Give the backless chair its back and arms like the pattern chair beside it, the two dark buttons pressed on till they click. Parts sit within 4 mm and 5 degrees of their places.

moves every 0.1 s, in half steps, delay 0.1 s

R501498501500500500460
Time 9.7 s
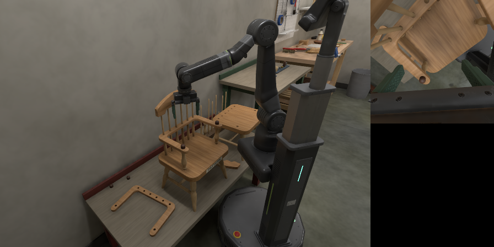C530 R493629491500600500598500522110e577532489

R504500517500498500460
R505500542500492500460
R523494561499486501500
R552488568500480503460
R581486569500474503460
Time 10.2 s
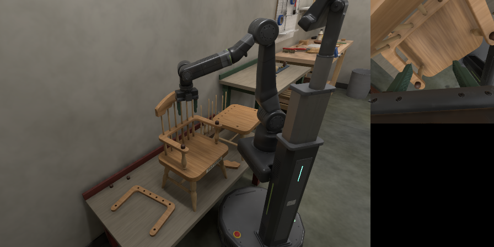C530 R496629501500600499596501529065e579532491

R599488566501472501472
R598494573500472500500
R587500585501476499500
R571506601501480499500
R555508610501484499500
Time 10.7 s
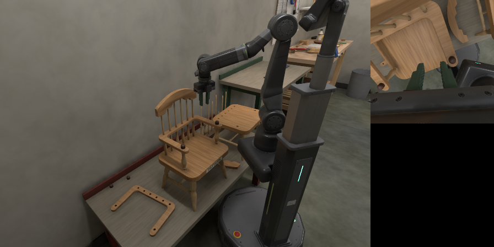C530 R520627521498600499586502552029e599529494

R544510616501488499500
R538510620501492499500
R537510621501494499500
R538512622501494499500
R541514619501494499500
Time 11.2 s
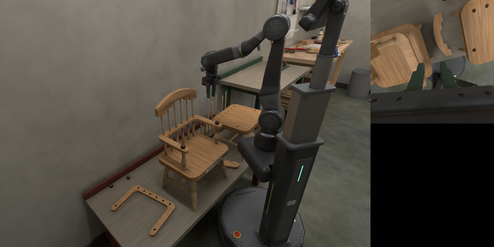C530 R532630553499600499580502560029e596529498

R545514618501496499500
R549516616501496499500
R551518615501494499500
R552518613501494499500
R554518614501494499500
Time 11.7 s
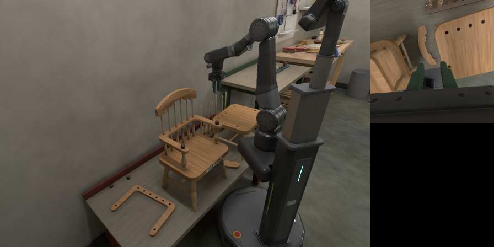C530 R545634584499600498577502564029e587532513

R555520613501492499500
R553524612503490500500
R555524610503488500500
R559524608503488500500
R567524597503488500500
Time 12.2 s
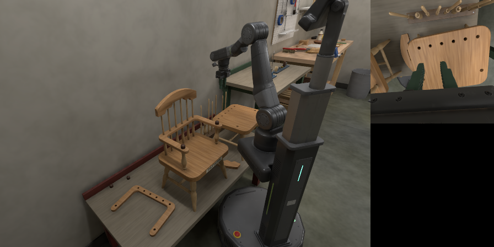C530 R558640612500600498571501570029e583539534

R574520579503486500500
R570514557503488500500
R556508533501492499500
R533504514
R513500503
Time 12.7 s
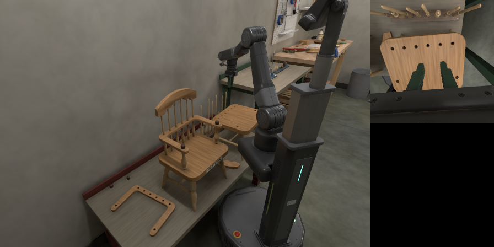C530 R576644631500600499563501578029e587545548

hold
hold
hold
R500500497
R500502503501502501500
R499508523503512500500
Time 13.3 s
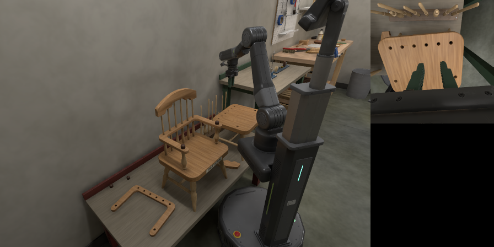C530 R577645632500600500563500578029e587546549

R497518546504524501500
R494530567507536504500
R498536581509546505500
R500538588509552505500
R501542589510554506500
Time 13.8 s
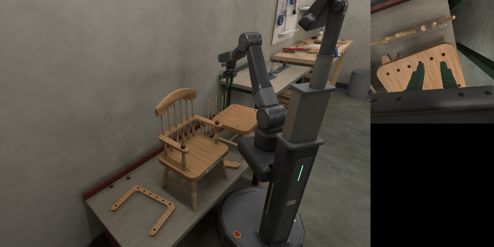C530 R576651646498600505581499558029e585553559

R500550591512552505500
R498556589510548504500
R497562575507540504500
R498564557506530502500
R499562528504516501500
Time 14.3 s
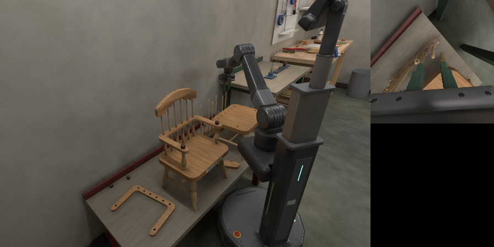C530 R576668671498599513599500513029e583572577

R499558507
R501546499
R501536499
R501518499
R500504497
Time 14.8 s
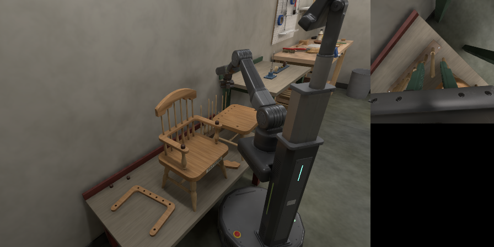C530 R576680674499599514600500509029e581580583

hold
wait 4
R500496497
hold
hold
R501498499500500500470
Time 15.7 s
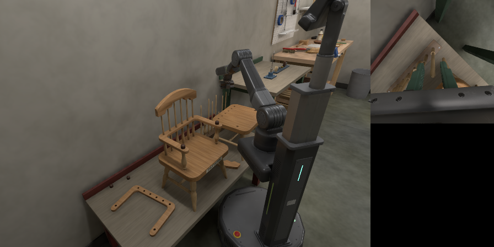C530 R576681674499599515600500509029e581580582

hold
hold
hold
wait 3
R501482499
R501458499
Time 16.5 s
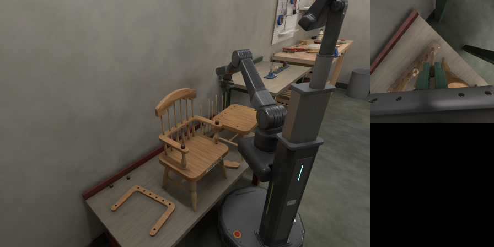C530 R576681674499599515600500509008e581580583

R500432497
R500416497
R504400493501488499500
R508388485504472496500
R509380481505462494500
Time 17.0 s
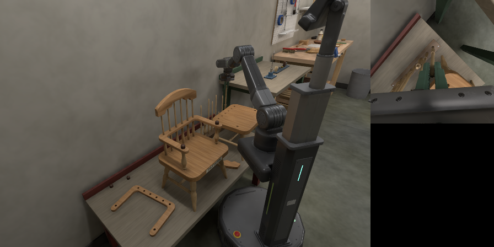C530 R576662673499599515599499513008e583572577

R503378481505460494500
R499376480504462496500
R498376475503464497500
R499384462503464500500
R502390446501464501500
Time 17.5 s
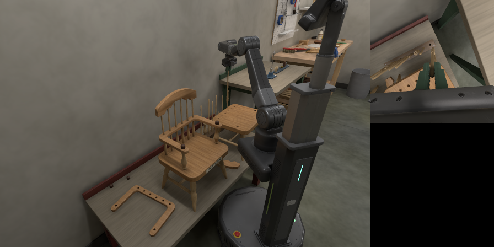C530 R577629668497598519588494546008e586558565

R508410422496466502500
R515434401493466502500
R518464398493470502500
R518490404492476501500
R513514428492484501500
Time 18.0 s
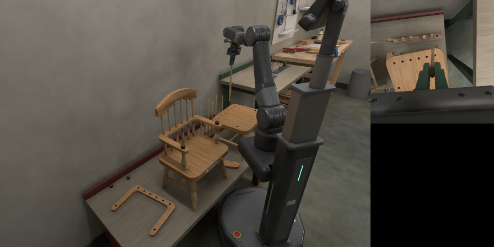C530 R579608649490598515571496571008e592543546

R508528461494492500500
R503524484
hold
R500500497
hold
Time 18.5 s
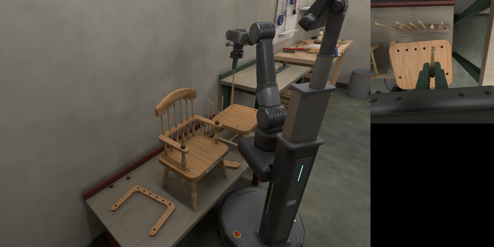C530 R581612636489599509563500577008e594540539

hold
R500504497
R500512497
R499520499
R500524500
R501522499
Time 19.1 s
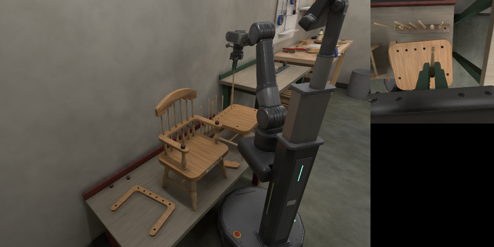C530 R581615636489599509563500577008e593540540

R500520497
R500522497
R500526497
R501532499
R501536499
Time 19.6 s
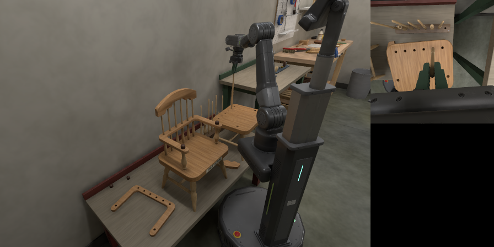C530 R581621636489599509563500577008e593540541

R500534497
R500530497
R500522497
hold
R500516500
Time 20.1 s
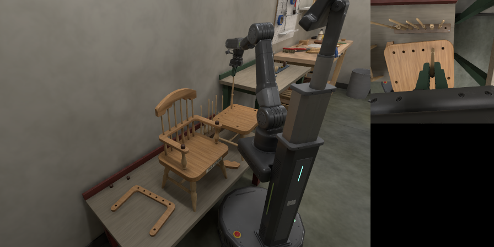C530 R581626636489599510563500577008e593541542

R500510500
R499508499
R499506499
hold
hold
R501498499
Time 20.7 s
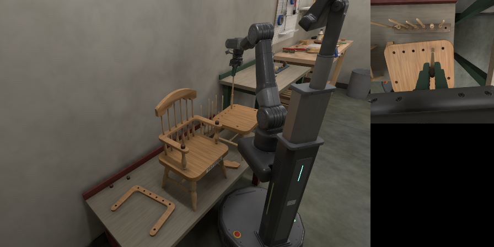C530 R581626636489599509563500577008e593541542

hold
hold
R500498497
hold
R500498497500500500522
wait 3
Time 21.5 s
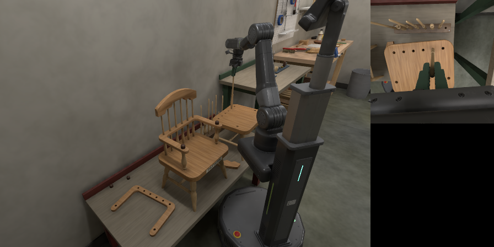C530 R581626636489599509563500577008e593541542

hold
hold
R500490497
R500470497
R496460502
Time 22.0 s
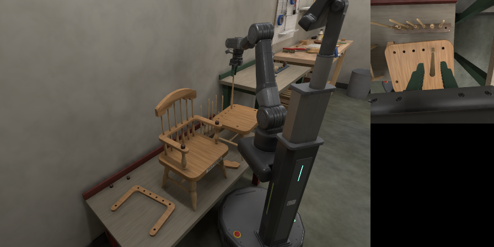C530 R581625636489599509563500577030e593541542

R485472514499498501500
R471498530
R456528549497498500500
R453556562496496496500
R465580573495492493500
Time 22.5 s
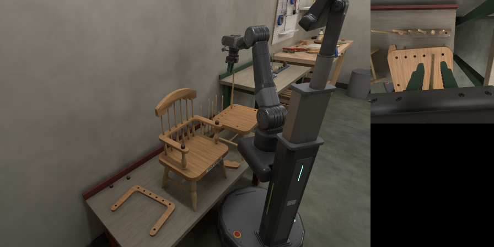C530 R574624645488599507562502578030e590545548

R483594570497492492500
R502604561497494492500
R507612549497498492500
R498618536497504492500
R487620521497508492500
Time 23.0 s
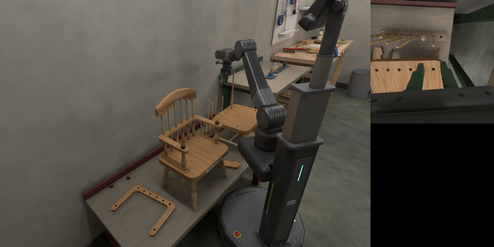C530 R571652662496600502559501581030e582565571

R484616509497508495500
R489606504500508497500
R494588500
R499568499
R500550497
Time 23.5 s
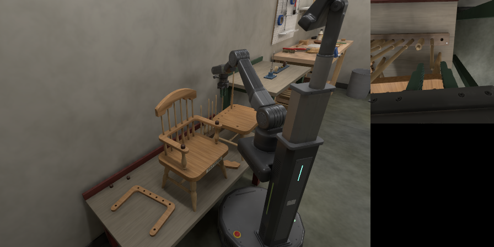C530 R568681664500600500563500577030e577580581

R500534497
R500514497
R501502499
hold
hold
R501498499500500500470
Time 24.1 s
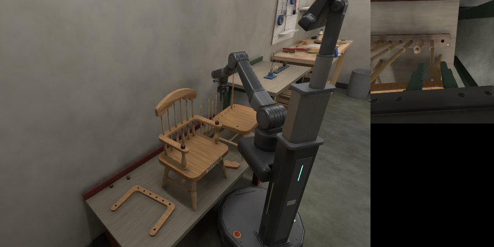C530 R568687664500600500563500578030e576584583

hold
hold
hold
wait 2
R499486499
R499462499
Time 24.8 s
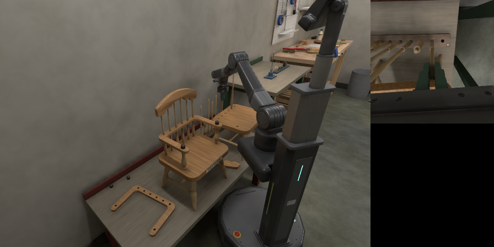C530 R568687664500600500563500578008e576584583

R501438499
R501420499
R507408504501504501500
R515396513503514503500
R524388518504524504500
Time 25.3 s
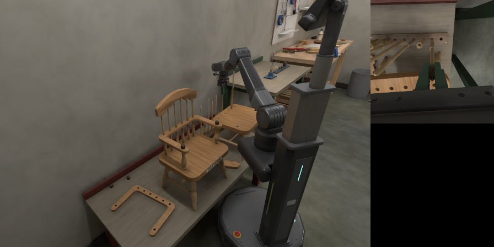C530 R568670665500600501564500577008e578576579

R526384515506528505500
R523380507504528504500
R517378496504530501500
R515380484501532499500
R519384466499536499500
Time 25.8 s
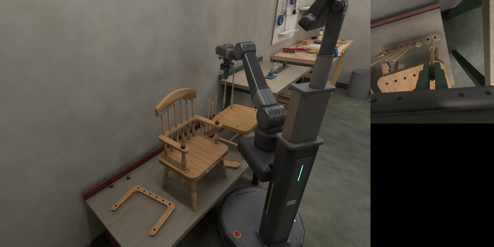C530 R574638668497600505581499558008e583567573

R528400450499540499500
R544424435496542499500
R554454427493542499500
R555482429492540501500
R545504443494530500500
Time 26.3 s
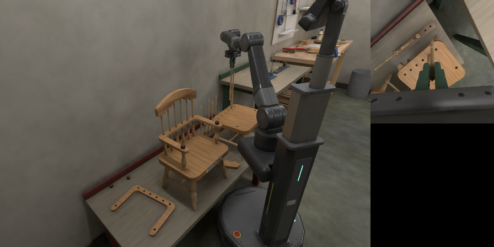C530 R583615654500600503597499524008e589553559

R526522467497516500500
R509526487497506500500
hold
hold
hold
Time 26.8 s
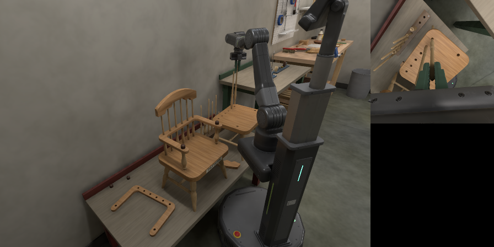C530 R590619646500600499600500509008e592548554

R500498497
R500504497
R499512499
R500518500
R501522499
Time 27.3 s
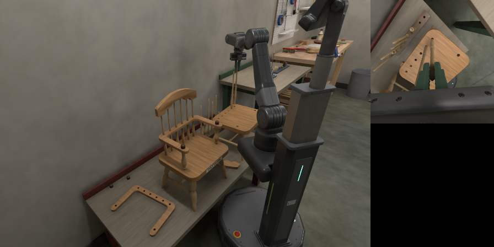C530 R590620646500600500600500509008e592548554

R500524497
R500522497
R500522497
R500524497
R498530496
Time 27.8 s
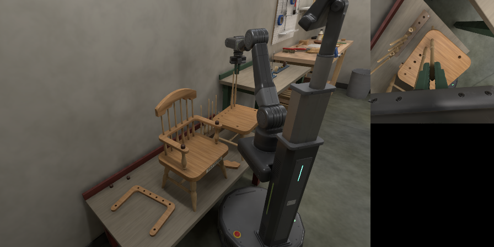C530 R590626646500600500600500509008e592549555

R498536496
R500534494
R501530496
R500522497
R500520497
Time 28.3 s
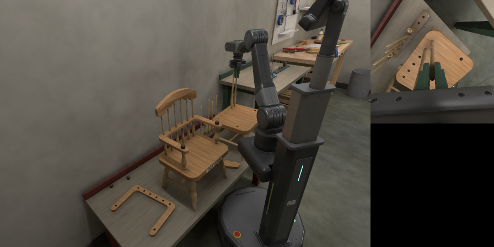C530 R590632645500600500600500509008e592549556

R500518497
R500512497
R500508497
R500506497
hold
hold
R500498497500500500500
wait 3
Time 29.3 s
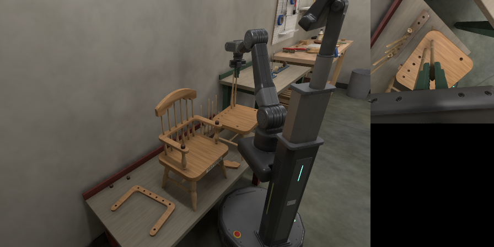C530 R590632645500600500600500509008e592550556

R501498499500500500522
hold
hold
hold
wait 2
R500492497
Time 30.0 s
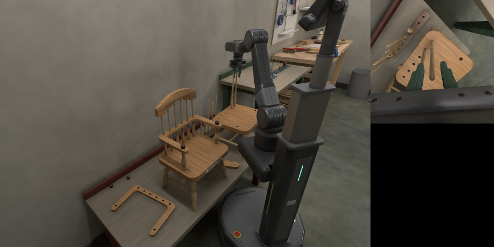C530 R590632645500600500600500509030e592549556

R498472496
R497448497
R491434498501498501500
R479434500501494501500
R458450503501488501500
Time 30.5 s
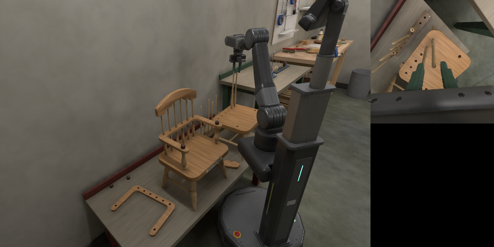C530 R588621645500600501599500510030e592548554

R437476505503480500500
R420516506501470499500
R414552504501464499500
R419584501499458499500
R430600497499454499500
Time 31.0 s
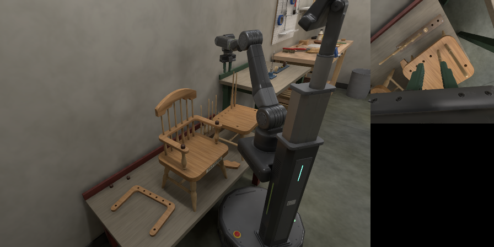C530 R569624647500600502594499535030e584550555

R440612495499454499500
R447614496499454499500
R456616498499456501500
R463612499500462503500
R477598499500474503500
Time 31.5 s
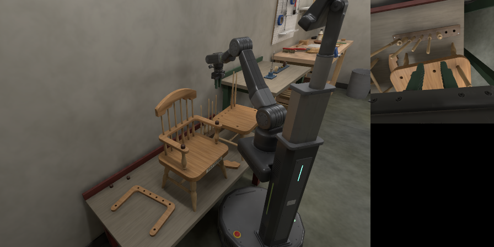C530 R554655647501600500570500571030e574560563

R489578498501486501500
R497558497
R500540497
R501518499500500500500
hold
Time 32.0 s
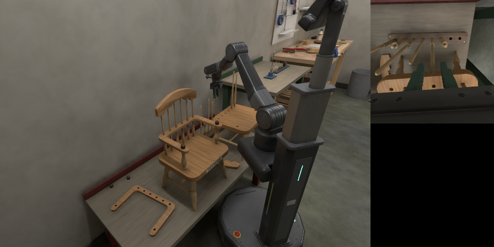C530 R551673647500600500563500578030e570567568

hold
R501498499500500500470
hold
hold
hold
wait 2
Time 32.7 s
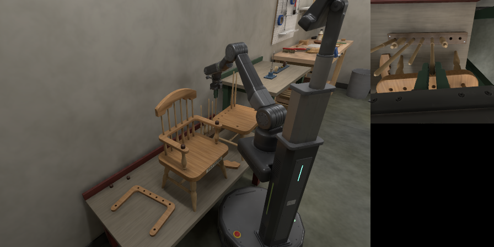C530 R551673647500600500563500578008e570568569

R501492499
R501470499
R501444499
R501424499
R501412499
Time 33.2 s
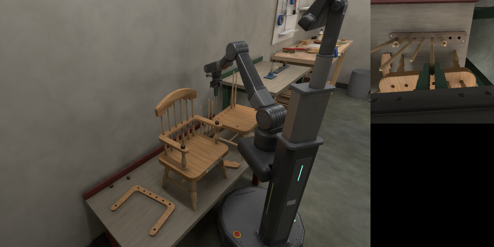C530 R551667647500600500563500578008e570565567

R502400494
R504388493501502501500
R506382487501504501500
R510382482501504501500
R513384479504504501500
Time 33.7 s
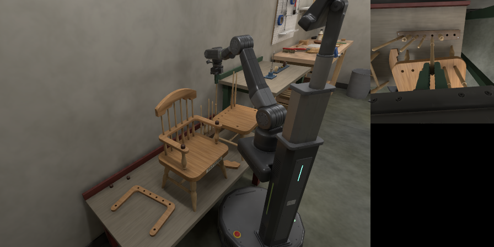C530 R552639645500600500564500577008e575556558

R518386476506502502500
R529388470504500501500
R543396463503498500500
R560416454499496499500
R569442446496496499500
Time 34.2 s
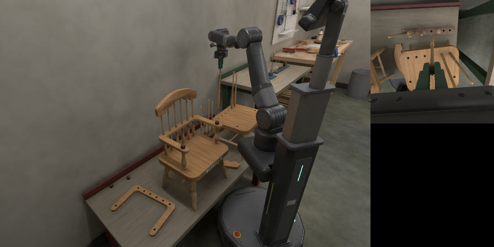C530 R557611639499600504565498576008e582545545

R568472448494498498500
R555496456494498498500
R532516473
R515524486
R504516496
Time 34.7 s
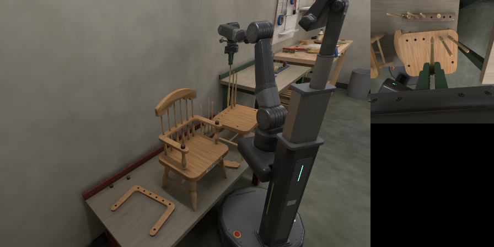C530 R573603626500600500563500578008e590538535

hold
hold
hold
R501508496
R501516493
R501522496
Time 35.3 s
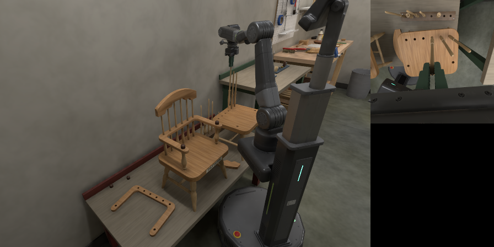C530 R574606626500600500563500578008e590538535

R501522496
R501522499
R501520499
R501524499
R500528500
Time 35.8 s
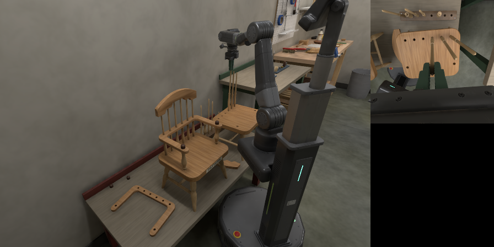C530 R574611626500600500563500578008e590538535

R499536501
R499542501
R500540500
R500534500
R500526500
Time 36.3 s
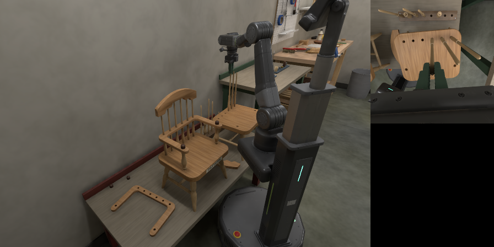C530 R574618626500600501563499578008e589539537

R500518497497500500500
R500510497
R501502499
hold
R501500499
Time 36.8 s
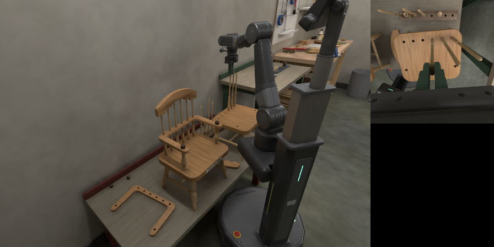C530 R574618626500600500563500578008e589539537

R500500497
hold
R500500497500500500522
hold
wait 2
R501496499
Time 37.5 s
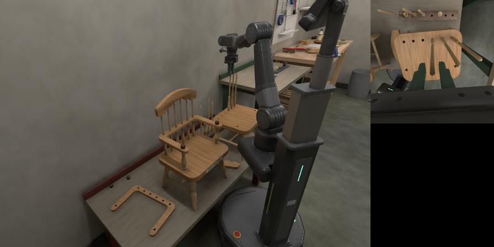C530 R574619626500600500563500578030e589539537

R501478499
R496466502500502500500
R481486515500506500500
R464520532500512497500
R447552544500518497500
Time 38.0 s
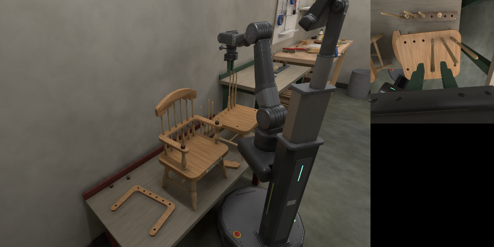C530 R573614627500600500564500577030e588540538

R436574551501522499500
R434588551501524499500
R435596546503526497500
R446604540504528498500
R460612534504532501500
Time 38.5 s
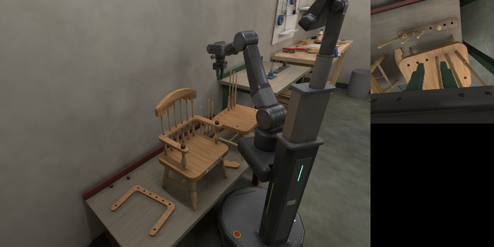C530 R557633640502600499577499563030e576552555

R482618532503532503500
R502620528503532503500
R516622527502530504500
R521620524502528504500
R525622523500526503500
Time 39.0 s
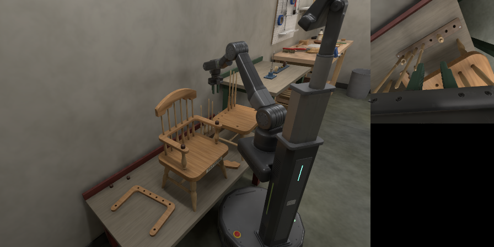C530 R550665649502600501593498538030e570568569

R527622518500526503500
R528622514500524503500
R525616508500520500500
R520600504500514500500
R511580502500508500500
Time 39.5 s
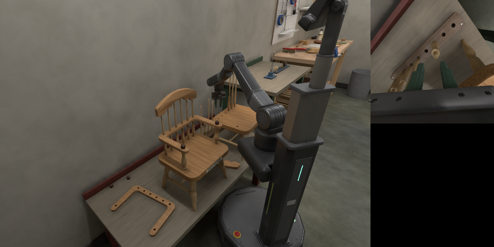C530 R558702655500600500599500513030e569587582

R506560500
R501544499
R500522500501500501500
R500506497
hold
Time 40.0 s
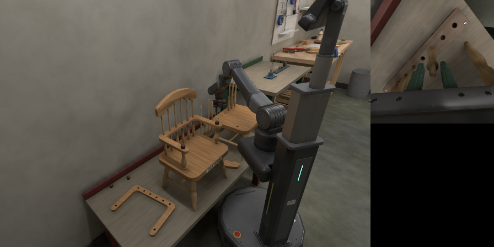C530 R559718656500600500600500509030e569597587

hold
R500498500500500500470
hold
hold
hold
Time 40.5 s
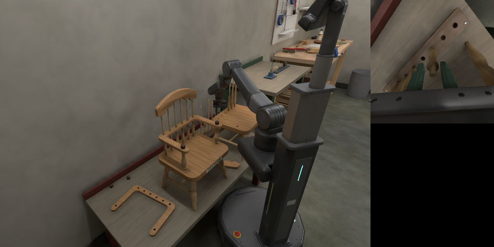C530 R559718655500600500600500509030e569597587

hold
hold
R501494499
R501472499
R501448499
R501426499
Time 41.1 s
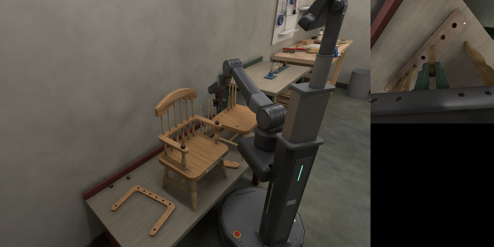C530 R559716655500600500600500509011e569595586

R500414497
R500400497
R500390494
R498382490
R496380483501498499500
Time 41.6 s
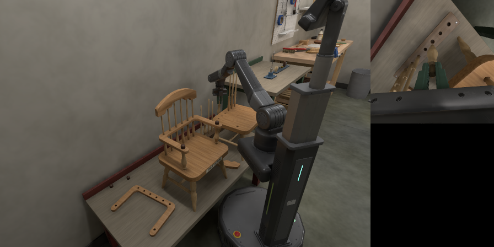C530 R559688655500600500600500509011e571580579

R496380478
R493380472501498499500
R491382468501498499500
R488386462501496499500
R484390454501494499500
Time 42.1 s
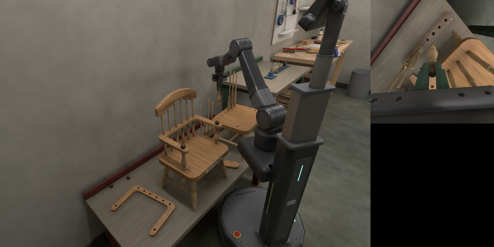C530 R557658649501600502599499511011e574562565

R482392444501492499500
R486398434501486499500
R493408424500482500500
R515424414496476502500
R540442407490470502500
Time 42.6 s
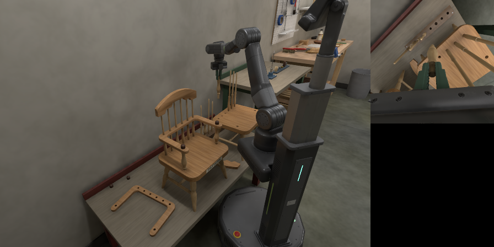C530 R554628630501600503597498524011e578546545

R566462411488466505500
R586480421488464505500
R603500441489462506500
R611518465493464507500
R614532495498470506500
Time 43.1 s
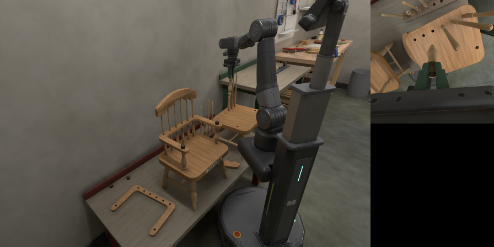C530 R575622610497600494584506554011e591535528

R613540514500474503500
R609546530504478501500
R607548536507482498500
R606548538507484495500
R604550536508486494500
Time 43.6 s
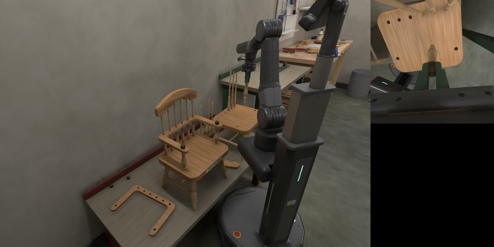C530 R605634616496600495570507571011e600537534

R596552534508488494500
R581550526507490495500
R552544517504494496500
R523536507
R507520501
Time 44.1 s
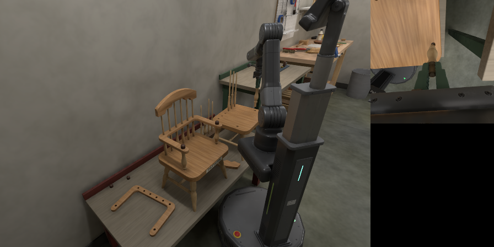C530 R626648623500600499563501578011e607542545

hold
hold
R497498497
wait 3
R499500499
hold
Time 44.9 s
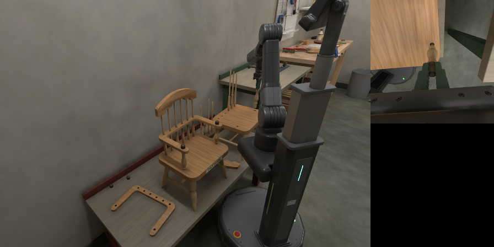C530 R626649624500600500563500577011e607543547

hold
hold
R498506496
R498516496
R499522499
R499522499
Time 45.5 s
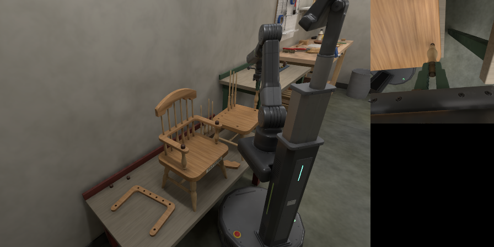C530 R626652623500600500563500577011e607543548

R500522497
R500520497
R500522497
R500526497
R500524497
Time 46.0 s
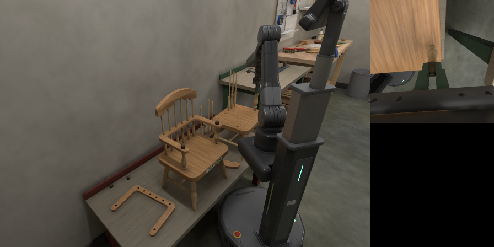C530 R626659623500600500563500577011e607545551

R500520497
R499516499
R499512499
hold
hold
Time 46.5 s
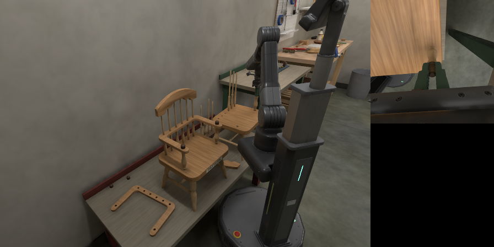C530 R626663623500600500563500577011e607547553

R499498499
hold
hold
hold
R500498497500500500519
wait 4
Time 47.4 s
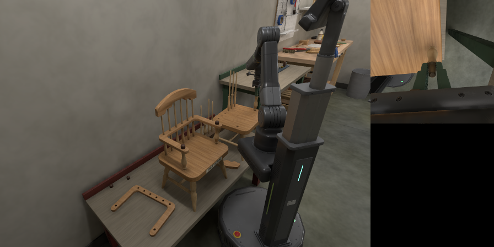C530 R626663623500600500563500577025e607547553

hold
R499492499
R499470499
R494450495501500501500
R481438488
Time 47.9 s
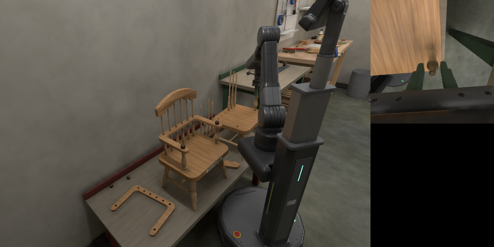C530 R626660623500600499563500577030e607546552

R458436481503500500500
R427436470503502500500
R404444458
R392460447503502500500
R386476444
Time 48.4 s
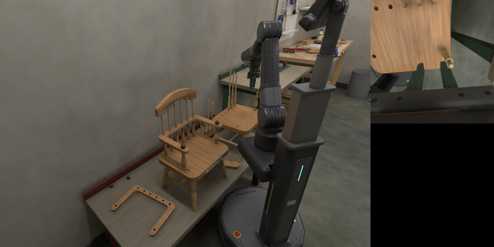C530 R611644617500600502564499577030e601538537

R385488443499500501500
R384500450
R380510460497498500500
R378518478496498499500
R381528507496498502500
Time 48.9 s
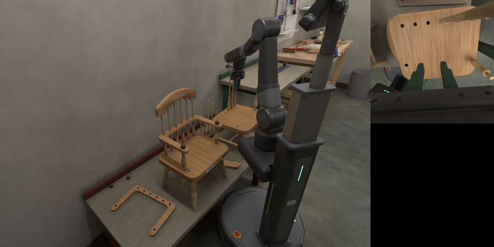C530 R579642604501600502564498577030e592534525

R387536534496498502500
R394542556
R404548570
R414554579
R425560578
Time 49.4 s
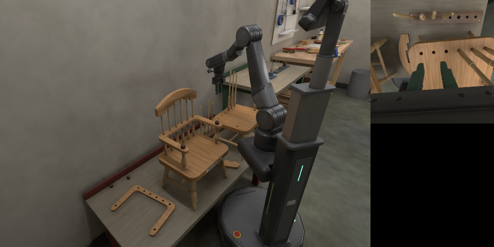C530 R549651614501600499563500578030e575544540

R440562567503500503500
R461564551
R482566527
R496564510
R501552501
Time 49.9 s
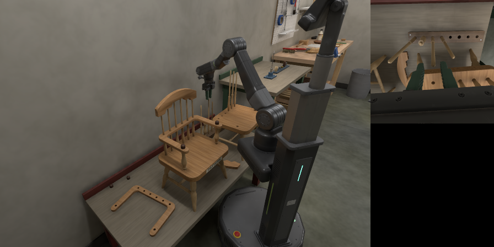C530 R535667628500600499563500578030e563560556

R503538500
R501518499
R501504499
hold
hold
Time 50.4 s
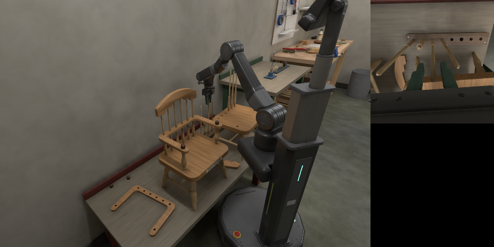C530 R534677629500600500563500578030e561563559

hold
R503498500
R506498500
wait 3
R501498499500500500470
hold
hold
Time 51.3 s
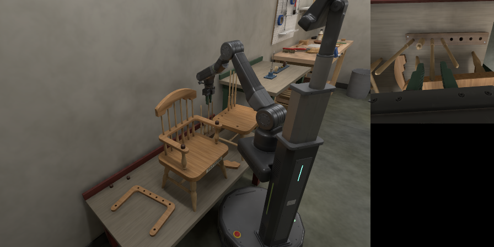C530 R535677629500600500563500578030e561563560

hold
hold
hold
R501488499
R501464499
R503438500
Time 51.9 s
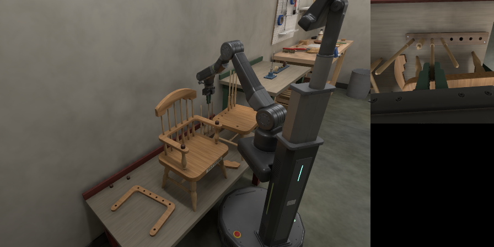C530 R535677629500600500563500578008e561563559

R503420500
R504406498
R505392497500504500500
R512382495500510500500
R522378493499518501500
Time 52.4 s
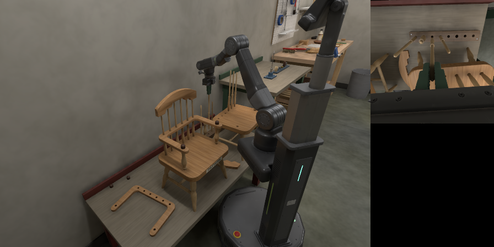C530 R535654629500600500564500577008e567554552

R532378491500526503500
R539382489500534503500
R543384487499540504500
R549388487499544504500
R554400484500544503500
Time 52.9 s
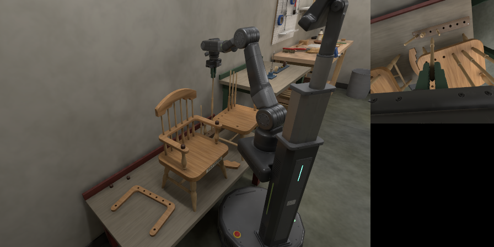C530 R544621627497600500582502557008e577544541

R562424478500544500500
R568454469500542497500
R573484460498540496500
R564506461497534495500
R539522474498522496500
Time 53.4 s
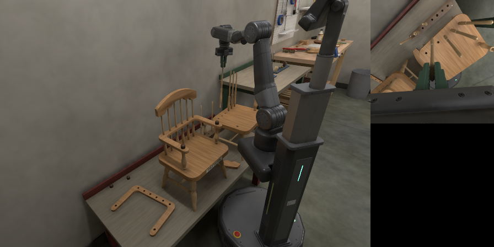C530 R561604620498600501598502519008e587537530

R515526489500510497500
R504516496
hold
hold
hold
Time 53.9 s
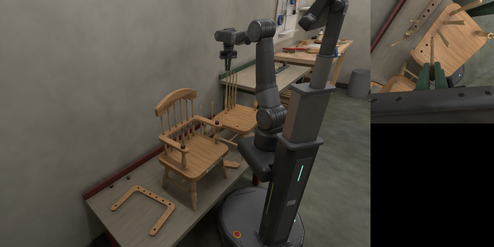C530 R566609617500600500600500508008e589536528

hold
R500506497
R498516496
R500522497
R500524497
R501522499
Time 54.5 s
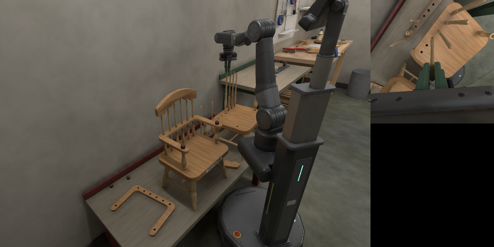C530 R566613616500600500600500509008e589536528

R501520499
R501524499
R500528497
R500532497
R500534500
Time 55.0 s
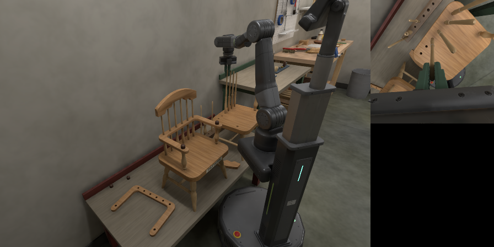C530 R566618616500600500600500509008e588536530

R500530500
R501526499
hold
hold
R500512500
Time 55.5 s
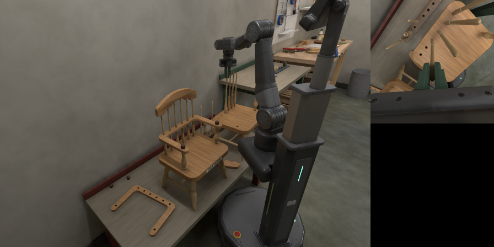C530 R566622616500600501600500509008e588537531

R499508499
R499506499
hold
hold
R501500499500500500500
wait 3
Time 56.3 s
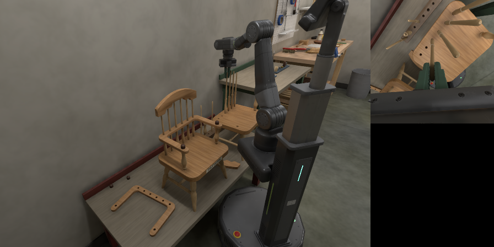C530 R566622617500600500600500509008e588537531

R501498499
hold
hold
hold
R501498499500500500522
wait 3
R500494497
R500476497
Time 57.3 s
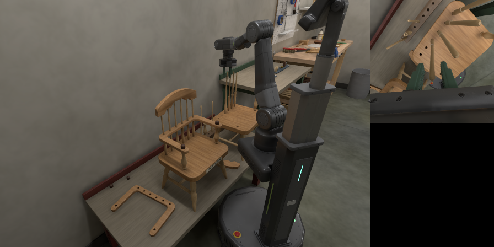C530 R566622617500600500600500509030e588537531

R500456497
R499442504
R494442516
R482458535
R470482551
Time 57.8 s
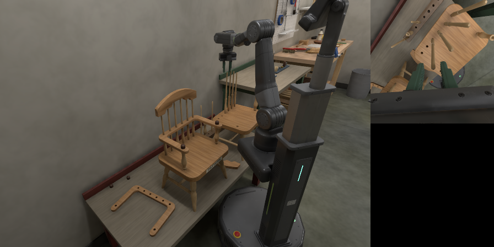C530 R565612618500600500600500509030e588536530

R462518558501500501500
R458550554
R456578544501498501500
R455598532
R459608522
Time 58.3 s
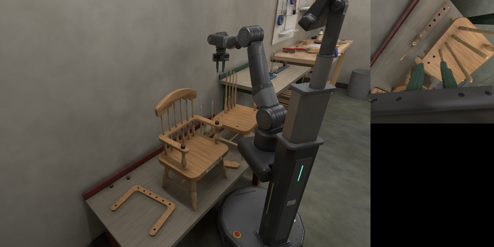C530 R555619633500600500600500509030e580545544

R462610512
R469612508500500500500
R478612507
R483616507
R489614504500502500500
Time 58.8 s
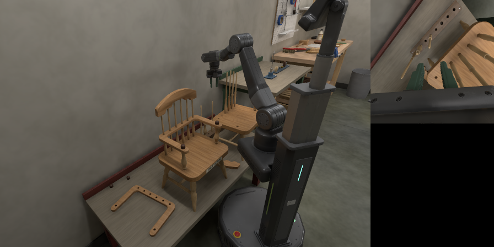C530 R545650637500600500600500510030e571555555

R495610503
R499600501
R501584499
R501566499
R501550499
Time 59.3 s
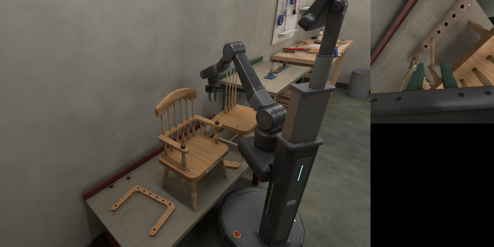C530 R543677638500600500600500509030e565567565

R501536499
R501518499
hold
hold
R501496499500500500470
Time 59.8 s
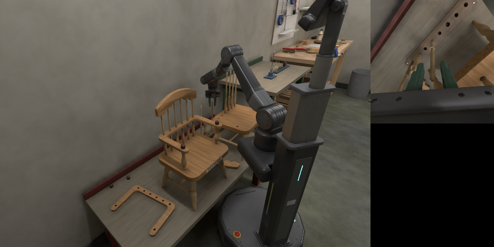C530 R543687638500600500600500509030e563571568

hold
hold
hold
hold
hold
hold
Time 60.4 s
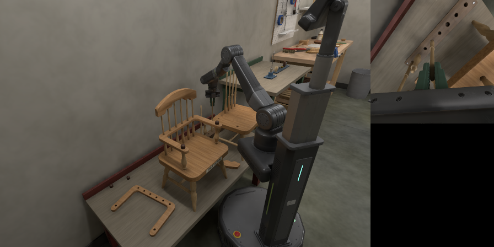C530 R543687638500600500600500509008e563571568

R501482499
R501456499
R501432499
R501418499
R499404492504494501500
R497390479507486501500
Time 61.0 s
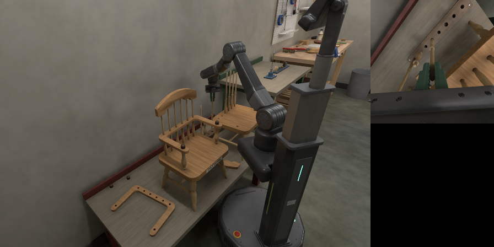C530 R543674638500600500600500509008e566565564

R497382468509478502500
R498382460509470502500
R496384456507466501500
R497384455504462498500
R501386450500458497500
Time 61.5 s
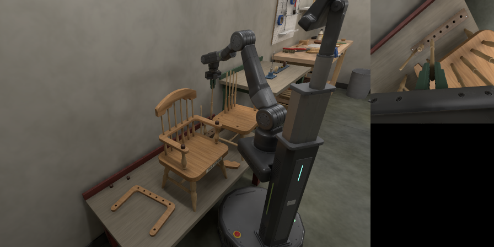C530 R542643629498600507595500531008e573548545

R505390443497456497500
R514406427496456496500
R526428411493456496500
R533458406493462496500
R534488413493472496500
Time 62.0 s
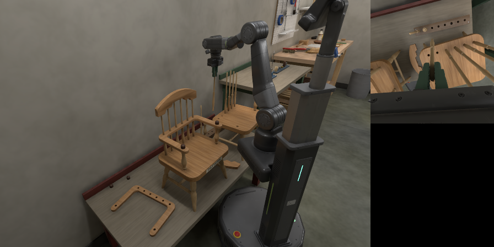C530 R544616611498600504574499567008e582536527

R527512436494482498500
R518526465496490499500
R506524487
hold
R501500499
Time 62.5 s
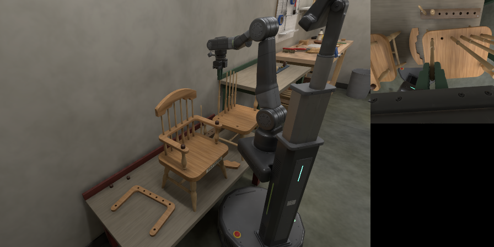C530 R550619597500600500563500578008e588533517

hold
hold
R501506499
R501514499
R501520499
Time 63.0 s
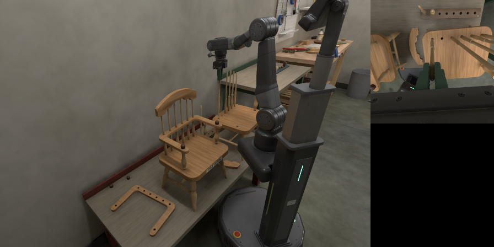C530 R550619597500600500563500578008e588533517

R501524499
R501524499
R501520499
R501520499
R500526497
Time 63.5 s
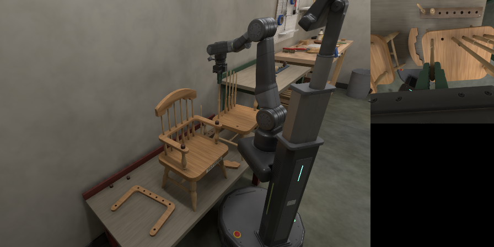C530 R550626597500600500563500578008e587533519

R500534497
R499540499500500500500
R499538499
R500534497
R501526499
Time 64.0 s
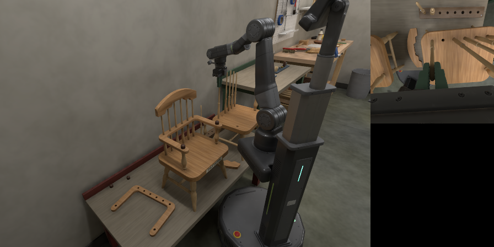C530 R550632597500600500563500578008e585534521

hold
R501516499
R501508499
R501504499
hold
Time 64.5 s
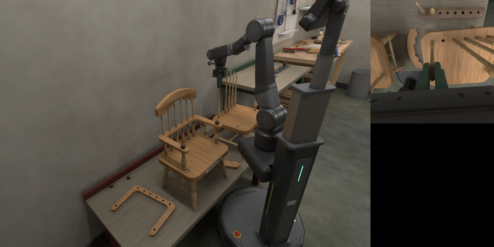C530 R550632597500600500563500578008e585534521

hold
R501500499500500500500
hold
hold
hold
R501500499500500500522
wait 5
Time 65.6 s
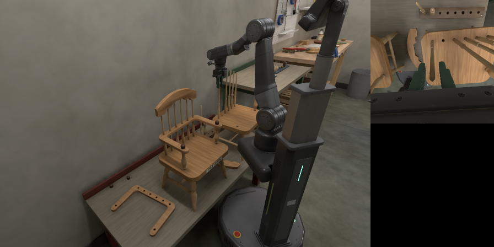C530 R550633597500600500563500578030e585534521

R501496499
R501476499
R500456500
R493454505
R482466514
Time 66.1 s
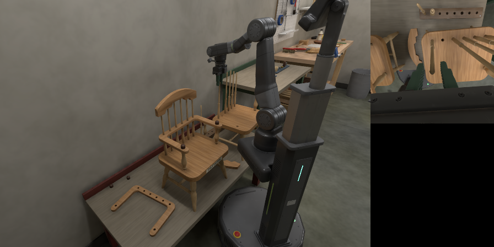C530 R550626597500600500563500578030e586533519

R464492532499500501500
R443520549
R428546554
R423564547501498501500
R425580527503498500500
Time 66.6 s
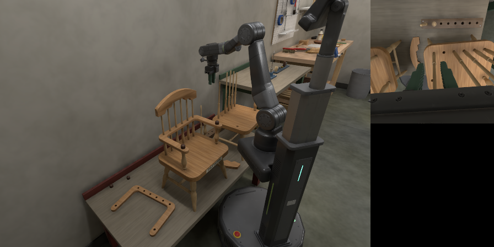C530 R536631608499600499563501578030e577539529

R432592507
R443604501
R456610504500502500500
R472612505
R487608502
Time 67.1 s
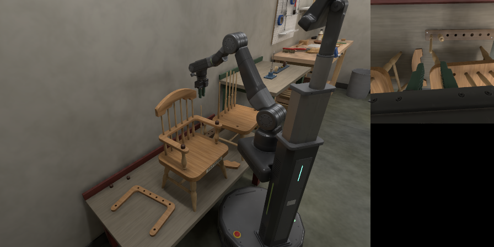C530 R519658611501600500563500578030e561551542

R497592500
R500574500
R501556499
R503542497
R504524498
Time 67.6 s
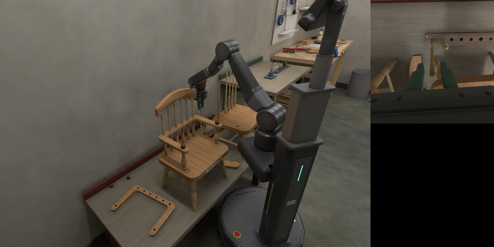C530 R518680612500600500563500578030e553561550

hold
hold
hold
R501498499500500500470
hold
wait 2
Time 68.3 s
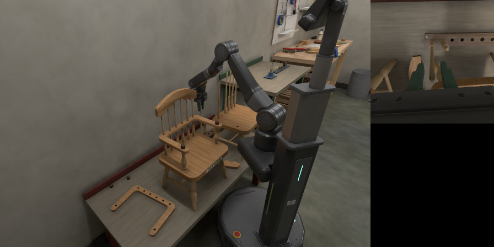C530 R518682612500600500563500578027e552562551

hold
hold
R501486499
R501462499
R501436499
R503420500
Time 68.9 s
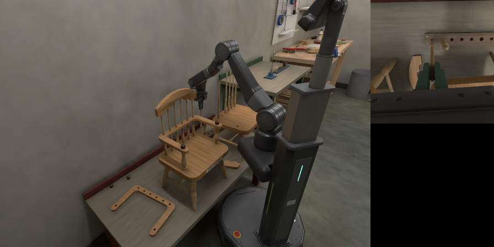C530 R518679612500600500563500578008e553560550

R505406497499508501500
R512392495498522506500
R518384495495536509500
R527382494495542509500
R532382494499542507500
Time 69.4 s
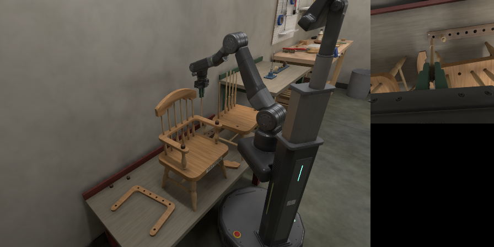C530 R520652611496600498574504567008e563549541

R540382498503538505500
R549386498504534501500
R561392498505532497500
R576406495505530494500
R596426491501532493500
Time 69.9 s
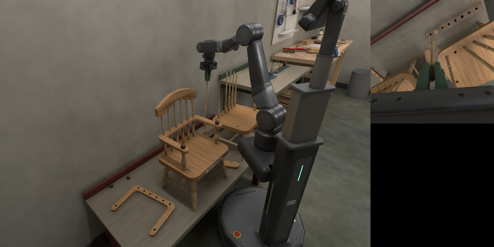C530 R532621610493600503593505537008e577539529

R603452487497532495500
R595478483494528495500
R571502483493522493500
R539520489496512496500
R517526496499504499500
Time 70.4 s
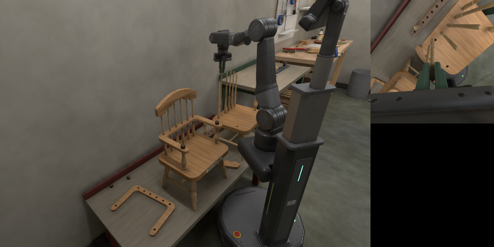C530 R555610608499600502599501512008e588534522

R504514498
hold
hold
hold
R501508496
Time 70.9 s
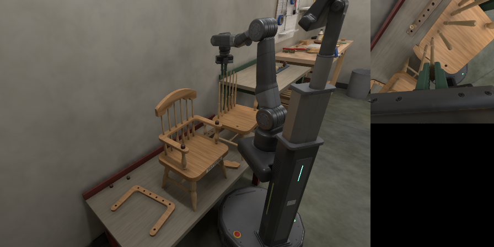C530 R558614607500600500600500509008e588534522

R502518494
R501522496
R501522499
R501522499
R501522499
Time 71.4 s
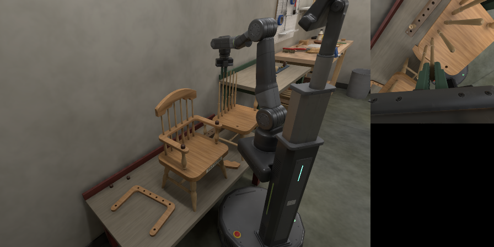C530 R558619606500600500600500509008e588534522

R501522499
R500528500
R499536501
R499540501
R500538500
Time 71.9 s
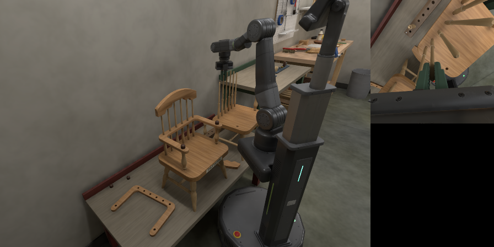C530 R558624606500600500600500509008e587535524

R501534499
hold
hold
R500514500
R500508500
hold
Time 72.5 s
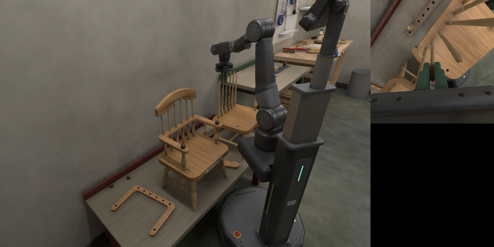C530 R558627607500600501600500509008e587535525

R501506499
hold
hold
R500500500
hold
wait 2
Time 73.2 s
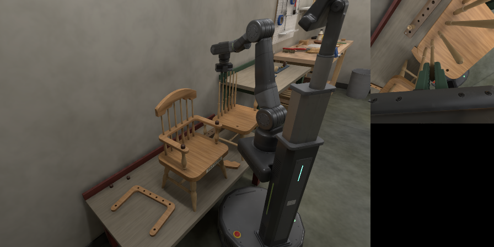C530 R558627607500600500600500509008e586535525

R501498499
hold
hold
hold
hold
R501498499500500500522
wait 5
R500488497
R500466497
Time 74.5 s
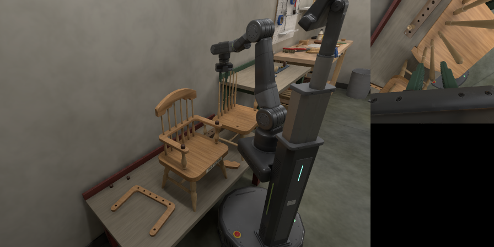C530 R558627607500600500600500509030e586535525

R499446499
R494436500
R479438508500496500500
R459450519501490501500
R439480529500484500500
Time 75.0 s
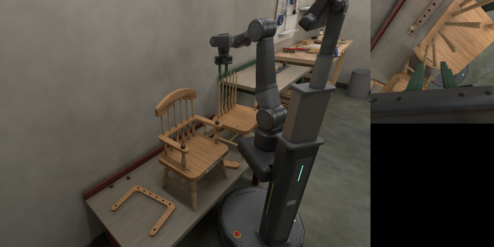C530 R556614608500600500599500510030e587534523

R426516536501480499500
R424552537500476497500
R433580534499474499500
R444600530499474499500
R455608524499476499500
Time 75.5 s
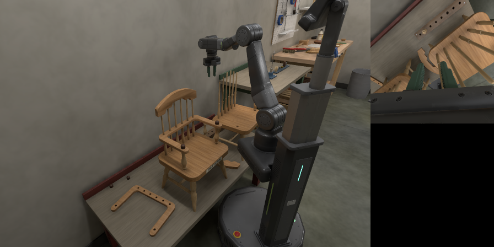C530 R537621617501600500596499530030e575542535

R464614516499476499500
R471616512499476499500
R478616507499478499500
R483618504497478500500
R489620501497478500500
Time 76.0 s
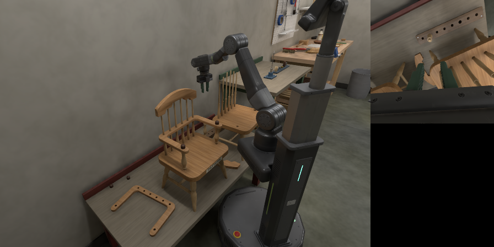C530 R527653622504600498586498550030e562554548

R493620499499478501500
R497620495500476503500
R502620494502476504500
R507618493503478505500
R511616491503478505500
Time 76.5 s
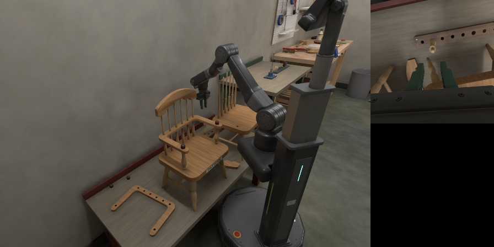C530 R525687622503600497573500568030e553568559

R512604492503482505500
R510586495503490503500
R505566497501496501500
R503550497
R501530499
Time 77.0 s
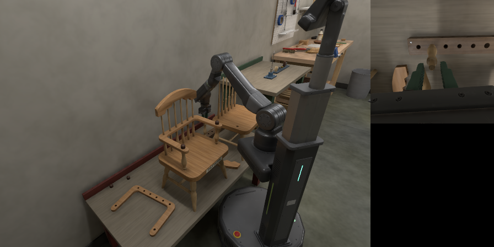C530 R527712621500600500563500577030e548582567

R501510499
R500500500
hold
hold
R501498499500500500470
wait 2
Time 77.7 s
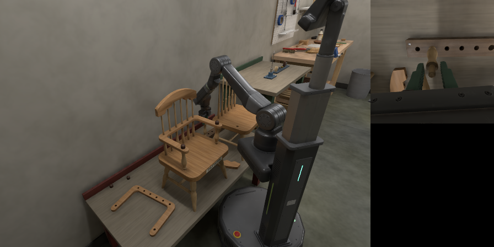C530 R527718620500600500563500577030e547585568

hold
hold
hold
R503484500
R503458500
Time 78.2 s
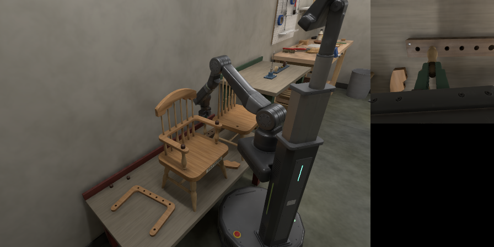C530 R527718620500600499563500577011e547585568

R501434499
R500420497
R489416488500498500500
R473418470499498501500
R464418450499498501500
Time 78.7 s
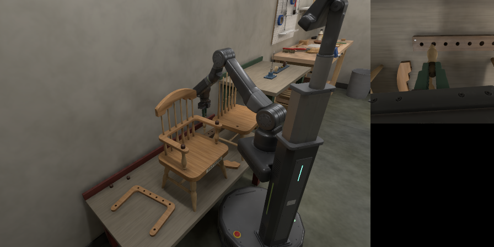C530 R525699619500600500563500578011e550574562

R469410435499496501500
R484402424499496501500
R501402421499496501500
R516406418499496501500
R529410419
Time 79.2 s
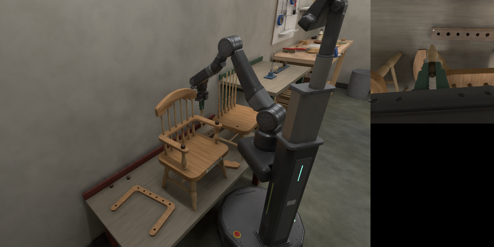C530 R520674600498600499560502580011e555555544

R543416418500498500500
R558422420
R573430426
R588440434500500500500
R601452443
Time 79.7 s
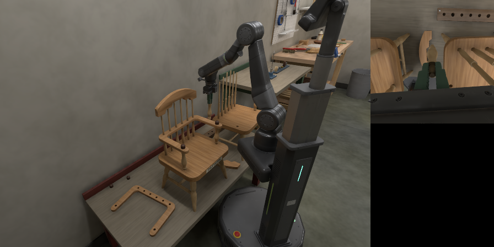C530 R535652579498600500559502581011e574537521

R612462455501502499500
R618474466501504499500
R623484473500504497500
R618494479500504497500
R604502485500506497500
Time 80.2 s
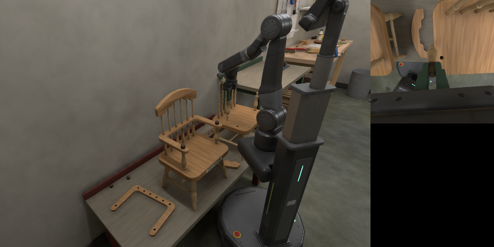C530 R565645568498600500561501579011e597529503

R576514490498504496500
R542526497
R518524500
R507512501
hold
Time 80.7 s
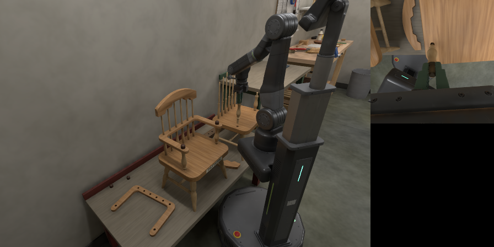C530 R579649566500600500563500578011e601529500

R500500500500502500500
hold
hold
R500508500
R499518499
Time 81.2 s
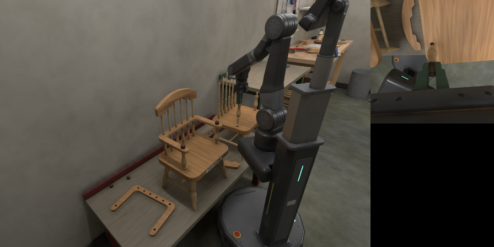C530 R579649566500600500563500577011e600529501

R497524500
R500524500
R500522500
R500522500
R500524500
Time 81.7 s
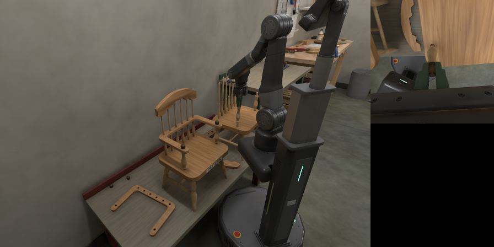C530 R579655566500600500563500577011e598529505

R500526500
R499524499
R499522499
R501518499
R501512499
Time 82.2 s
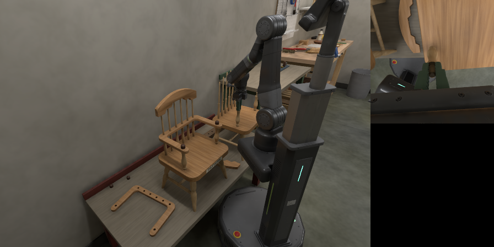C530 R579663566500600500563500578011e594531511

hold
hold
R500500500
hold
hold
hold
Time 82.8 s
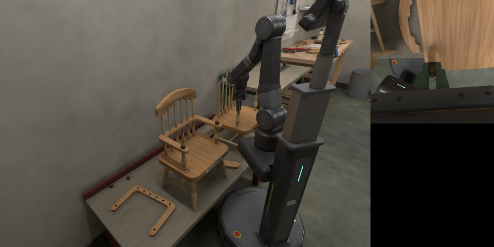C530 R579663566500600500563500577011e593531512

R500500500500500500540
R500500500500500500540
R500500500500500500540
R501500499500500500540
R501500499500500500532
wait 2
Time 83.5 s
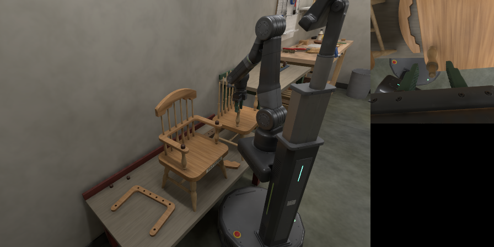C530 R579663566500600500563500578051e593531512

hold
hold
hold
R500498500
R500480500
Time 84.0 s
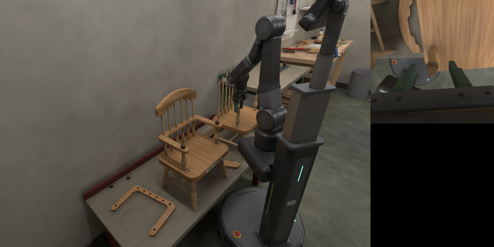C530 R579663566500600500563500577062e593531512

R498458496
R488436484500504500500
R473422468500510500500
R451424446500516497500
R435436429500522497500
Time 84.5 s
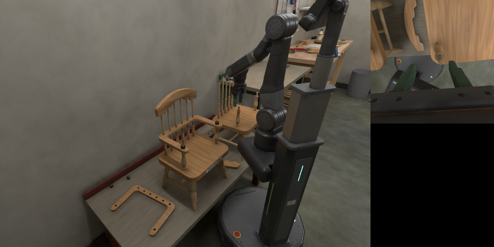C530 R576650563500600500566500575062e601529499

R424452420500526497500
R423464415500526497500
R421472411500526497500
R420478410501526499500
R417484410501524499500
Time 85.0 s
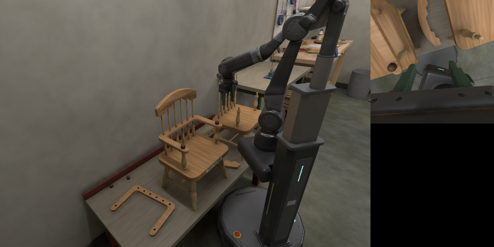C530 R556637541504600501581496558062e612529489

R417486410501522501500
R417488407501520501500
R418490406503518503500
R420494403502518504500
R423498400500518503500
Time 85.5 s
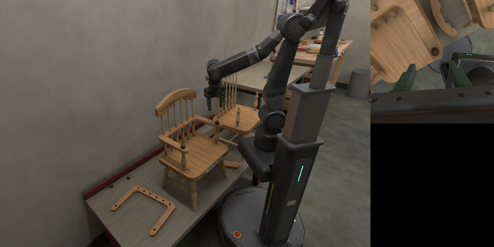C530 R532633513505600504592494539062e609529493

R427500398500516503500
R429504397500516503500
R433508395500516503500
R437514393501518501500
R440520393503520503500
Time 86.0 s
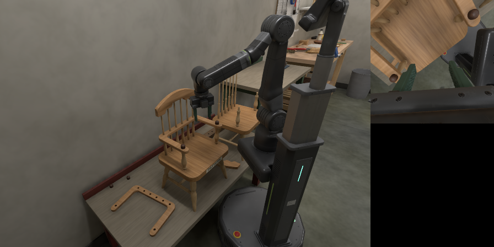C530 R514633488504600505597495525062e593529490

R440526393504520501500
R441536397504522501500
R440546402506526500500
R439558412508530499500
R439570422511532499500
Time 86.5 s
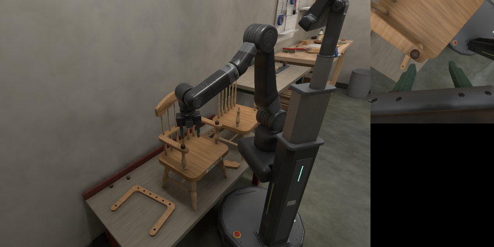C530 R496642457506599511600494501062e572535476

R437582439513534501500
R435592453513534501500
R437600468513532501500
R441606479513528501500
R444610488510524501500
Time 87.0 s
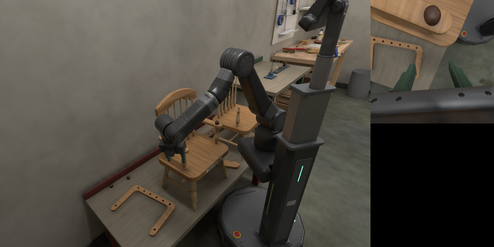C530 R479666442511597521595495470062e546554457

R449614495510522501500
R456616498508518499500
R462618501507516501500
R466618502506512502500
R470620503504510501500
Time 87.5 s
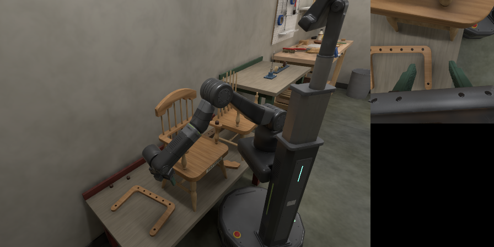C530 R466698440516595527588498453062e526580446

R478622504503508500500
R483622504503506500500
R490616502
R495606503
R497582503500500503500
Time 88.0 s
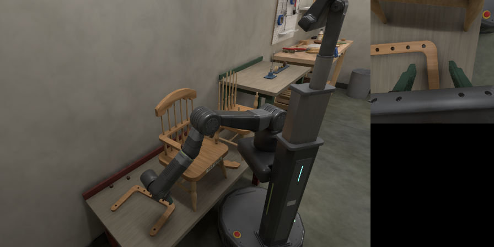C530 R461731441519594529585499448062e514608441

R499558501
R500530500
hold
hold
hold
hold
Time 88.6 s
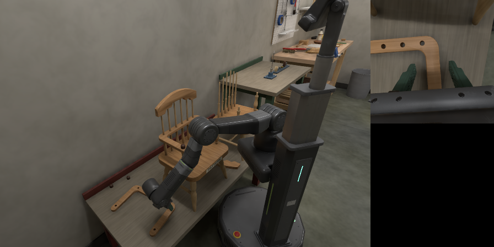C530 R461741441518594530585500448062e512620440

hold
R502500504
hold
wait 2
R501524501
R501548501500502500500
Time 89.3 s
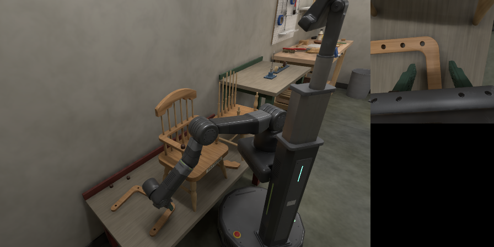C530 R461742441517594529585500448062e512620440

R500556503
R499550501
R501544501
R501534501
R501518501
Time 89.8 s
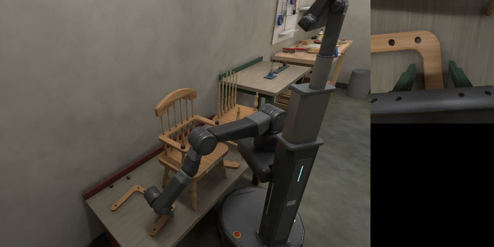C530 R461755441518594530585500447062e511632440

hold
hold
R500498500500500500460
R500498500500500500460
R501498501500500500460
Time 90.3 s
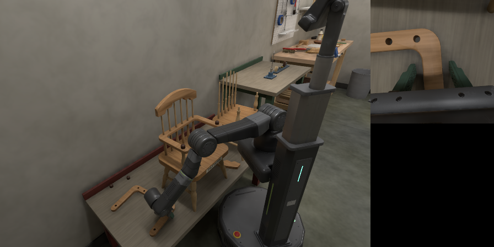C530 R461758441518594530585500447062e511635440

R501498501500500500460
R500498503500500500461
hold
R501494501
R501478501
R500456500
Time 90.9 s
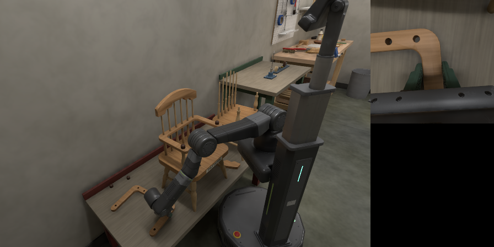C530 R461758441518594530585500447035e511635440

R497438500500500503500
R499426499500498503500
R498406496497494503500
R498388490493488502500
R498376485492484501500
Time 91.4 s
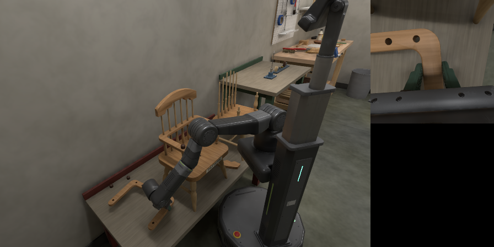C530 R461740440518594528586499449035e512618441

R499374483490482502500
R502372483489478504500
R505372486487476502500
R508374491486474504500
R510374495485472505500
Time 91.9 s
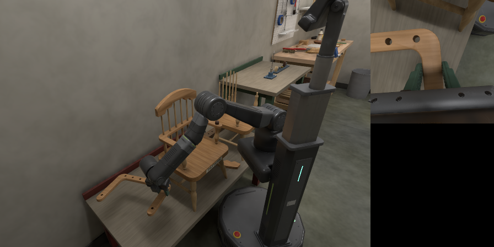C530 R461706436513597520594494467035e521589445

R513372501485470505500
R516374506485470505500
R519376514485470505500
R523376523486468506500
R526380531485468508500
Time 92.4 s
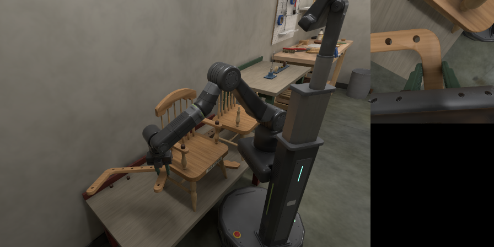C530 R465673436507600507600494498035e535563455

R531382538485468508500
R535388547486470509500
R537394557488472511500
R541400566489472509500
R544408574489474509500
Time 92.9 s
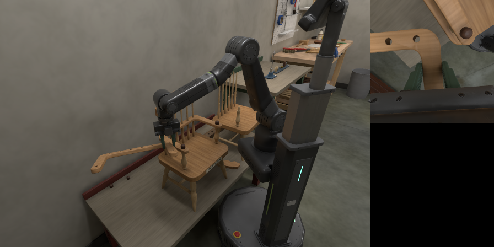C530 R474642447500600495596502529035e556543470

R549416581492478509500
R552424586495480509500
R556432590493482507500
R561440594493484507500
R565446595496486507500
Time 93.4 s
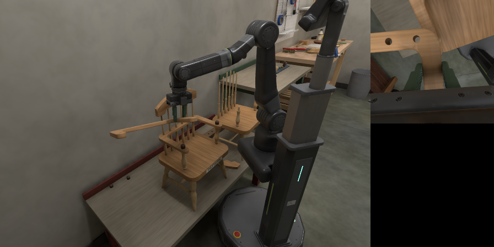C530 R487620469495599487586511550035e578532486

R568452595498488506500
R572460596498490506500
R575464596498492506500
R578468596498492506500
R582472594499494504500
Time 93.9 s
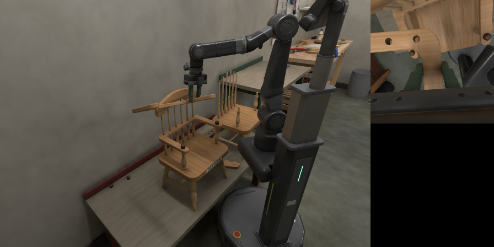C530 R506608495492598483578517560035e601529493

R583476593500496506500
R585478591500496506500
R583480593500496506500
R582480594500498506500
R578480599502500507500
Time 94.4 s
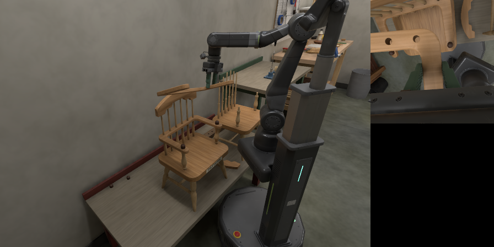C530 R529601520488598482573521565035e618529489

R574482603503500508500
R563482610505500510500
R554482614508500509500
R545484621509500508500
R543484624510500509500
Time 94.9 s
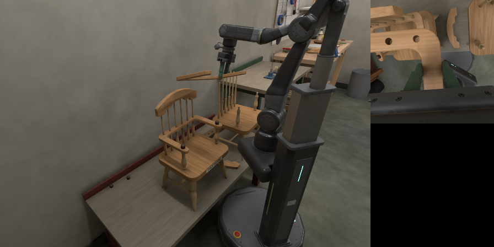C530 R548596548480597486569524568035e616530483

R543488626510500509500
R543492626512500508500
R544496625513500506500
R550498622513500506500
R557502620513500503500
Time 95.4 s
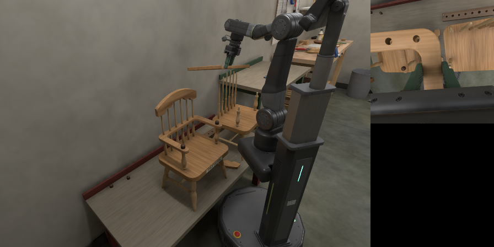C530 R560594581473596496566521572035e604529495

R561506618513500503500
R564510615513500503500
R570512611511500502500
R574516606513500501500
R579520604513500501500
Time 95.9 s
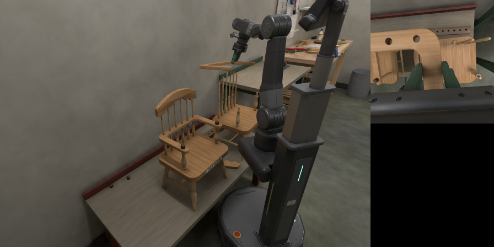C530 R577595612471595508564513576035e600531515

R581524599511500499500
R583528593511502499500
R575530578510502498500
R562530560507500498500
R535532536503500500500
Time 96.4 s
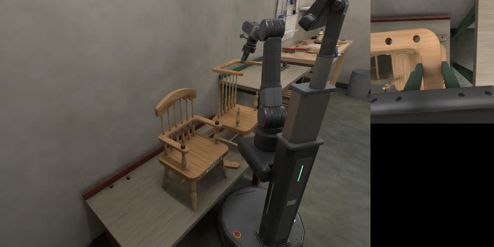C530 R599602638472594519563503578035e603537534

R514534515
R501520501499502501500
R500506497
R500498497
R500498497497500503500
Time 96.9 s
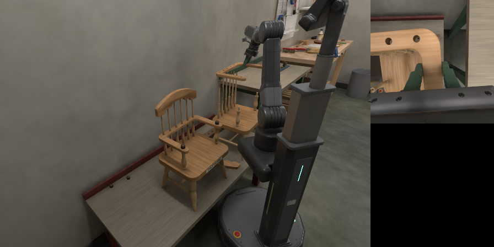C530 R603608643473594522563500578035e604539539

hold
R500498497497500503500
R498498493
R498502490497498503500
R498504490
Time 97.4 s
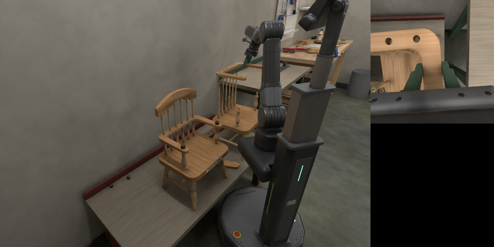C530 R604609642472594521563501578035e605539539

R500510494
R498514496
R498520496
R500520497
R500522497
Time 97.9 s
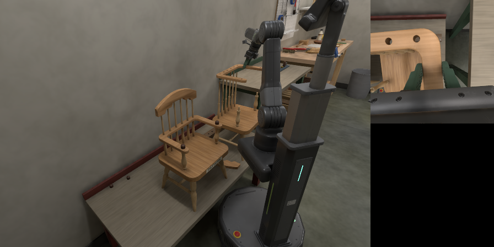C530 R603612642472594521562502578035e605539539

R500524497
R498524496
R498524496
R500528497
R500534497
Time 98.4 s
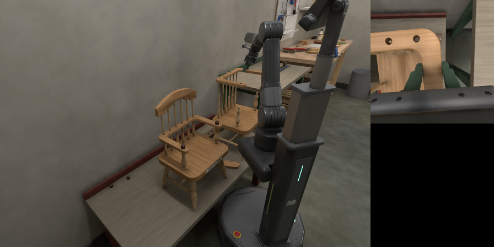C530 R603620642472594521562501578035e605540541

R500542497
R498552496
R498562496496500502500
R500568497
R500570497
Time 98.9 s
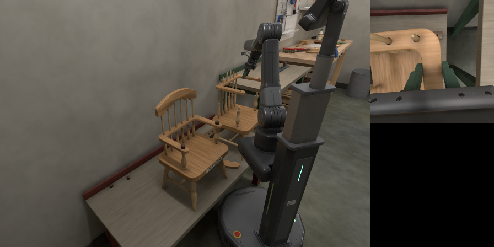C530 R603634642472594520562502578035e605542545

R500564497
R498558496
R500548494
R498538496
R500530497
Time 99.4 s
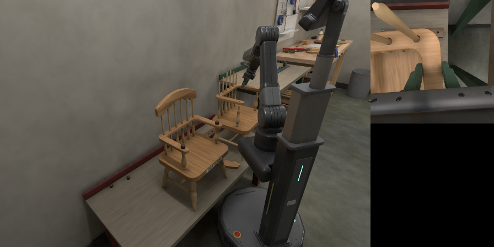C530 R603652642472594520562502578035e605546552

R500526497
R500524497
R498522496
R498520496
R500518497
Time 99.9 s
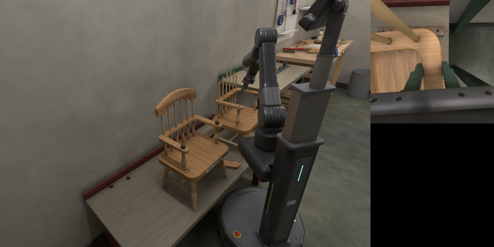C530 R603659642472594520562502578035e605549556

R500510497
hold
hold
R499498499
hold
hold
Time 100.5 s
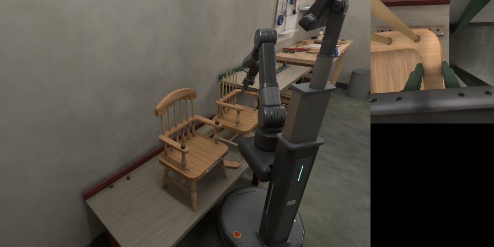C530 R603662642472594520562502578035e605550557

R500498497
hold
hold
hold
hold
R499498499500500500516
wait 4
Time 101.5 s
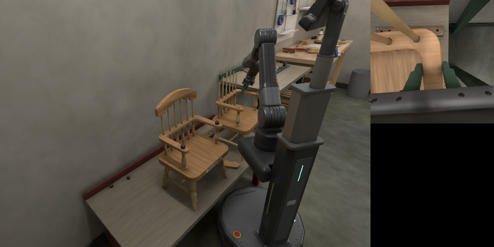C530 R603662642472594520562502578048e605549557

hold
R500494497
R500478497
R498460493
R499448483
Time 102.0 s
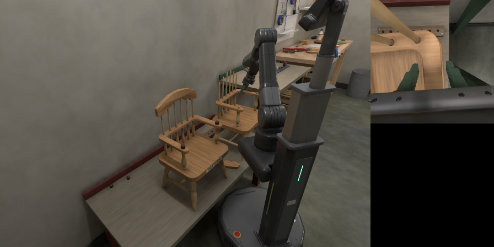C530 R603659642472594520563502578051e605549556

R499444467501502499500
R501446442498504496500
R501450421
R502458416497502497500
R502468422496504496500
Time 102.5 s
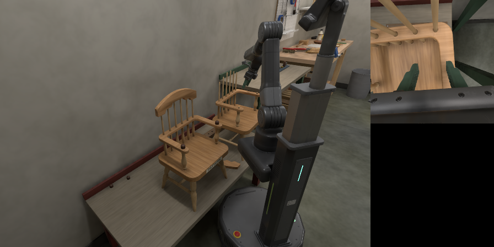C530 R604645628474595520564501577051e604540541

R502480440
R500486460
R500492482499500499500
hold
hold
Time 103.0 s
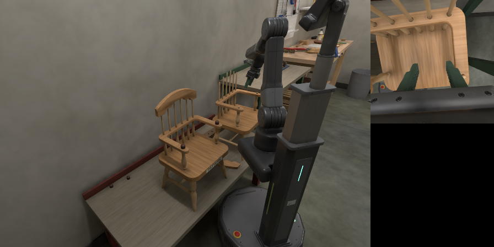C530 R604640616477595518566502576051e604534528

hold
hold
R498500496
hold
R498498496
R500498497
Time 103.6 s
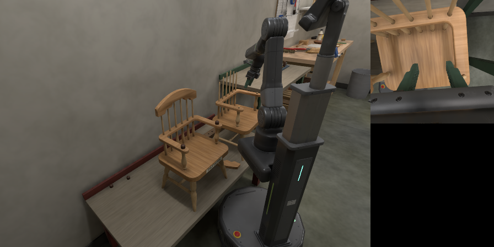C530 R604641616477596518565502576051e604534528

hold
hold
B497502500
B489508500
B479515500
B469522500
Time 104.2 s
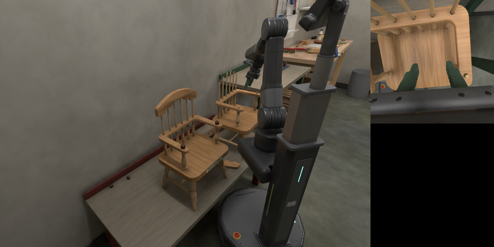C530 R603641613476596518565502576051e603534526

B460528501
B454533501
B450535500
B449536500
B450535501
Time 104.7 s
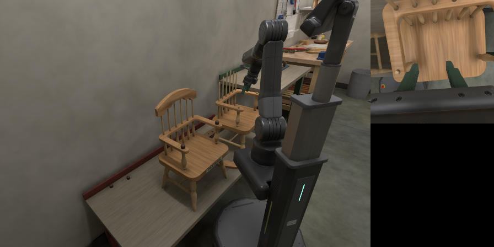C530 R591641586477596518565502576051e593534501

B453533501
B459530500
B466524500
B475518500
B485510500
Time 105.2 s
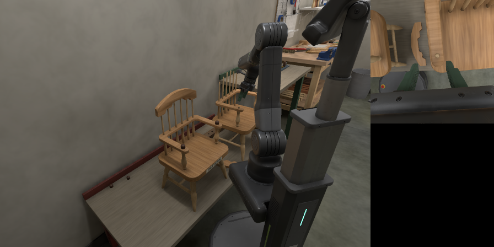C530 R580640559477596518565501576051e581534473

B495505500
B498508500
B495520500
B490533500
B486543500
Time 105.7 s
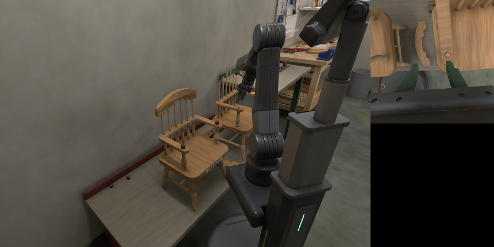C530 R574641555476595518565502576051e576534467

B484551500
B482557499
B482560499
B482559499
B483556500
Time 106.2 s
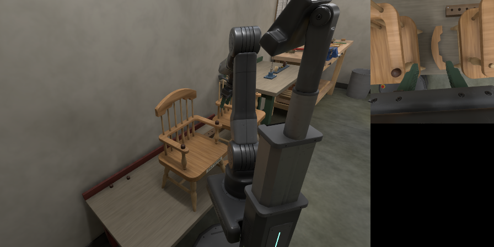C530 R550641541476596518565502576051e550534453

B484551500
B487543500
B490533499
B494521499
B497509500
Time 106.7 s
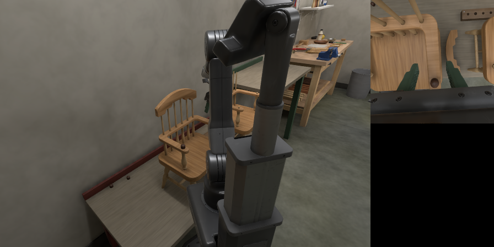C530 R525640526477596518566501576051e527534439

hold
hold
hold
hold
R478496510
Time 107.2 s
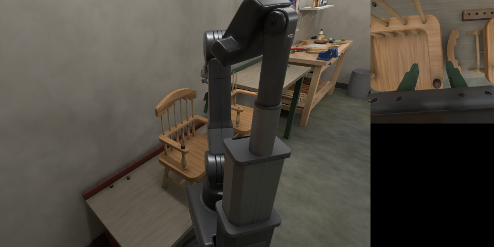C530 R525641526477596518565502576051e525534438

R459488519500500497500
R444462515502500494500
R438432501507500493500
R439408481509500492500
R445396465511500494500
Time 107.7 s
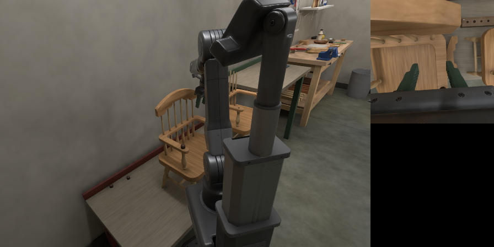C530 R513633529480596520566498576051e521533435

R451392456511500496500
R453394450511502496500
R451398446511502496500
R446406444511502499500
R435428450510504501500
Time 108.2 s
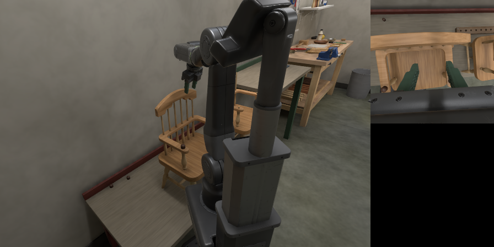C530 R499604517485594530566486574051e523529410

R421452462506504502500
R400482481500502503500
R386508496497500503500
R378532504495500503500
R381544507495500503500
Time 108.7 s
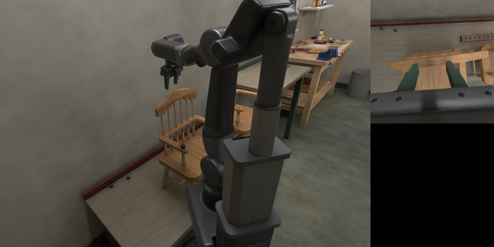C530 R472595509485593534568485571051e524529406

R386554505495498503500
R390562504493498502500
R393568504493498502500
R397572502493498502500
R402576499493498502500
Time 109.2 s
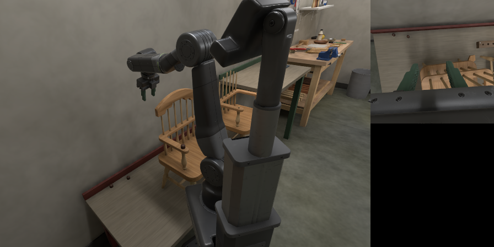C530 R441611510484595528568490573051e507532421

R405582496493498502500
R408584496494498500500
R412586494494500500500
R416590489494500500500
R419592489494498500500
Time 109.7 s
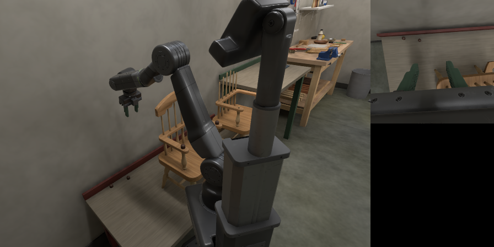C530 R414634509484596522567494574051e485541433

R424596492494498500500
R429600490496500499500
R433602491497500500500
R436604494497500500500
R442606496
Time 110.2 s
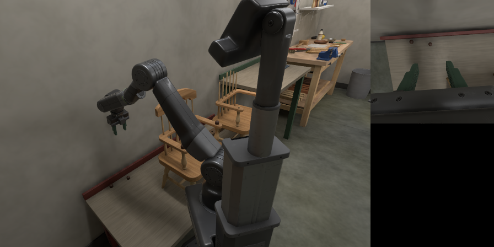C530 R395659507485597518567496574051e463557441

R445610496499500501500
R449610497497502503500
R455612500
R459616501
R462616501
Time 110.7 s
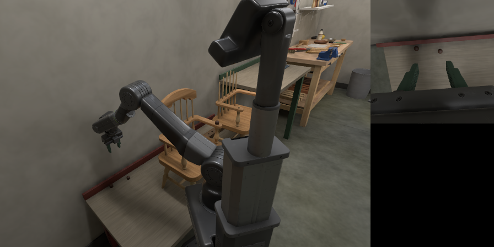C530 R379693506485598516568498574051e446579447

R465616501500500503500
R467618498500502503500
R468618491500502503500
R468614482502500504500
R467604471502500504500
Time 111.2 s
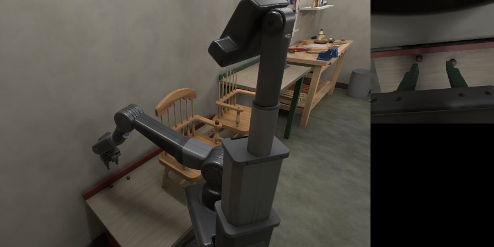C530 R370723506485598516568499573051e433607451

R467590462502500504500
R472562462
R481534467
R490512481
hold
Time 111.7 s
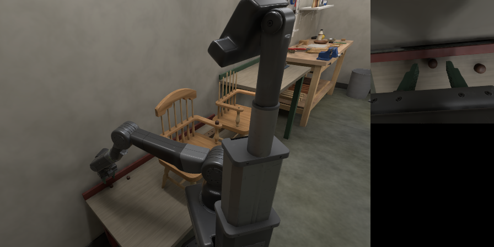C530 R361745497483597517568500573051e427625446

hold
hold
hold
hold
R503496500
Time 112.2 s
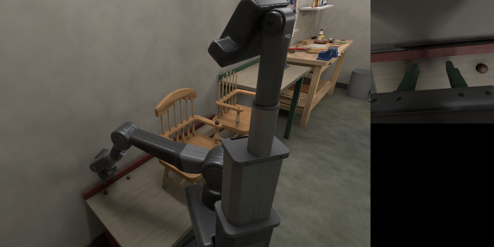C530 R361745496482597517568500573051e427626446

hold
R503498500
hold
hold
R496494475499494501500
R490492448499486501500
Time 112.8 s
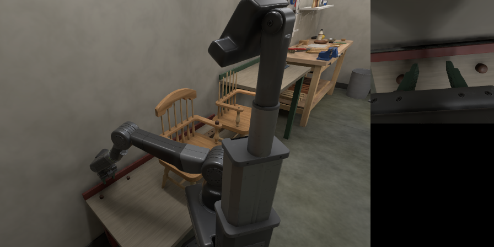C530 R361745497482597517568500573051e427626446

R479492428500474500500
R468496418501462501500
R470510425501462501500
R477526442501468499500
R487540467500480500500
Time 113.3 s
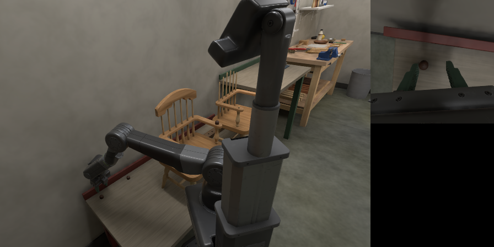C530 R355745479478597512547500588051e424623437

R496546489
R501542499
R501534499500500500500
R500518500
hold
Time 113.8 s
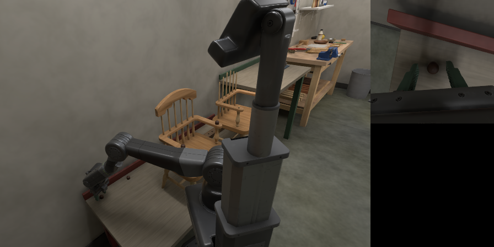C530 R353756474477597510539500592051e422634435

hold
hold
R501498499500500500460
R501498499500500500460
R501496499500500500460
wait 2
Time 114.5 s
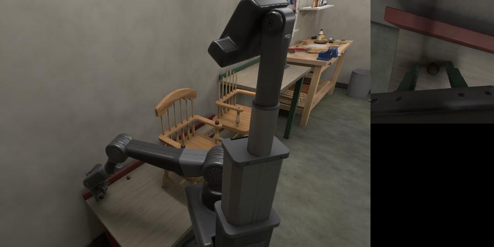C530 R353757474477597510539500592043e422635435

R503498500500500500467
hold
hold
R501494499
R501478499
R500456500
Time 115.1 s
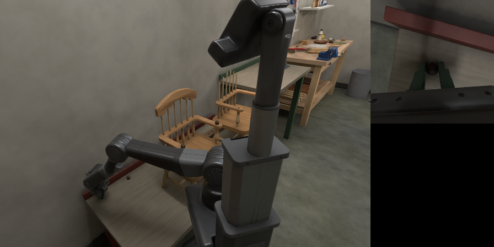C530 R353757474478597509539500592022e422634435

R501442501
R504434504500502500500
R511418518500504500500
R519402533500506497500
R528392546498510496500
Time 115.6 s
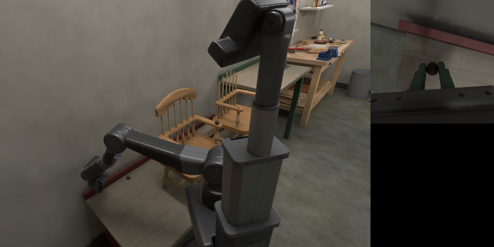C530 R354741476477597510541500591022e424619435

R536392553498512496500
R542396558498514496500
R548400561498514496500
R553404563498514496500
R556404563498514496500
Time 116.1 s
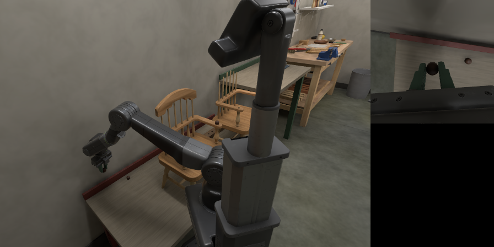C530 R364713491482598511551500586022e433597443

R559406563498516496500
R563408561498516496500
R567410560498516496500
R570412557497516497500
R574414555497514497500
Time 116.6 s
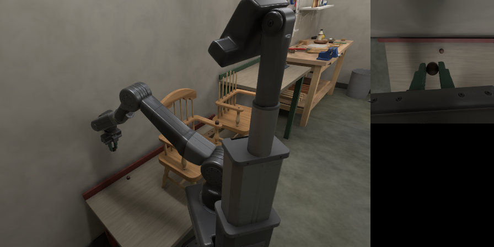C530 R380688509487598511563500578022e446580450

R577414555497514497500
R580414552499516499500
R582416549500516497500
R584416547500516497500
R585418546500516500500
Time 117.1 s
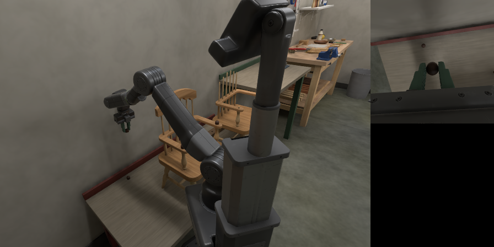C530 R401664524490599511573500568022e462566454

R588420546501514501500
R592422544501514501500
R593424543500516500500
R596428542501516501500
R599432542503516503500
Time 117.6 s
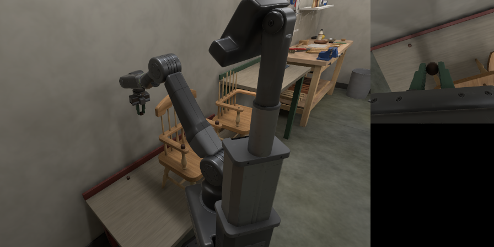C530 R425643536491599512582501557022e478555455

R603434541503516503500
R606440540504516501500
R607446542504516501500
R610454542504516501500
R614462543504516501500
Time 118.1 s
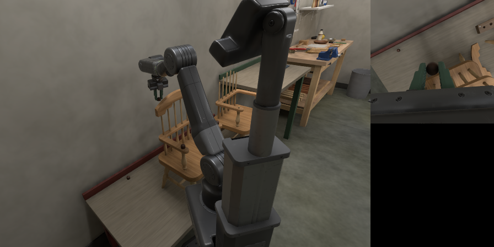C530 R450628547491598516589501545022e493547455

R617474540504518501500
R618480538504518501500
R620490537504518501500
R623498537504518501500
R622508534503516500500
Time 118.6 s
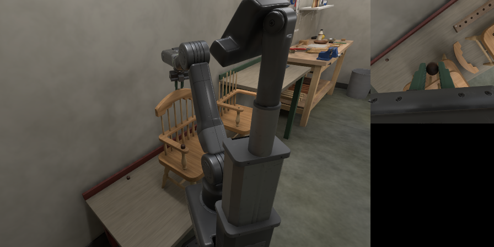C530 R485620560492597522596502528022e506545457

R622514531503516497500
R622520525503518497500
R622522520503518500500
R621528517501516499500
R621532514501516499500
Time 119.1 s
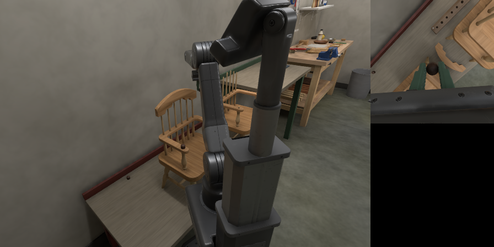C530 R519624568496597525599501512022e517547463

R619536507500516500500
R619536501500516500500
R619540498500516497500
R617544494500516497500
R614548489499516499500
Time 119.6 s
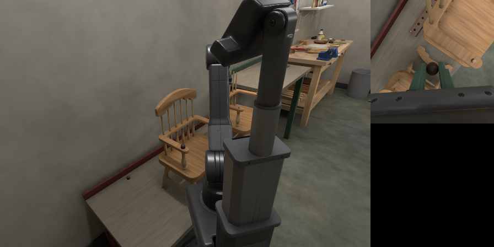C530 R549633570499597525600501499022e530551469

R607548485500516500500
R586546485501512499500
R560544486501508499500
R529540491
R510534495499502499500
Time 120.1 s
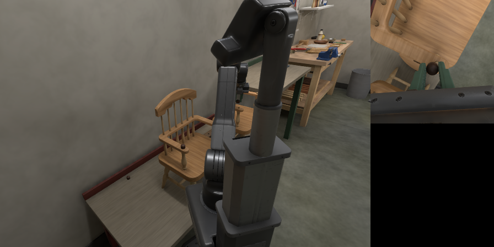C530 R577647567503597525599500486022e542556474

R498518496
R497506497
hold
hold
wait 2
R494498498
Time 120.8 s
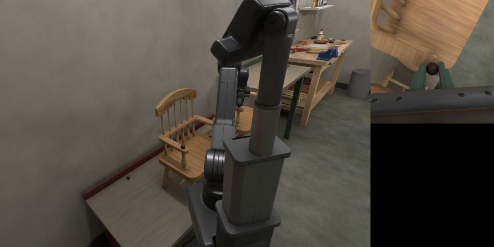C530 R580653567504597524599500484022e542558475

hold
hold
hold
R501500499
R501504499
R501506499
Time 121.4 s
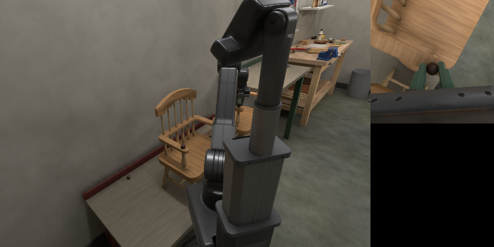C530 R579653567504597524599500484022e542558475

R499504499
R499502499
R499502499
R500504497
R500506497
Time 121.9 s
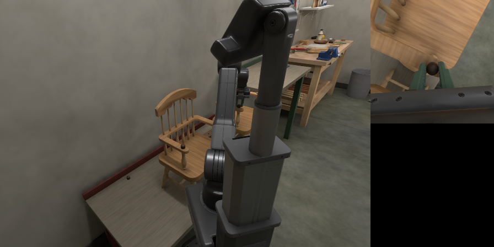C530 R579655567504597524599500484022e542559476

R499506499
R499508499
R498512496
R498516496
R497516497
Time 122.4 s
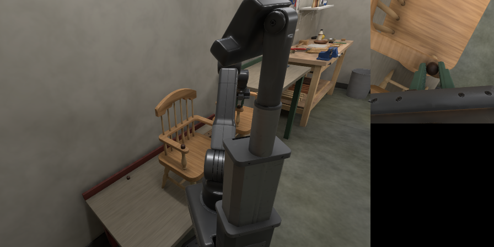C530 R580656567504597525599500484023e543559477

hold
R500510497
R500506497
R498504496
hold
hold
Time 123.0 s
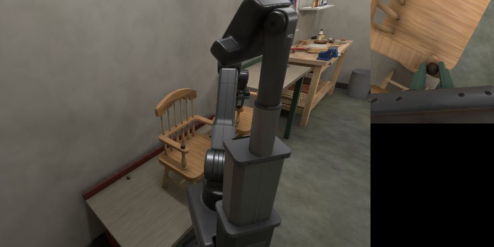C530 R580657567504597525599500484023e543559477

R500498497500500500500
hold
hold
hold
R499498499500500500523
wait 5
R498490496
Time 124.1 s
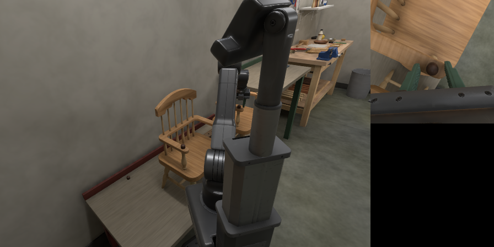C530 R580657567504597524599500484046e543559477

R498470493
R488452495
R465448504500496500500
R436452512497492500500
R411450520497492500500
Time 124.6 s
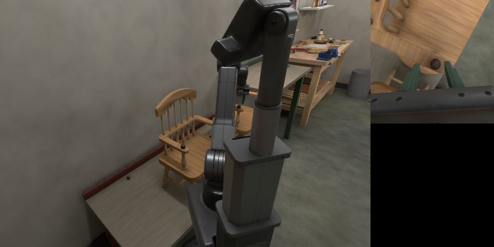C530 R578650567504597524599500484046e541556474

R391448521497490500500
R383448517497488500500
R382452513497488500500
R380454509497488500500
R378458504497486500500
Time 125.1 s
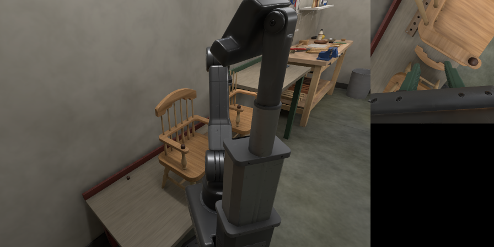C530 R548635572502598522600499495046e528553472

R377462498497486500500
R378466493497486500500
R376474489496486499500
R374484485496484499500
R374496482496482499500
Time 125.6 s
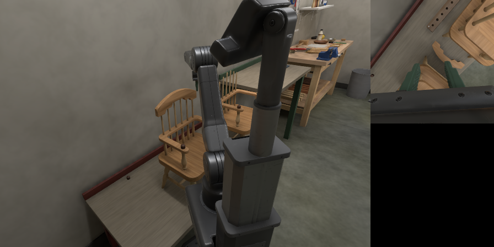C530 R514626572500598519600498508046e514552470

R374506479496482499500
R378518475496482499500
R382530470496482499500
R385538467496480499500
R386544463494480498500
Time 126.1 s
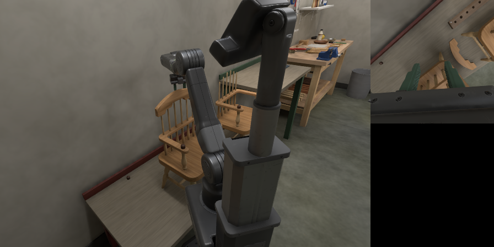C530 R480629566499599514597497525046e499555468

R391548457494480498500
R395550452496480499500
R399552448497480500500
R400554444497480500500
R404556439496480499500
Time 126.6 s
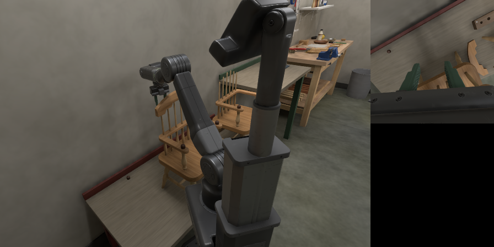C530 R449643554499600510590497543046e484559466

R408558438494480500500
R411562437494480500500
R415564436496480499500
R417570437497482500500
R420574440497484500500
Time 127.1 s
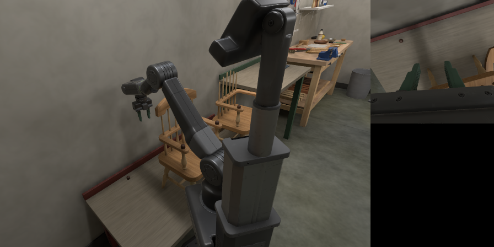C530 R424660538499600505580497560046e470565462

R426580442497484500500
R430586446497484500500
R433594452497486500500
R438600458497488500500
R444604464497490500500
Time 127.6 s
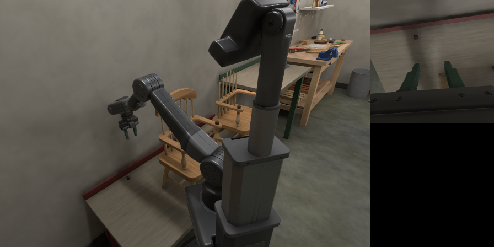C530 R403683523500600502570499571046e454578460

R450608469497492500500
R457612476500492500500
R465616482500494500500
R472620486499496501500
R480620490
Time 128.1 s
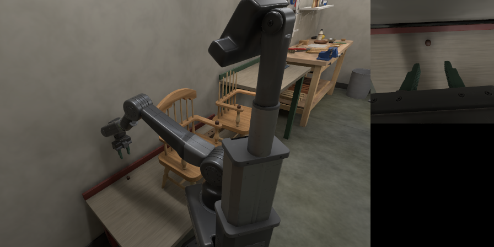C530 R389714515501600500564499576046e441601460

R490612494501498501500
R494596498
R497572497
R500544497
R501518499
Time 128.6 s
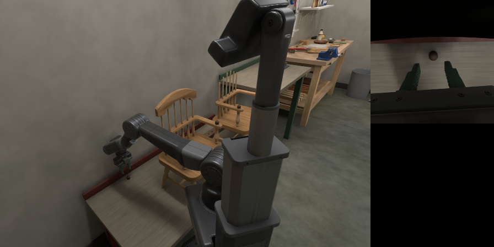C530 R386743514500600500563499577046e435625462

hold
hold
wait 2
R503496500
hold
hold
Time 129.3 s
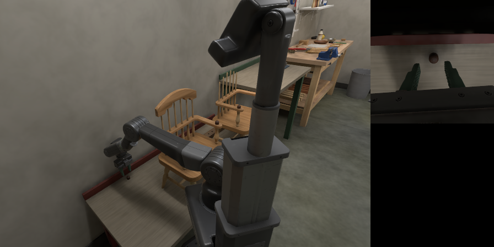C530 R386746514500600500563500577046e435627462

R503498500
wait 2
R503516500
R503536500
R503544500
R503538500
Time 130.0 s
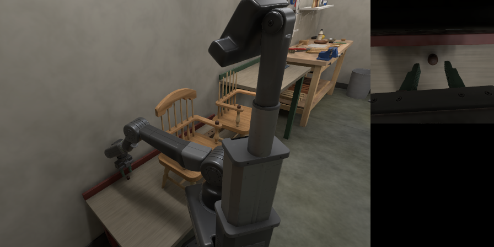C530 R386750514500600500563500577046e435631462

R503532500
R501524499
R501514499
hold
hold
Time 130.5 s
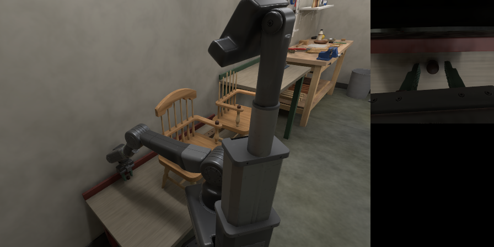C530 R386758514500600500563500577046e435639462

hold
R501498499500500500460
R501498499500500500460
R501498499500500500460
hold
R503498500500500500469
hold
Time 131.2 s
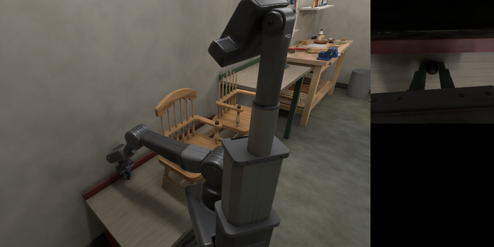C530 R386758514500600500563500577022e435639462

R501484499
R501458499
R505430494
R513408485
R521396476
R531388466
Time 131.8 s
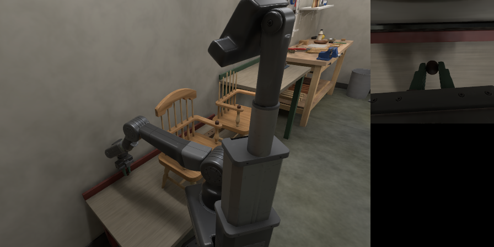C530 R388745513500600501563500577022e435624462

R537388458
R543390455
R548392455
R551392454
R551392454
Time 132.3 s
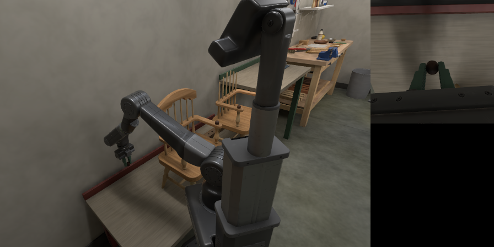C530 R398715502500600501563500577022e443590455

R550394453499500499500
R551394454
R552394453
R554396454
R555396453
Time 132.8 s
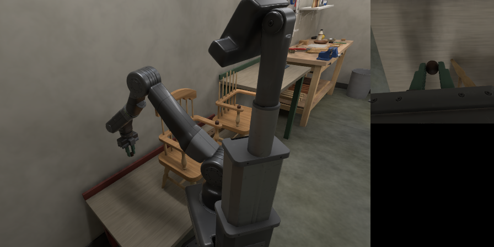C530 R411686489500600500563500577022e458562443

R557398454
R558398453
R560400454
R562402454
R568406451
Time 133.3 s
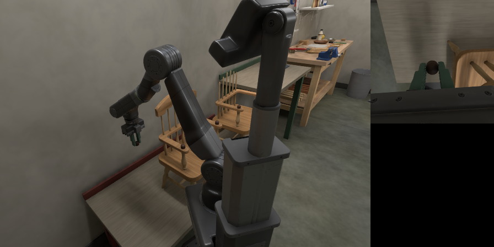C530 R427658477500600501563500577022e481542428

R572410449
R575420449
R578436449
R568454456
R553472467
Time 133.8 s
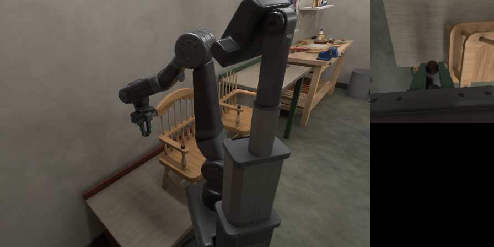C530 R447636463500600501563500577022e508530412

R533488481
hold
R501500499500500500500
hold
hold
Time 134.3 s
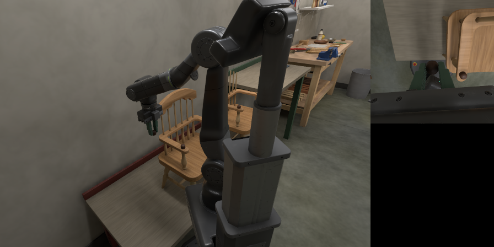C530 R454633458500600500563500577022e517529408

R501498501
hold
R501500501
hold
R501500501
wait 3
B502496500
B505489500
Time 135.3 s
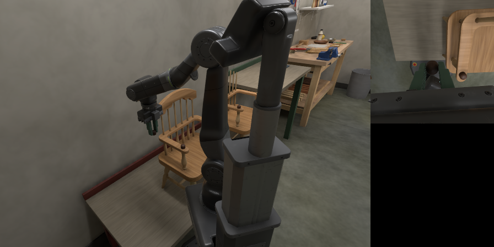C530 R454633458500600500563500577022e517529408

B508481500
B511473500
B514466500
B517459501
B520453501
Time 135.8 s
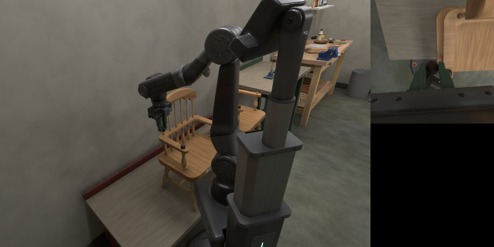C530 R466633467500600500563500577022e528529415

B522448500
B523444500
B525441501
B526439501
B527437500
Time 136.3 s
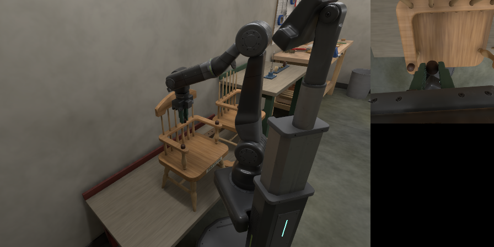C530 R493632486500600500563500578022e553529433

B527436500
B527436501
B526438501
B525441500
B524444500
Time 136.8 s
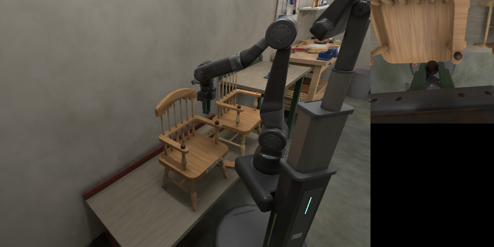C530 R524633508500600500563500578022e584529455

B522448501
B520453501
B517458500
B514465500
B512472500
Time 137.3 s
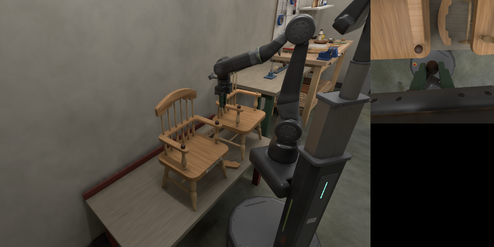C530 R547633524500600500563500578022e608529473

B509480500
B505488500
B502495500
B502495500
B505490500
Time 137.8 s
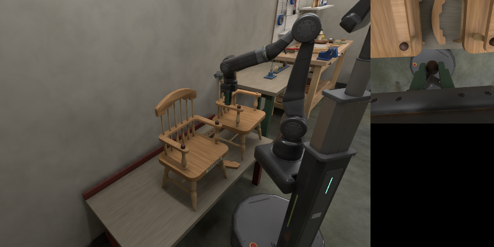C530 R554633529500600500563500578022e617529479

B510481500
B514473500
B517466500
B520460500
B523455500
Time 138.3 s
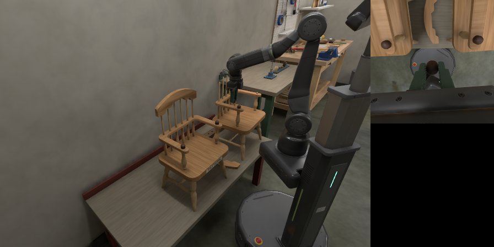C530 R565633539500600500563500578022e627529487

B525450500
B527445500
B529442500
B530440500
B531438500
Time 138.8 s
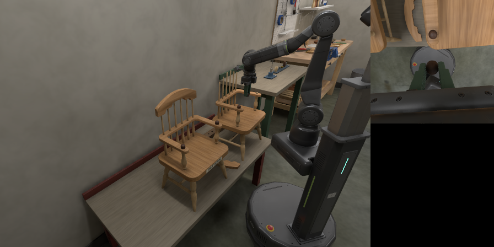C530 R591632560500600500563500578022e651529507

B531438500
B531439500
B530440500
B529442500
B527446500
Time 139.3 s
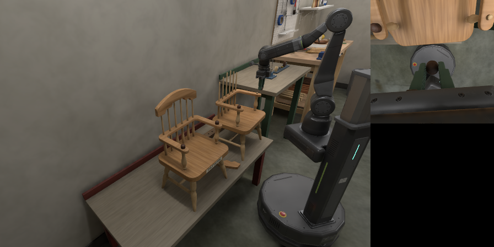C530 R617633582500600500563500578022e680529531

B525451500
B522456499
B519461499
B516467500
B513475501
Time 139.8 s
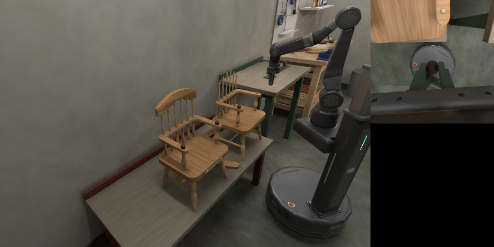C530 R641633602500600500563500578022e703529550

R499500499 B509483500
B505490500
hold
hold
hold
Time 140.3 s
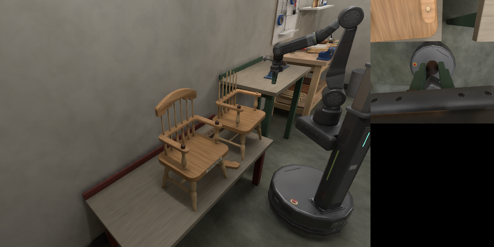C530 R647633606500600500563500578022e710529556

hold
hold
R485508514
R466516526
R447526541
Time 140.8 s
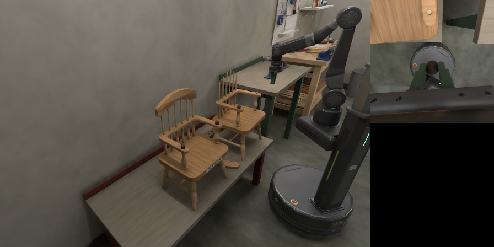C530 R644634608500600500563500578022e708529557

R438534552
R434544556
R439550553
R457550539
R477546522
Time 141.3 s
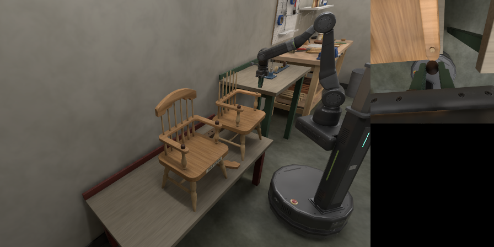C530 R628645622501600500563500578022e687535569

R492540509
R501532501
R504516498
hold
R501498499
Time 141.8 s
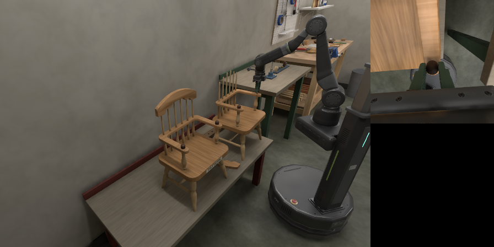C530 R626654624500600500563500578022e680538574

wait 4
R503500497
hold
hold
R503498500
hold
R503500500
R504504501
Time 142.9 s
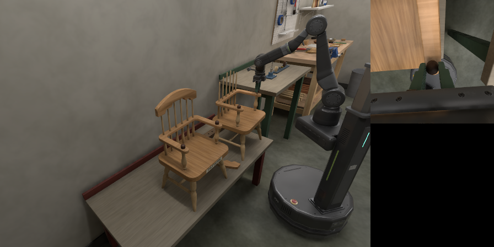C530 R626654623500600500563500578022e680538574

R504506501
R503506500
R503504500
R503504500
R501504499
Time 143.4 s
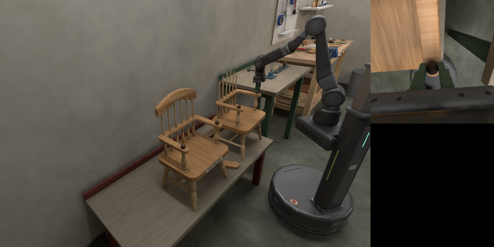C530 R626655624500600500563500578022e679539574

R501506499
R503508500
R503508500
R503510500
R501514499
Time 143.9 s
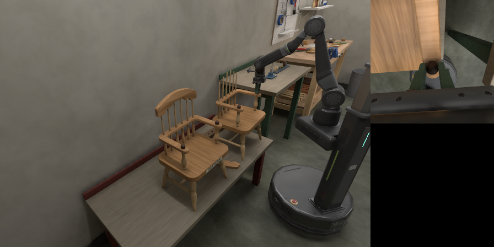C530 R626657624500600500563500578022e678539575

R503516500
hold
R503512500
R501506499
R501502499
hold
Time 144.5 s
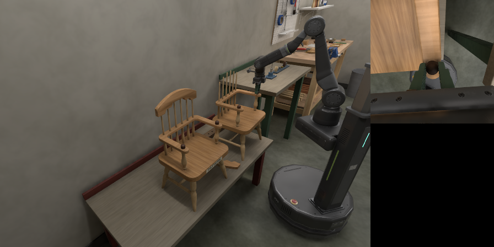C530 R626657624500600501563500578022e678539575

hold
R504502498500500500540
R504502498500500500540
R503502500500500500540
R501500501500500500540
R503498500499500501526
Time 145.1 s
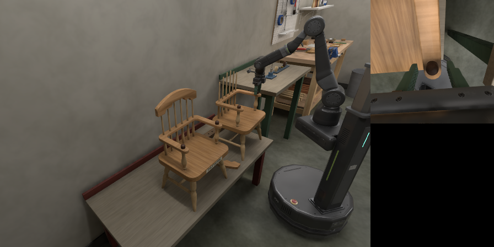C530 R626658624500600501563499578065e678539575

hold
R501498499
hold
R501486499
R503464500
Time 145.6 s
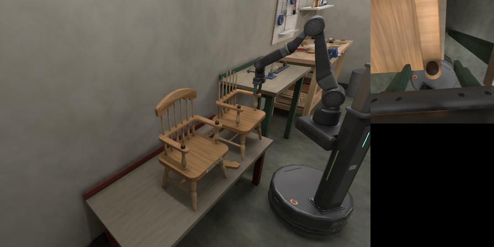C530 R626657624500600500563500578080e678539575

R491452495503496500500
R471458485506488500500
R445466472511476499500
R420472458516464501500
R405474444518458500500
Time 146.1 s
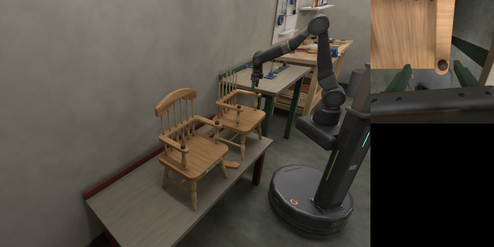C530 R617647619499600506552495585080e680537570

R402476439518454500500
R403480432518452500500
R404484427520452502500
R408486423520450502500
R413490420518448500500
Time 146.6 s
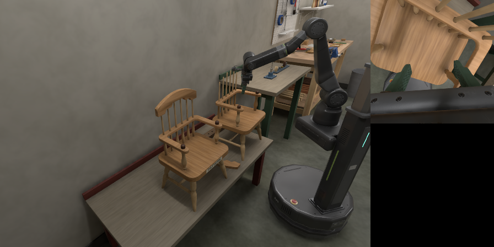C530 R589642601493597523510478597080e671540560

R416496420518448500500
R421504424520448499500
R428512430521446497500
R436518434521446495500
R440524441519448493500
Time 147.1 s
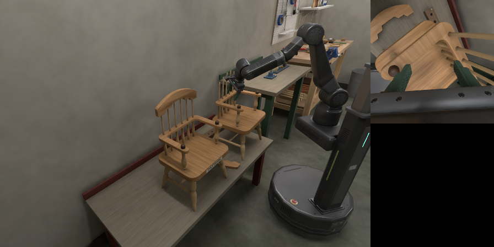C530 R567643580481592535462460584080e661545550

R445534448519448490500
R448542453521448489500
R451550459521448489500
R457558464519448488500
R462566471519450485500
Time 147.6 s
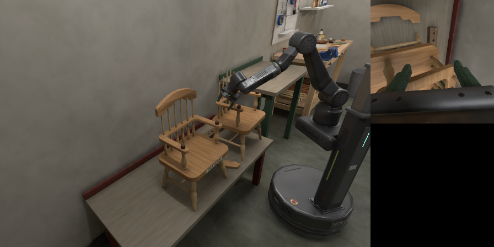C530 R552654566471587540424454546080e649555542

R465578476518450483500
R466590481519450482500
R471600487517450481500
R475610491515450481500
R483618495512454481500
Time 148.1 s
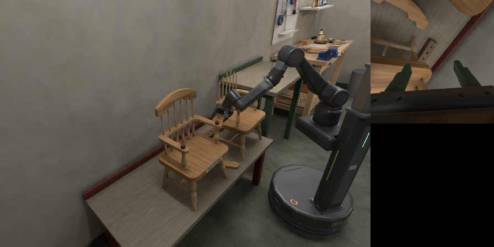C530 R543679561468586540406466497080e635570537

R490620496512456481500
R496620496509458481500
R501622493508460483500
R504622490506460484500
R508620483506458484500
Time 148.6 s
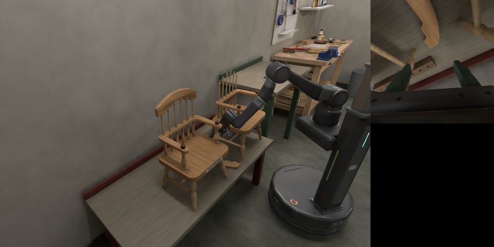C530 R540713559468588535411485456080e622591536

R508612473508458485500
R506600460508458488500
R506578457505462491500
R505548464503472494500
R502524477503482497500
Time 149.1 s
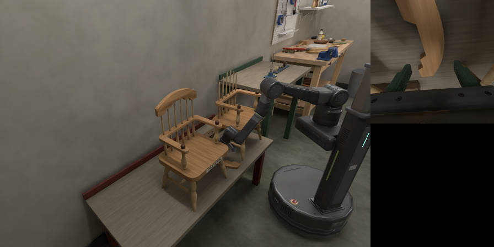C530 R542738551467590529431498428080e615612533

R501508490
hold
hold
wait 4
R500498503
hold
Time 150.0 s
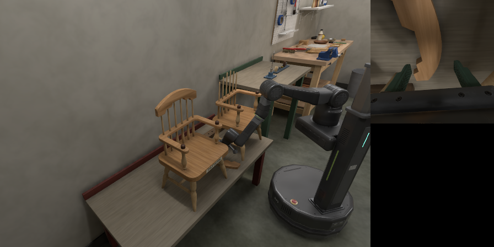C530 R542742548466590528437500422080e615614531

hold
hold
R503524500
R503550500
R501560501
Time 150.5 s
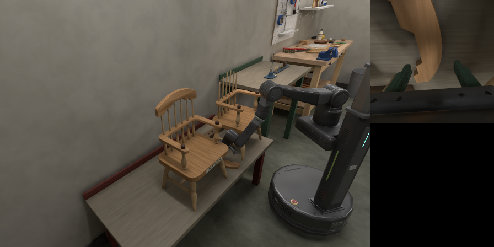C530 R542745548466590528437500423080e614616531

R501552501
R503542503
R501532501
R503518500
hold
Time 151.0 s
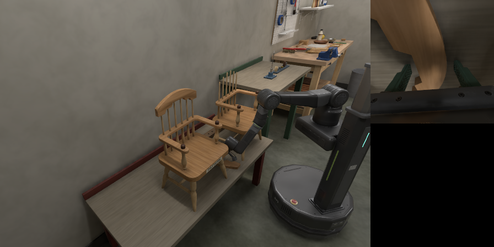C530 R542758548466590528437500423080e613628532

R501500501
R501500501
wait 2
R501498501500500500460
R501498501500500500460
R501498501500500500460
hold
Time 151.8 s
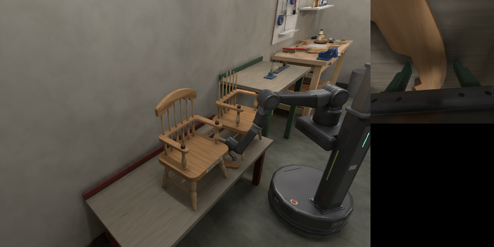C530 R542758548466590528437500422080e612629532

R501498499500500500460
R501498499500500500490
R501488501500500500490
R501468501500500500490
R501446501
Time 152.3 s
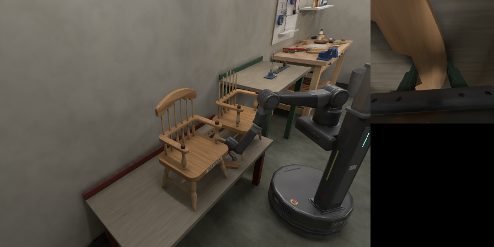C530 R542757548466590528437500423051e613629532

R502434504500500503500
R501422514499504507500
R499404528498506511500
R495386533497506516500
R490380532498506517500
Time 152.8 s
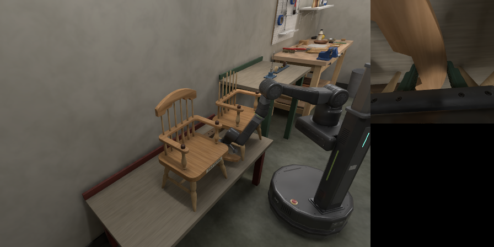C530 R542741550463589528435497424052e615611535

R486376525502506518500
R480376520505504521500
R477374514510502522500
R475374513511504521500
R474372511510504522500
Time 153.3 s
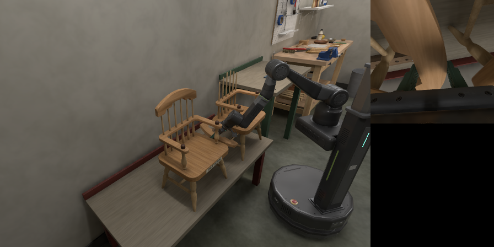C530 R537708557449580531434487426052e623587542

R478374513511504523500
R481372515511506526500
R484372515510508528500
R487372518509510526500
R491370522507512528500
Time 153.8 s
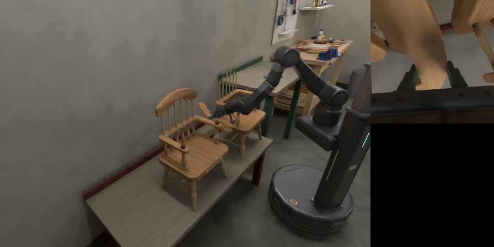C530 R531670561434561543434478428052e634570544

R497370527505514531500
R503372532503516532500
R509374538500518533500
R518378543498520536500
R524382551496522537500
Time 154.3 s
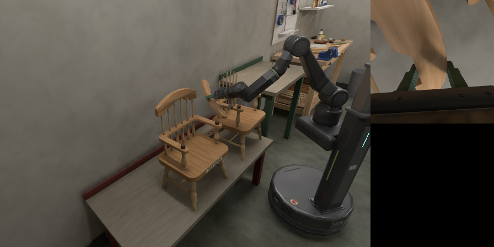C530 R530635569426539554433461437052e645557546

R530388556492522539500
R534400560488522537500
R540414563486522536500
R543426563486522536500
R543434563486522536500
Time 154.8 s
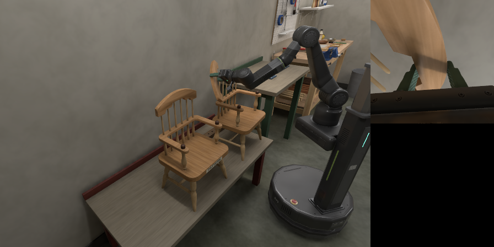C530 R538607584429519567440433456052e657548551

R544444561485522535500
R547452561485522535500
R549458560486520533500
R549464560486518533500
R550472558485518532500
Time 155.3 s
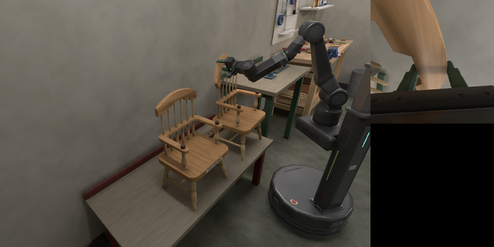C530 R550592601439508579460411478052e665543555

R553476558486518533500
R553486555486518533500
R551498554488518532500
R545512549490516529500
R539532540491514525500
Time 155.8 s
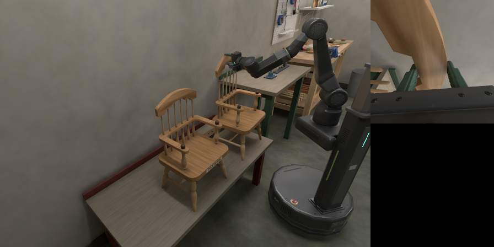C530 R562588615451502587484401494052e670541559

R527544527494510516500
R512550511499504507500
R504548501
R503542500
R503528500
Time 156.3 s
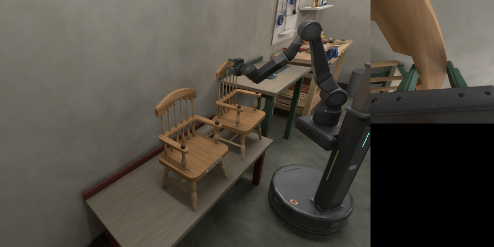C530 R569600623458500591500400500052e665544562

R503510500
R503500500
hold
hold
R504500501499500501500
R506502503
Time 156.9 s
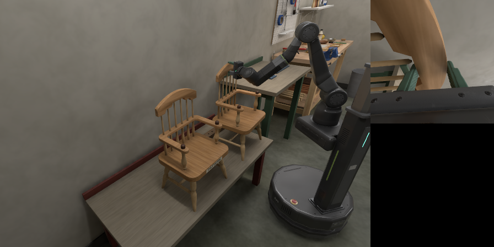C530 R569604623458500591500400500052e663545563

R504506501
R503510500
R503514500
R503516500
R503516500
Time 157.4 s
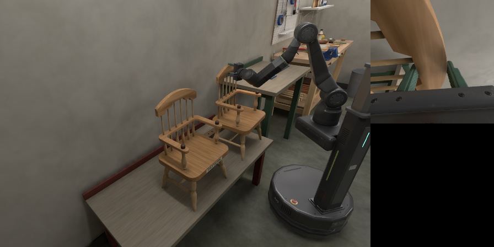C530 R570607623458500591500400501052e661546563

R503516500
R503514500
R503510500
R501508501
hold
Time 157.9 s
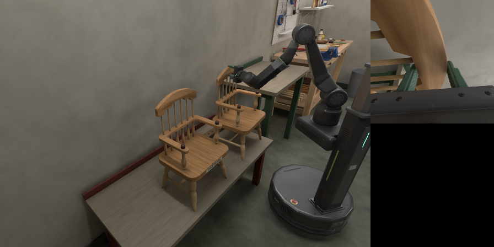C530 R570610623458499591501400499052e659547564

R501504501
R501502501
hold
hold
R503498500500500500500
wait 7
R503498500500500500518
hold
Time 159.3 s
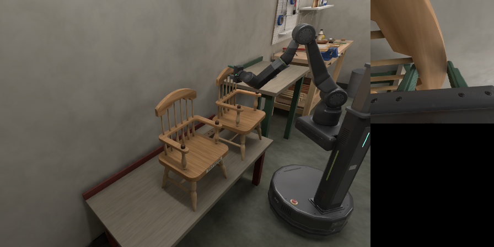C530 R570610623458500591500400500052e659547564

hold
hold
R504500496
R512502478497500500500
R520500459
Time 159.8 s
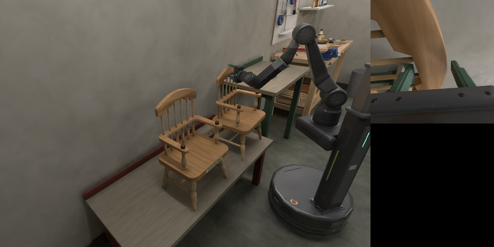C530 R570611623458500591500400500070e659547564

R531494444
R538484440
R548462444
R555442450
R559436459
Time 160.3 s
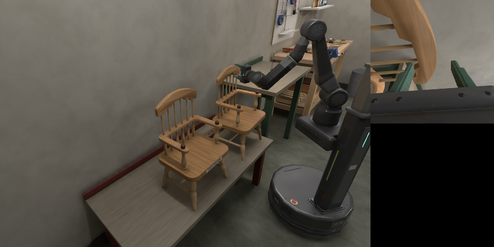C530 R578607609458501591500400501070e667542556

R555442466
R543458476
R529472483
R515488492
hold
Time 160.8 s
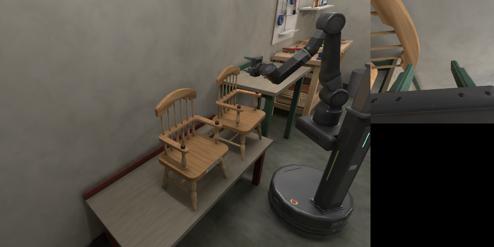C530 R591593600458501591500400501070e684534552

hold
hold
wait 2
R503498503
hold
hold
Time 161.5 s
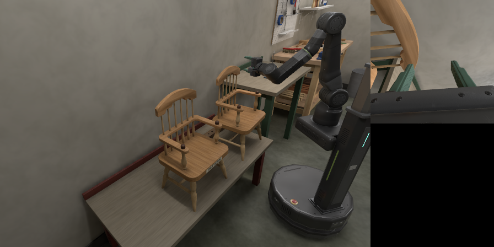C530 R591593600458501591500400501070e685534552

R503500500
hold
hold
hold
hold
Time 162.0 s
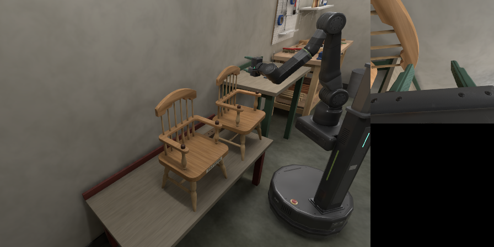C530 R592593600458501591500400501070e685534552

hold
hold
hold
hold
hold
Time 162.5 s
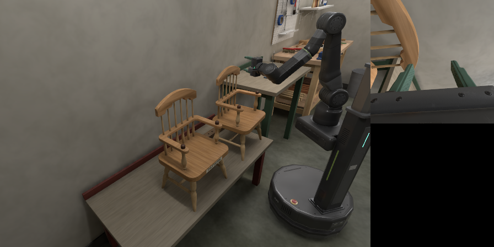C530 R592594600458501591500400501070e685534552

done
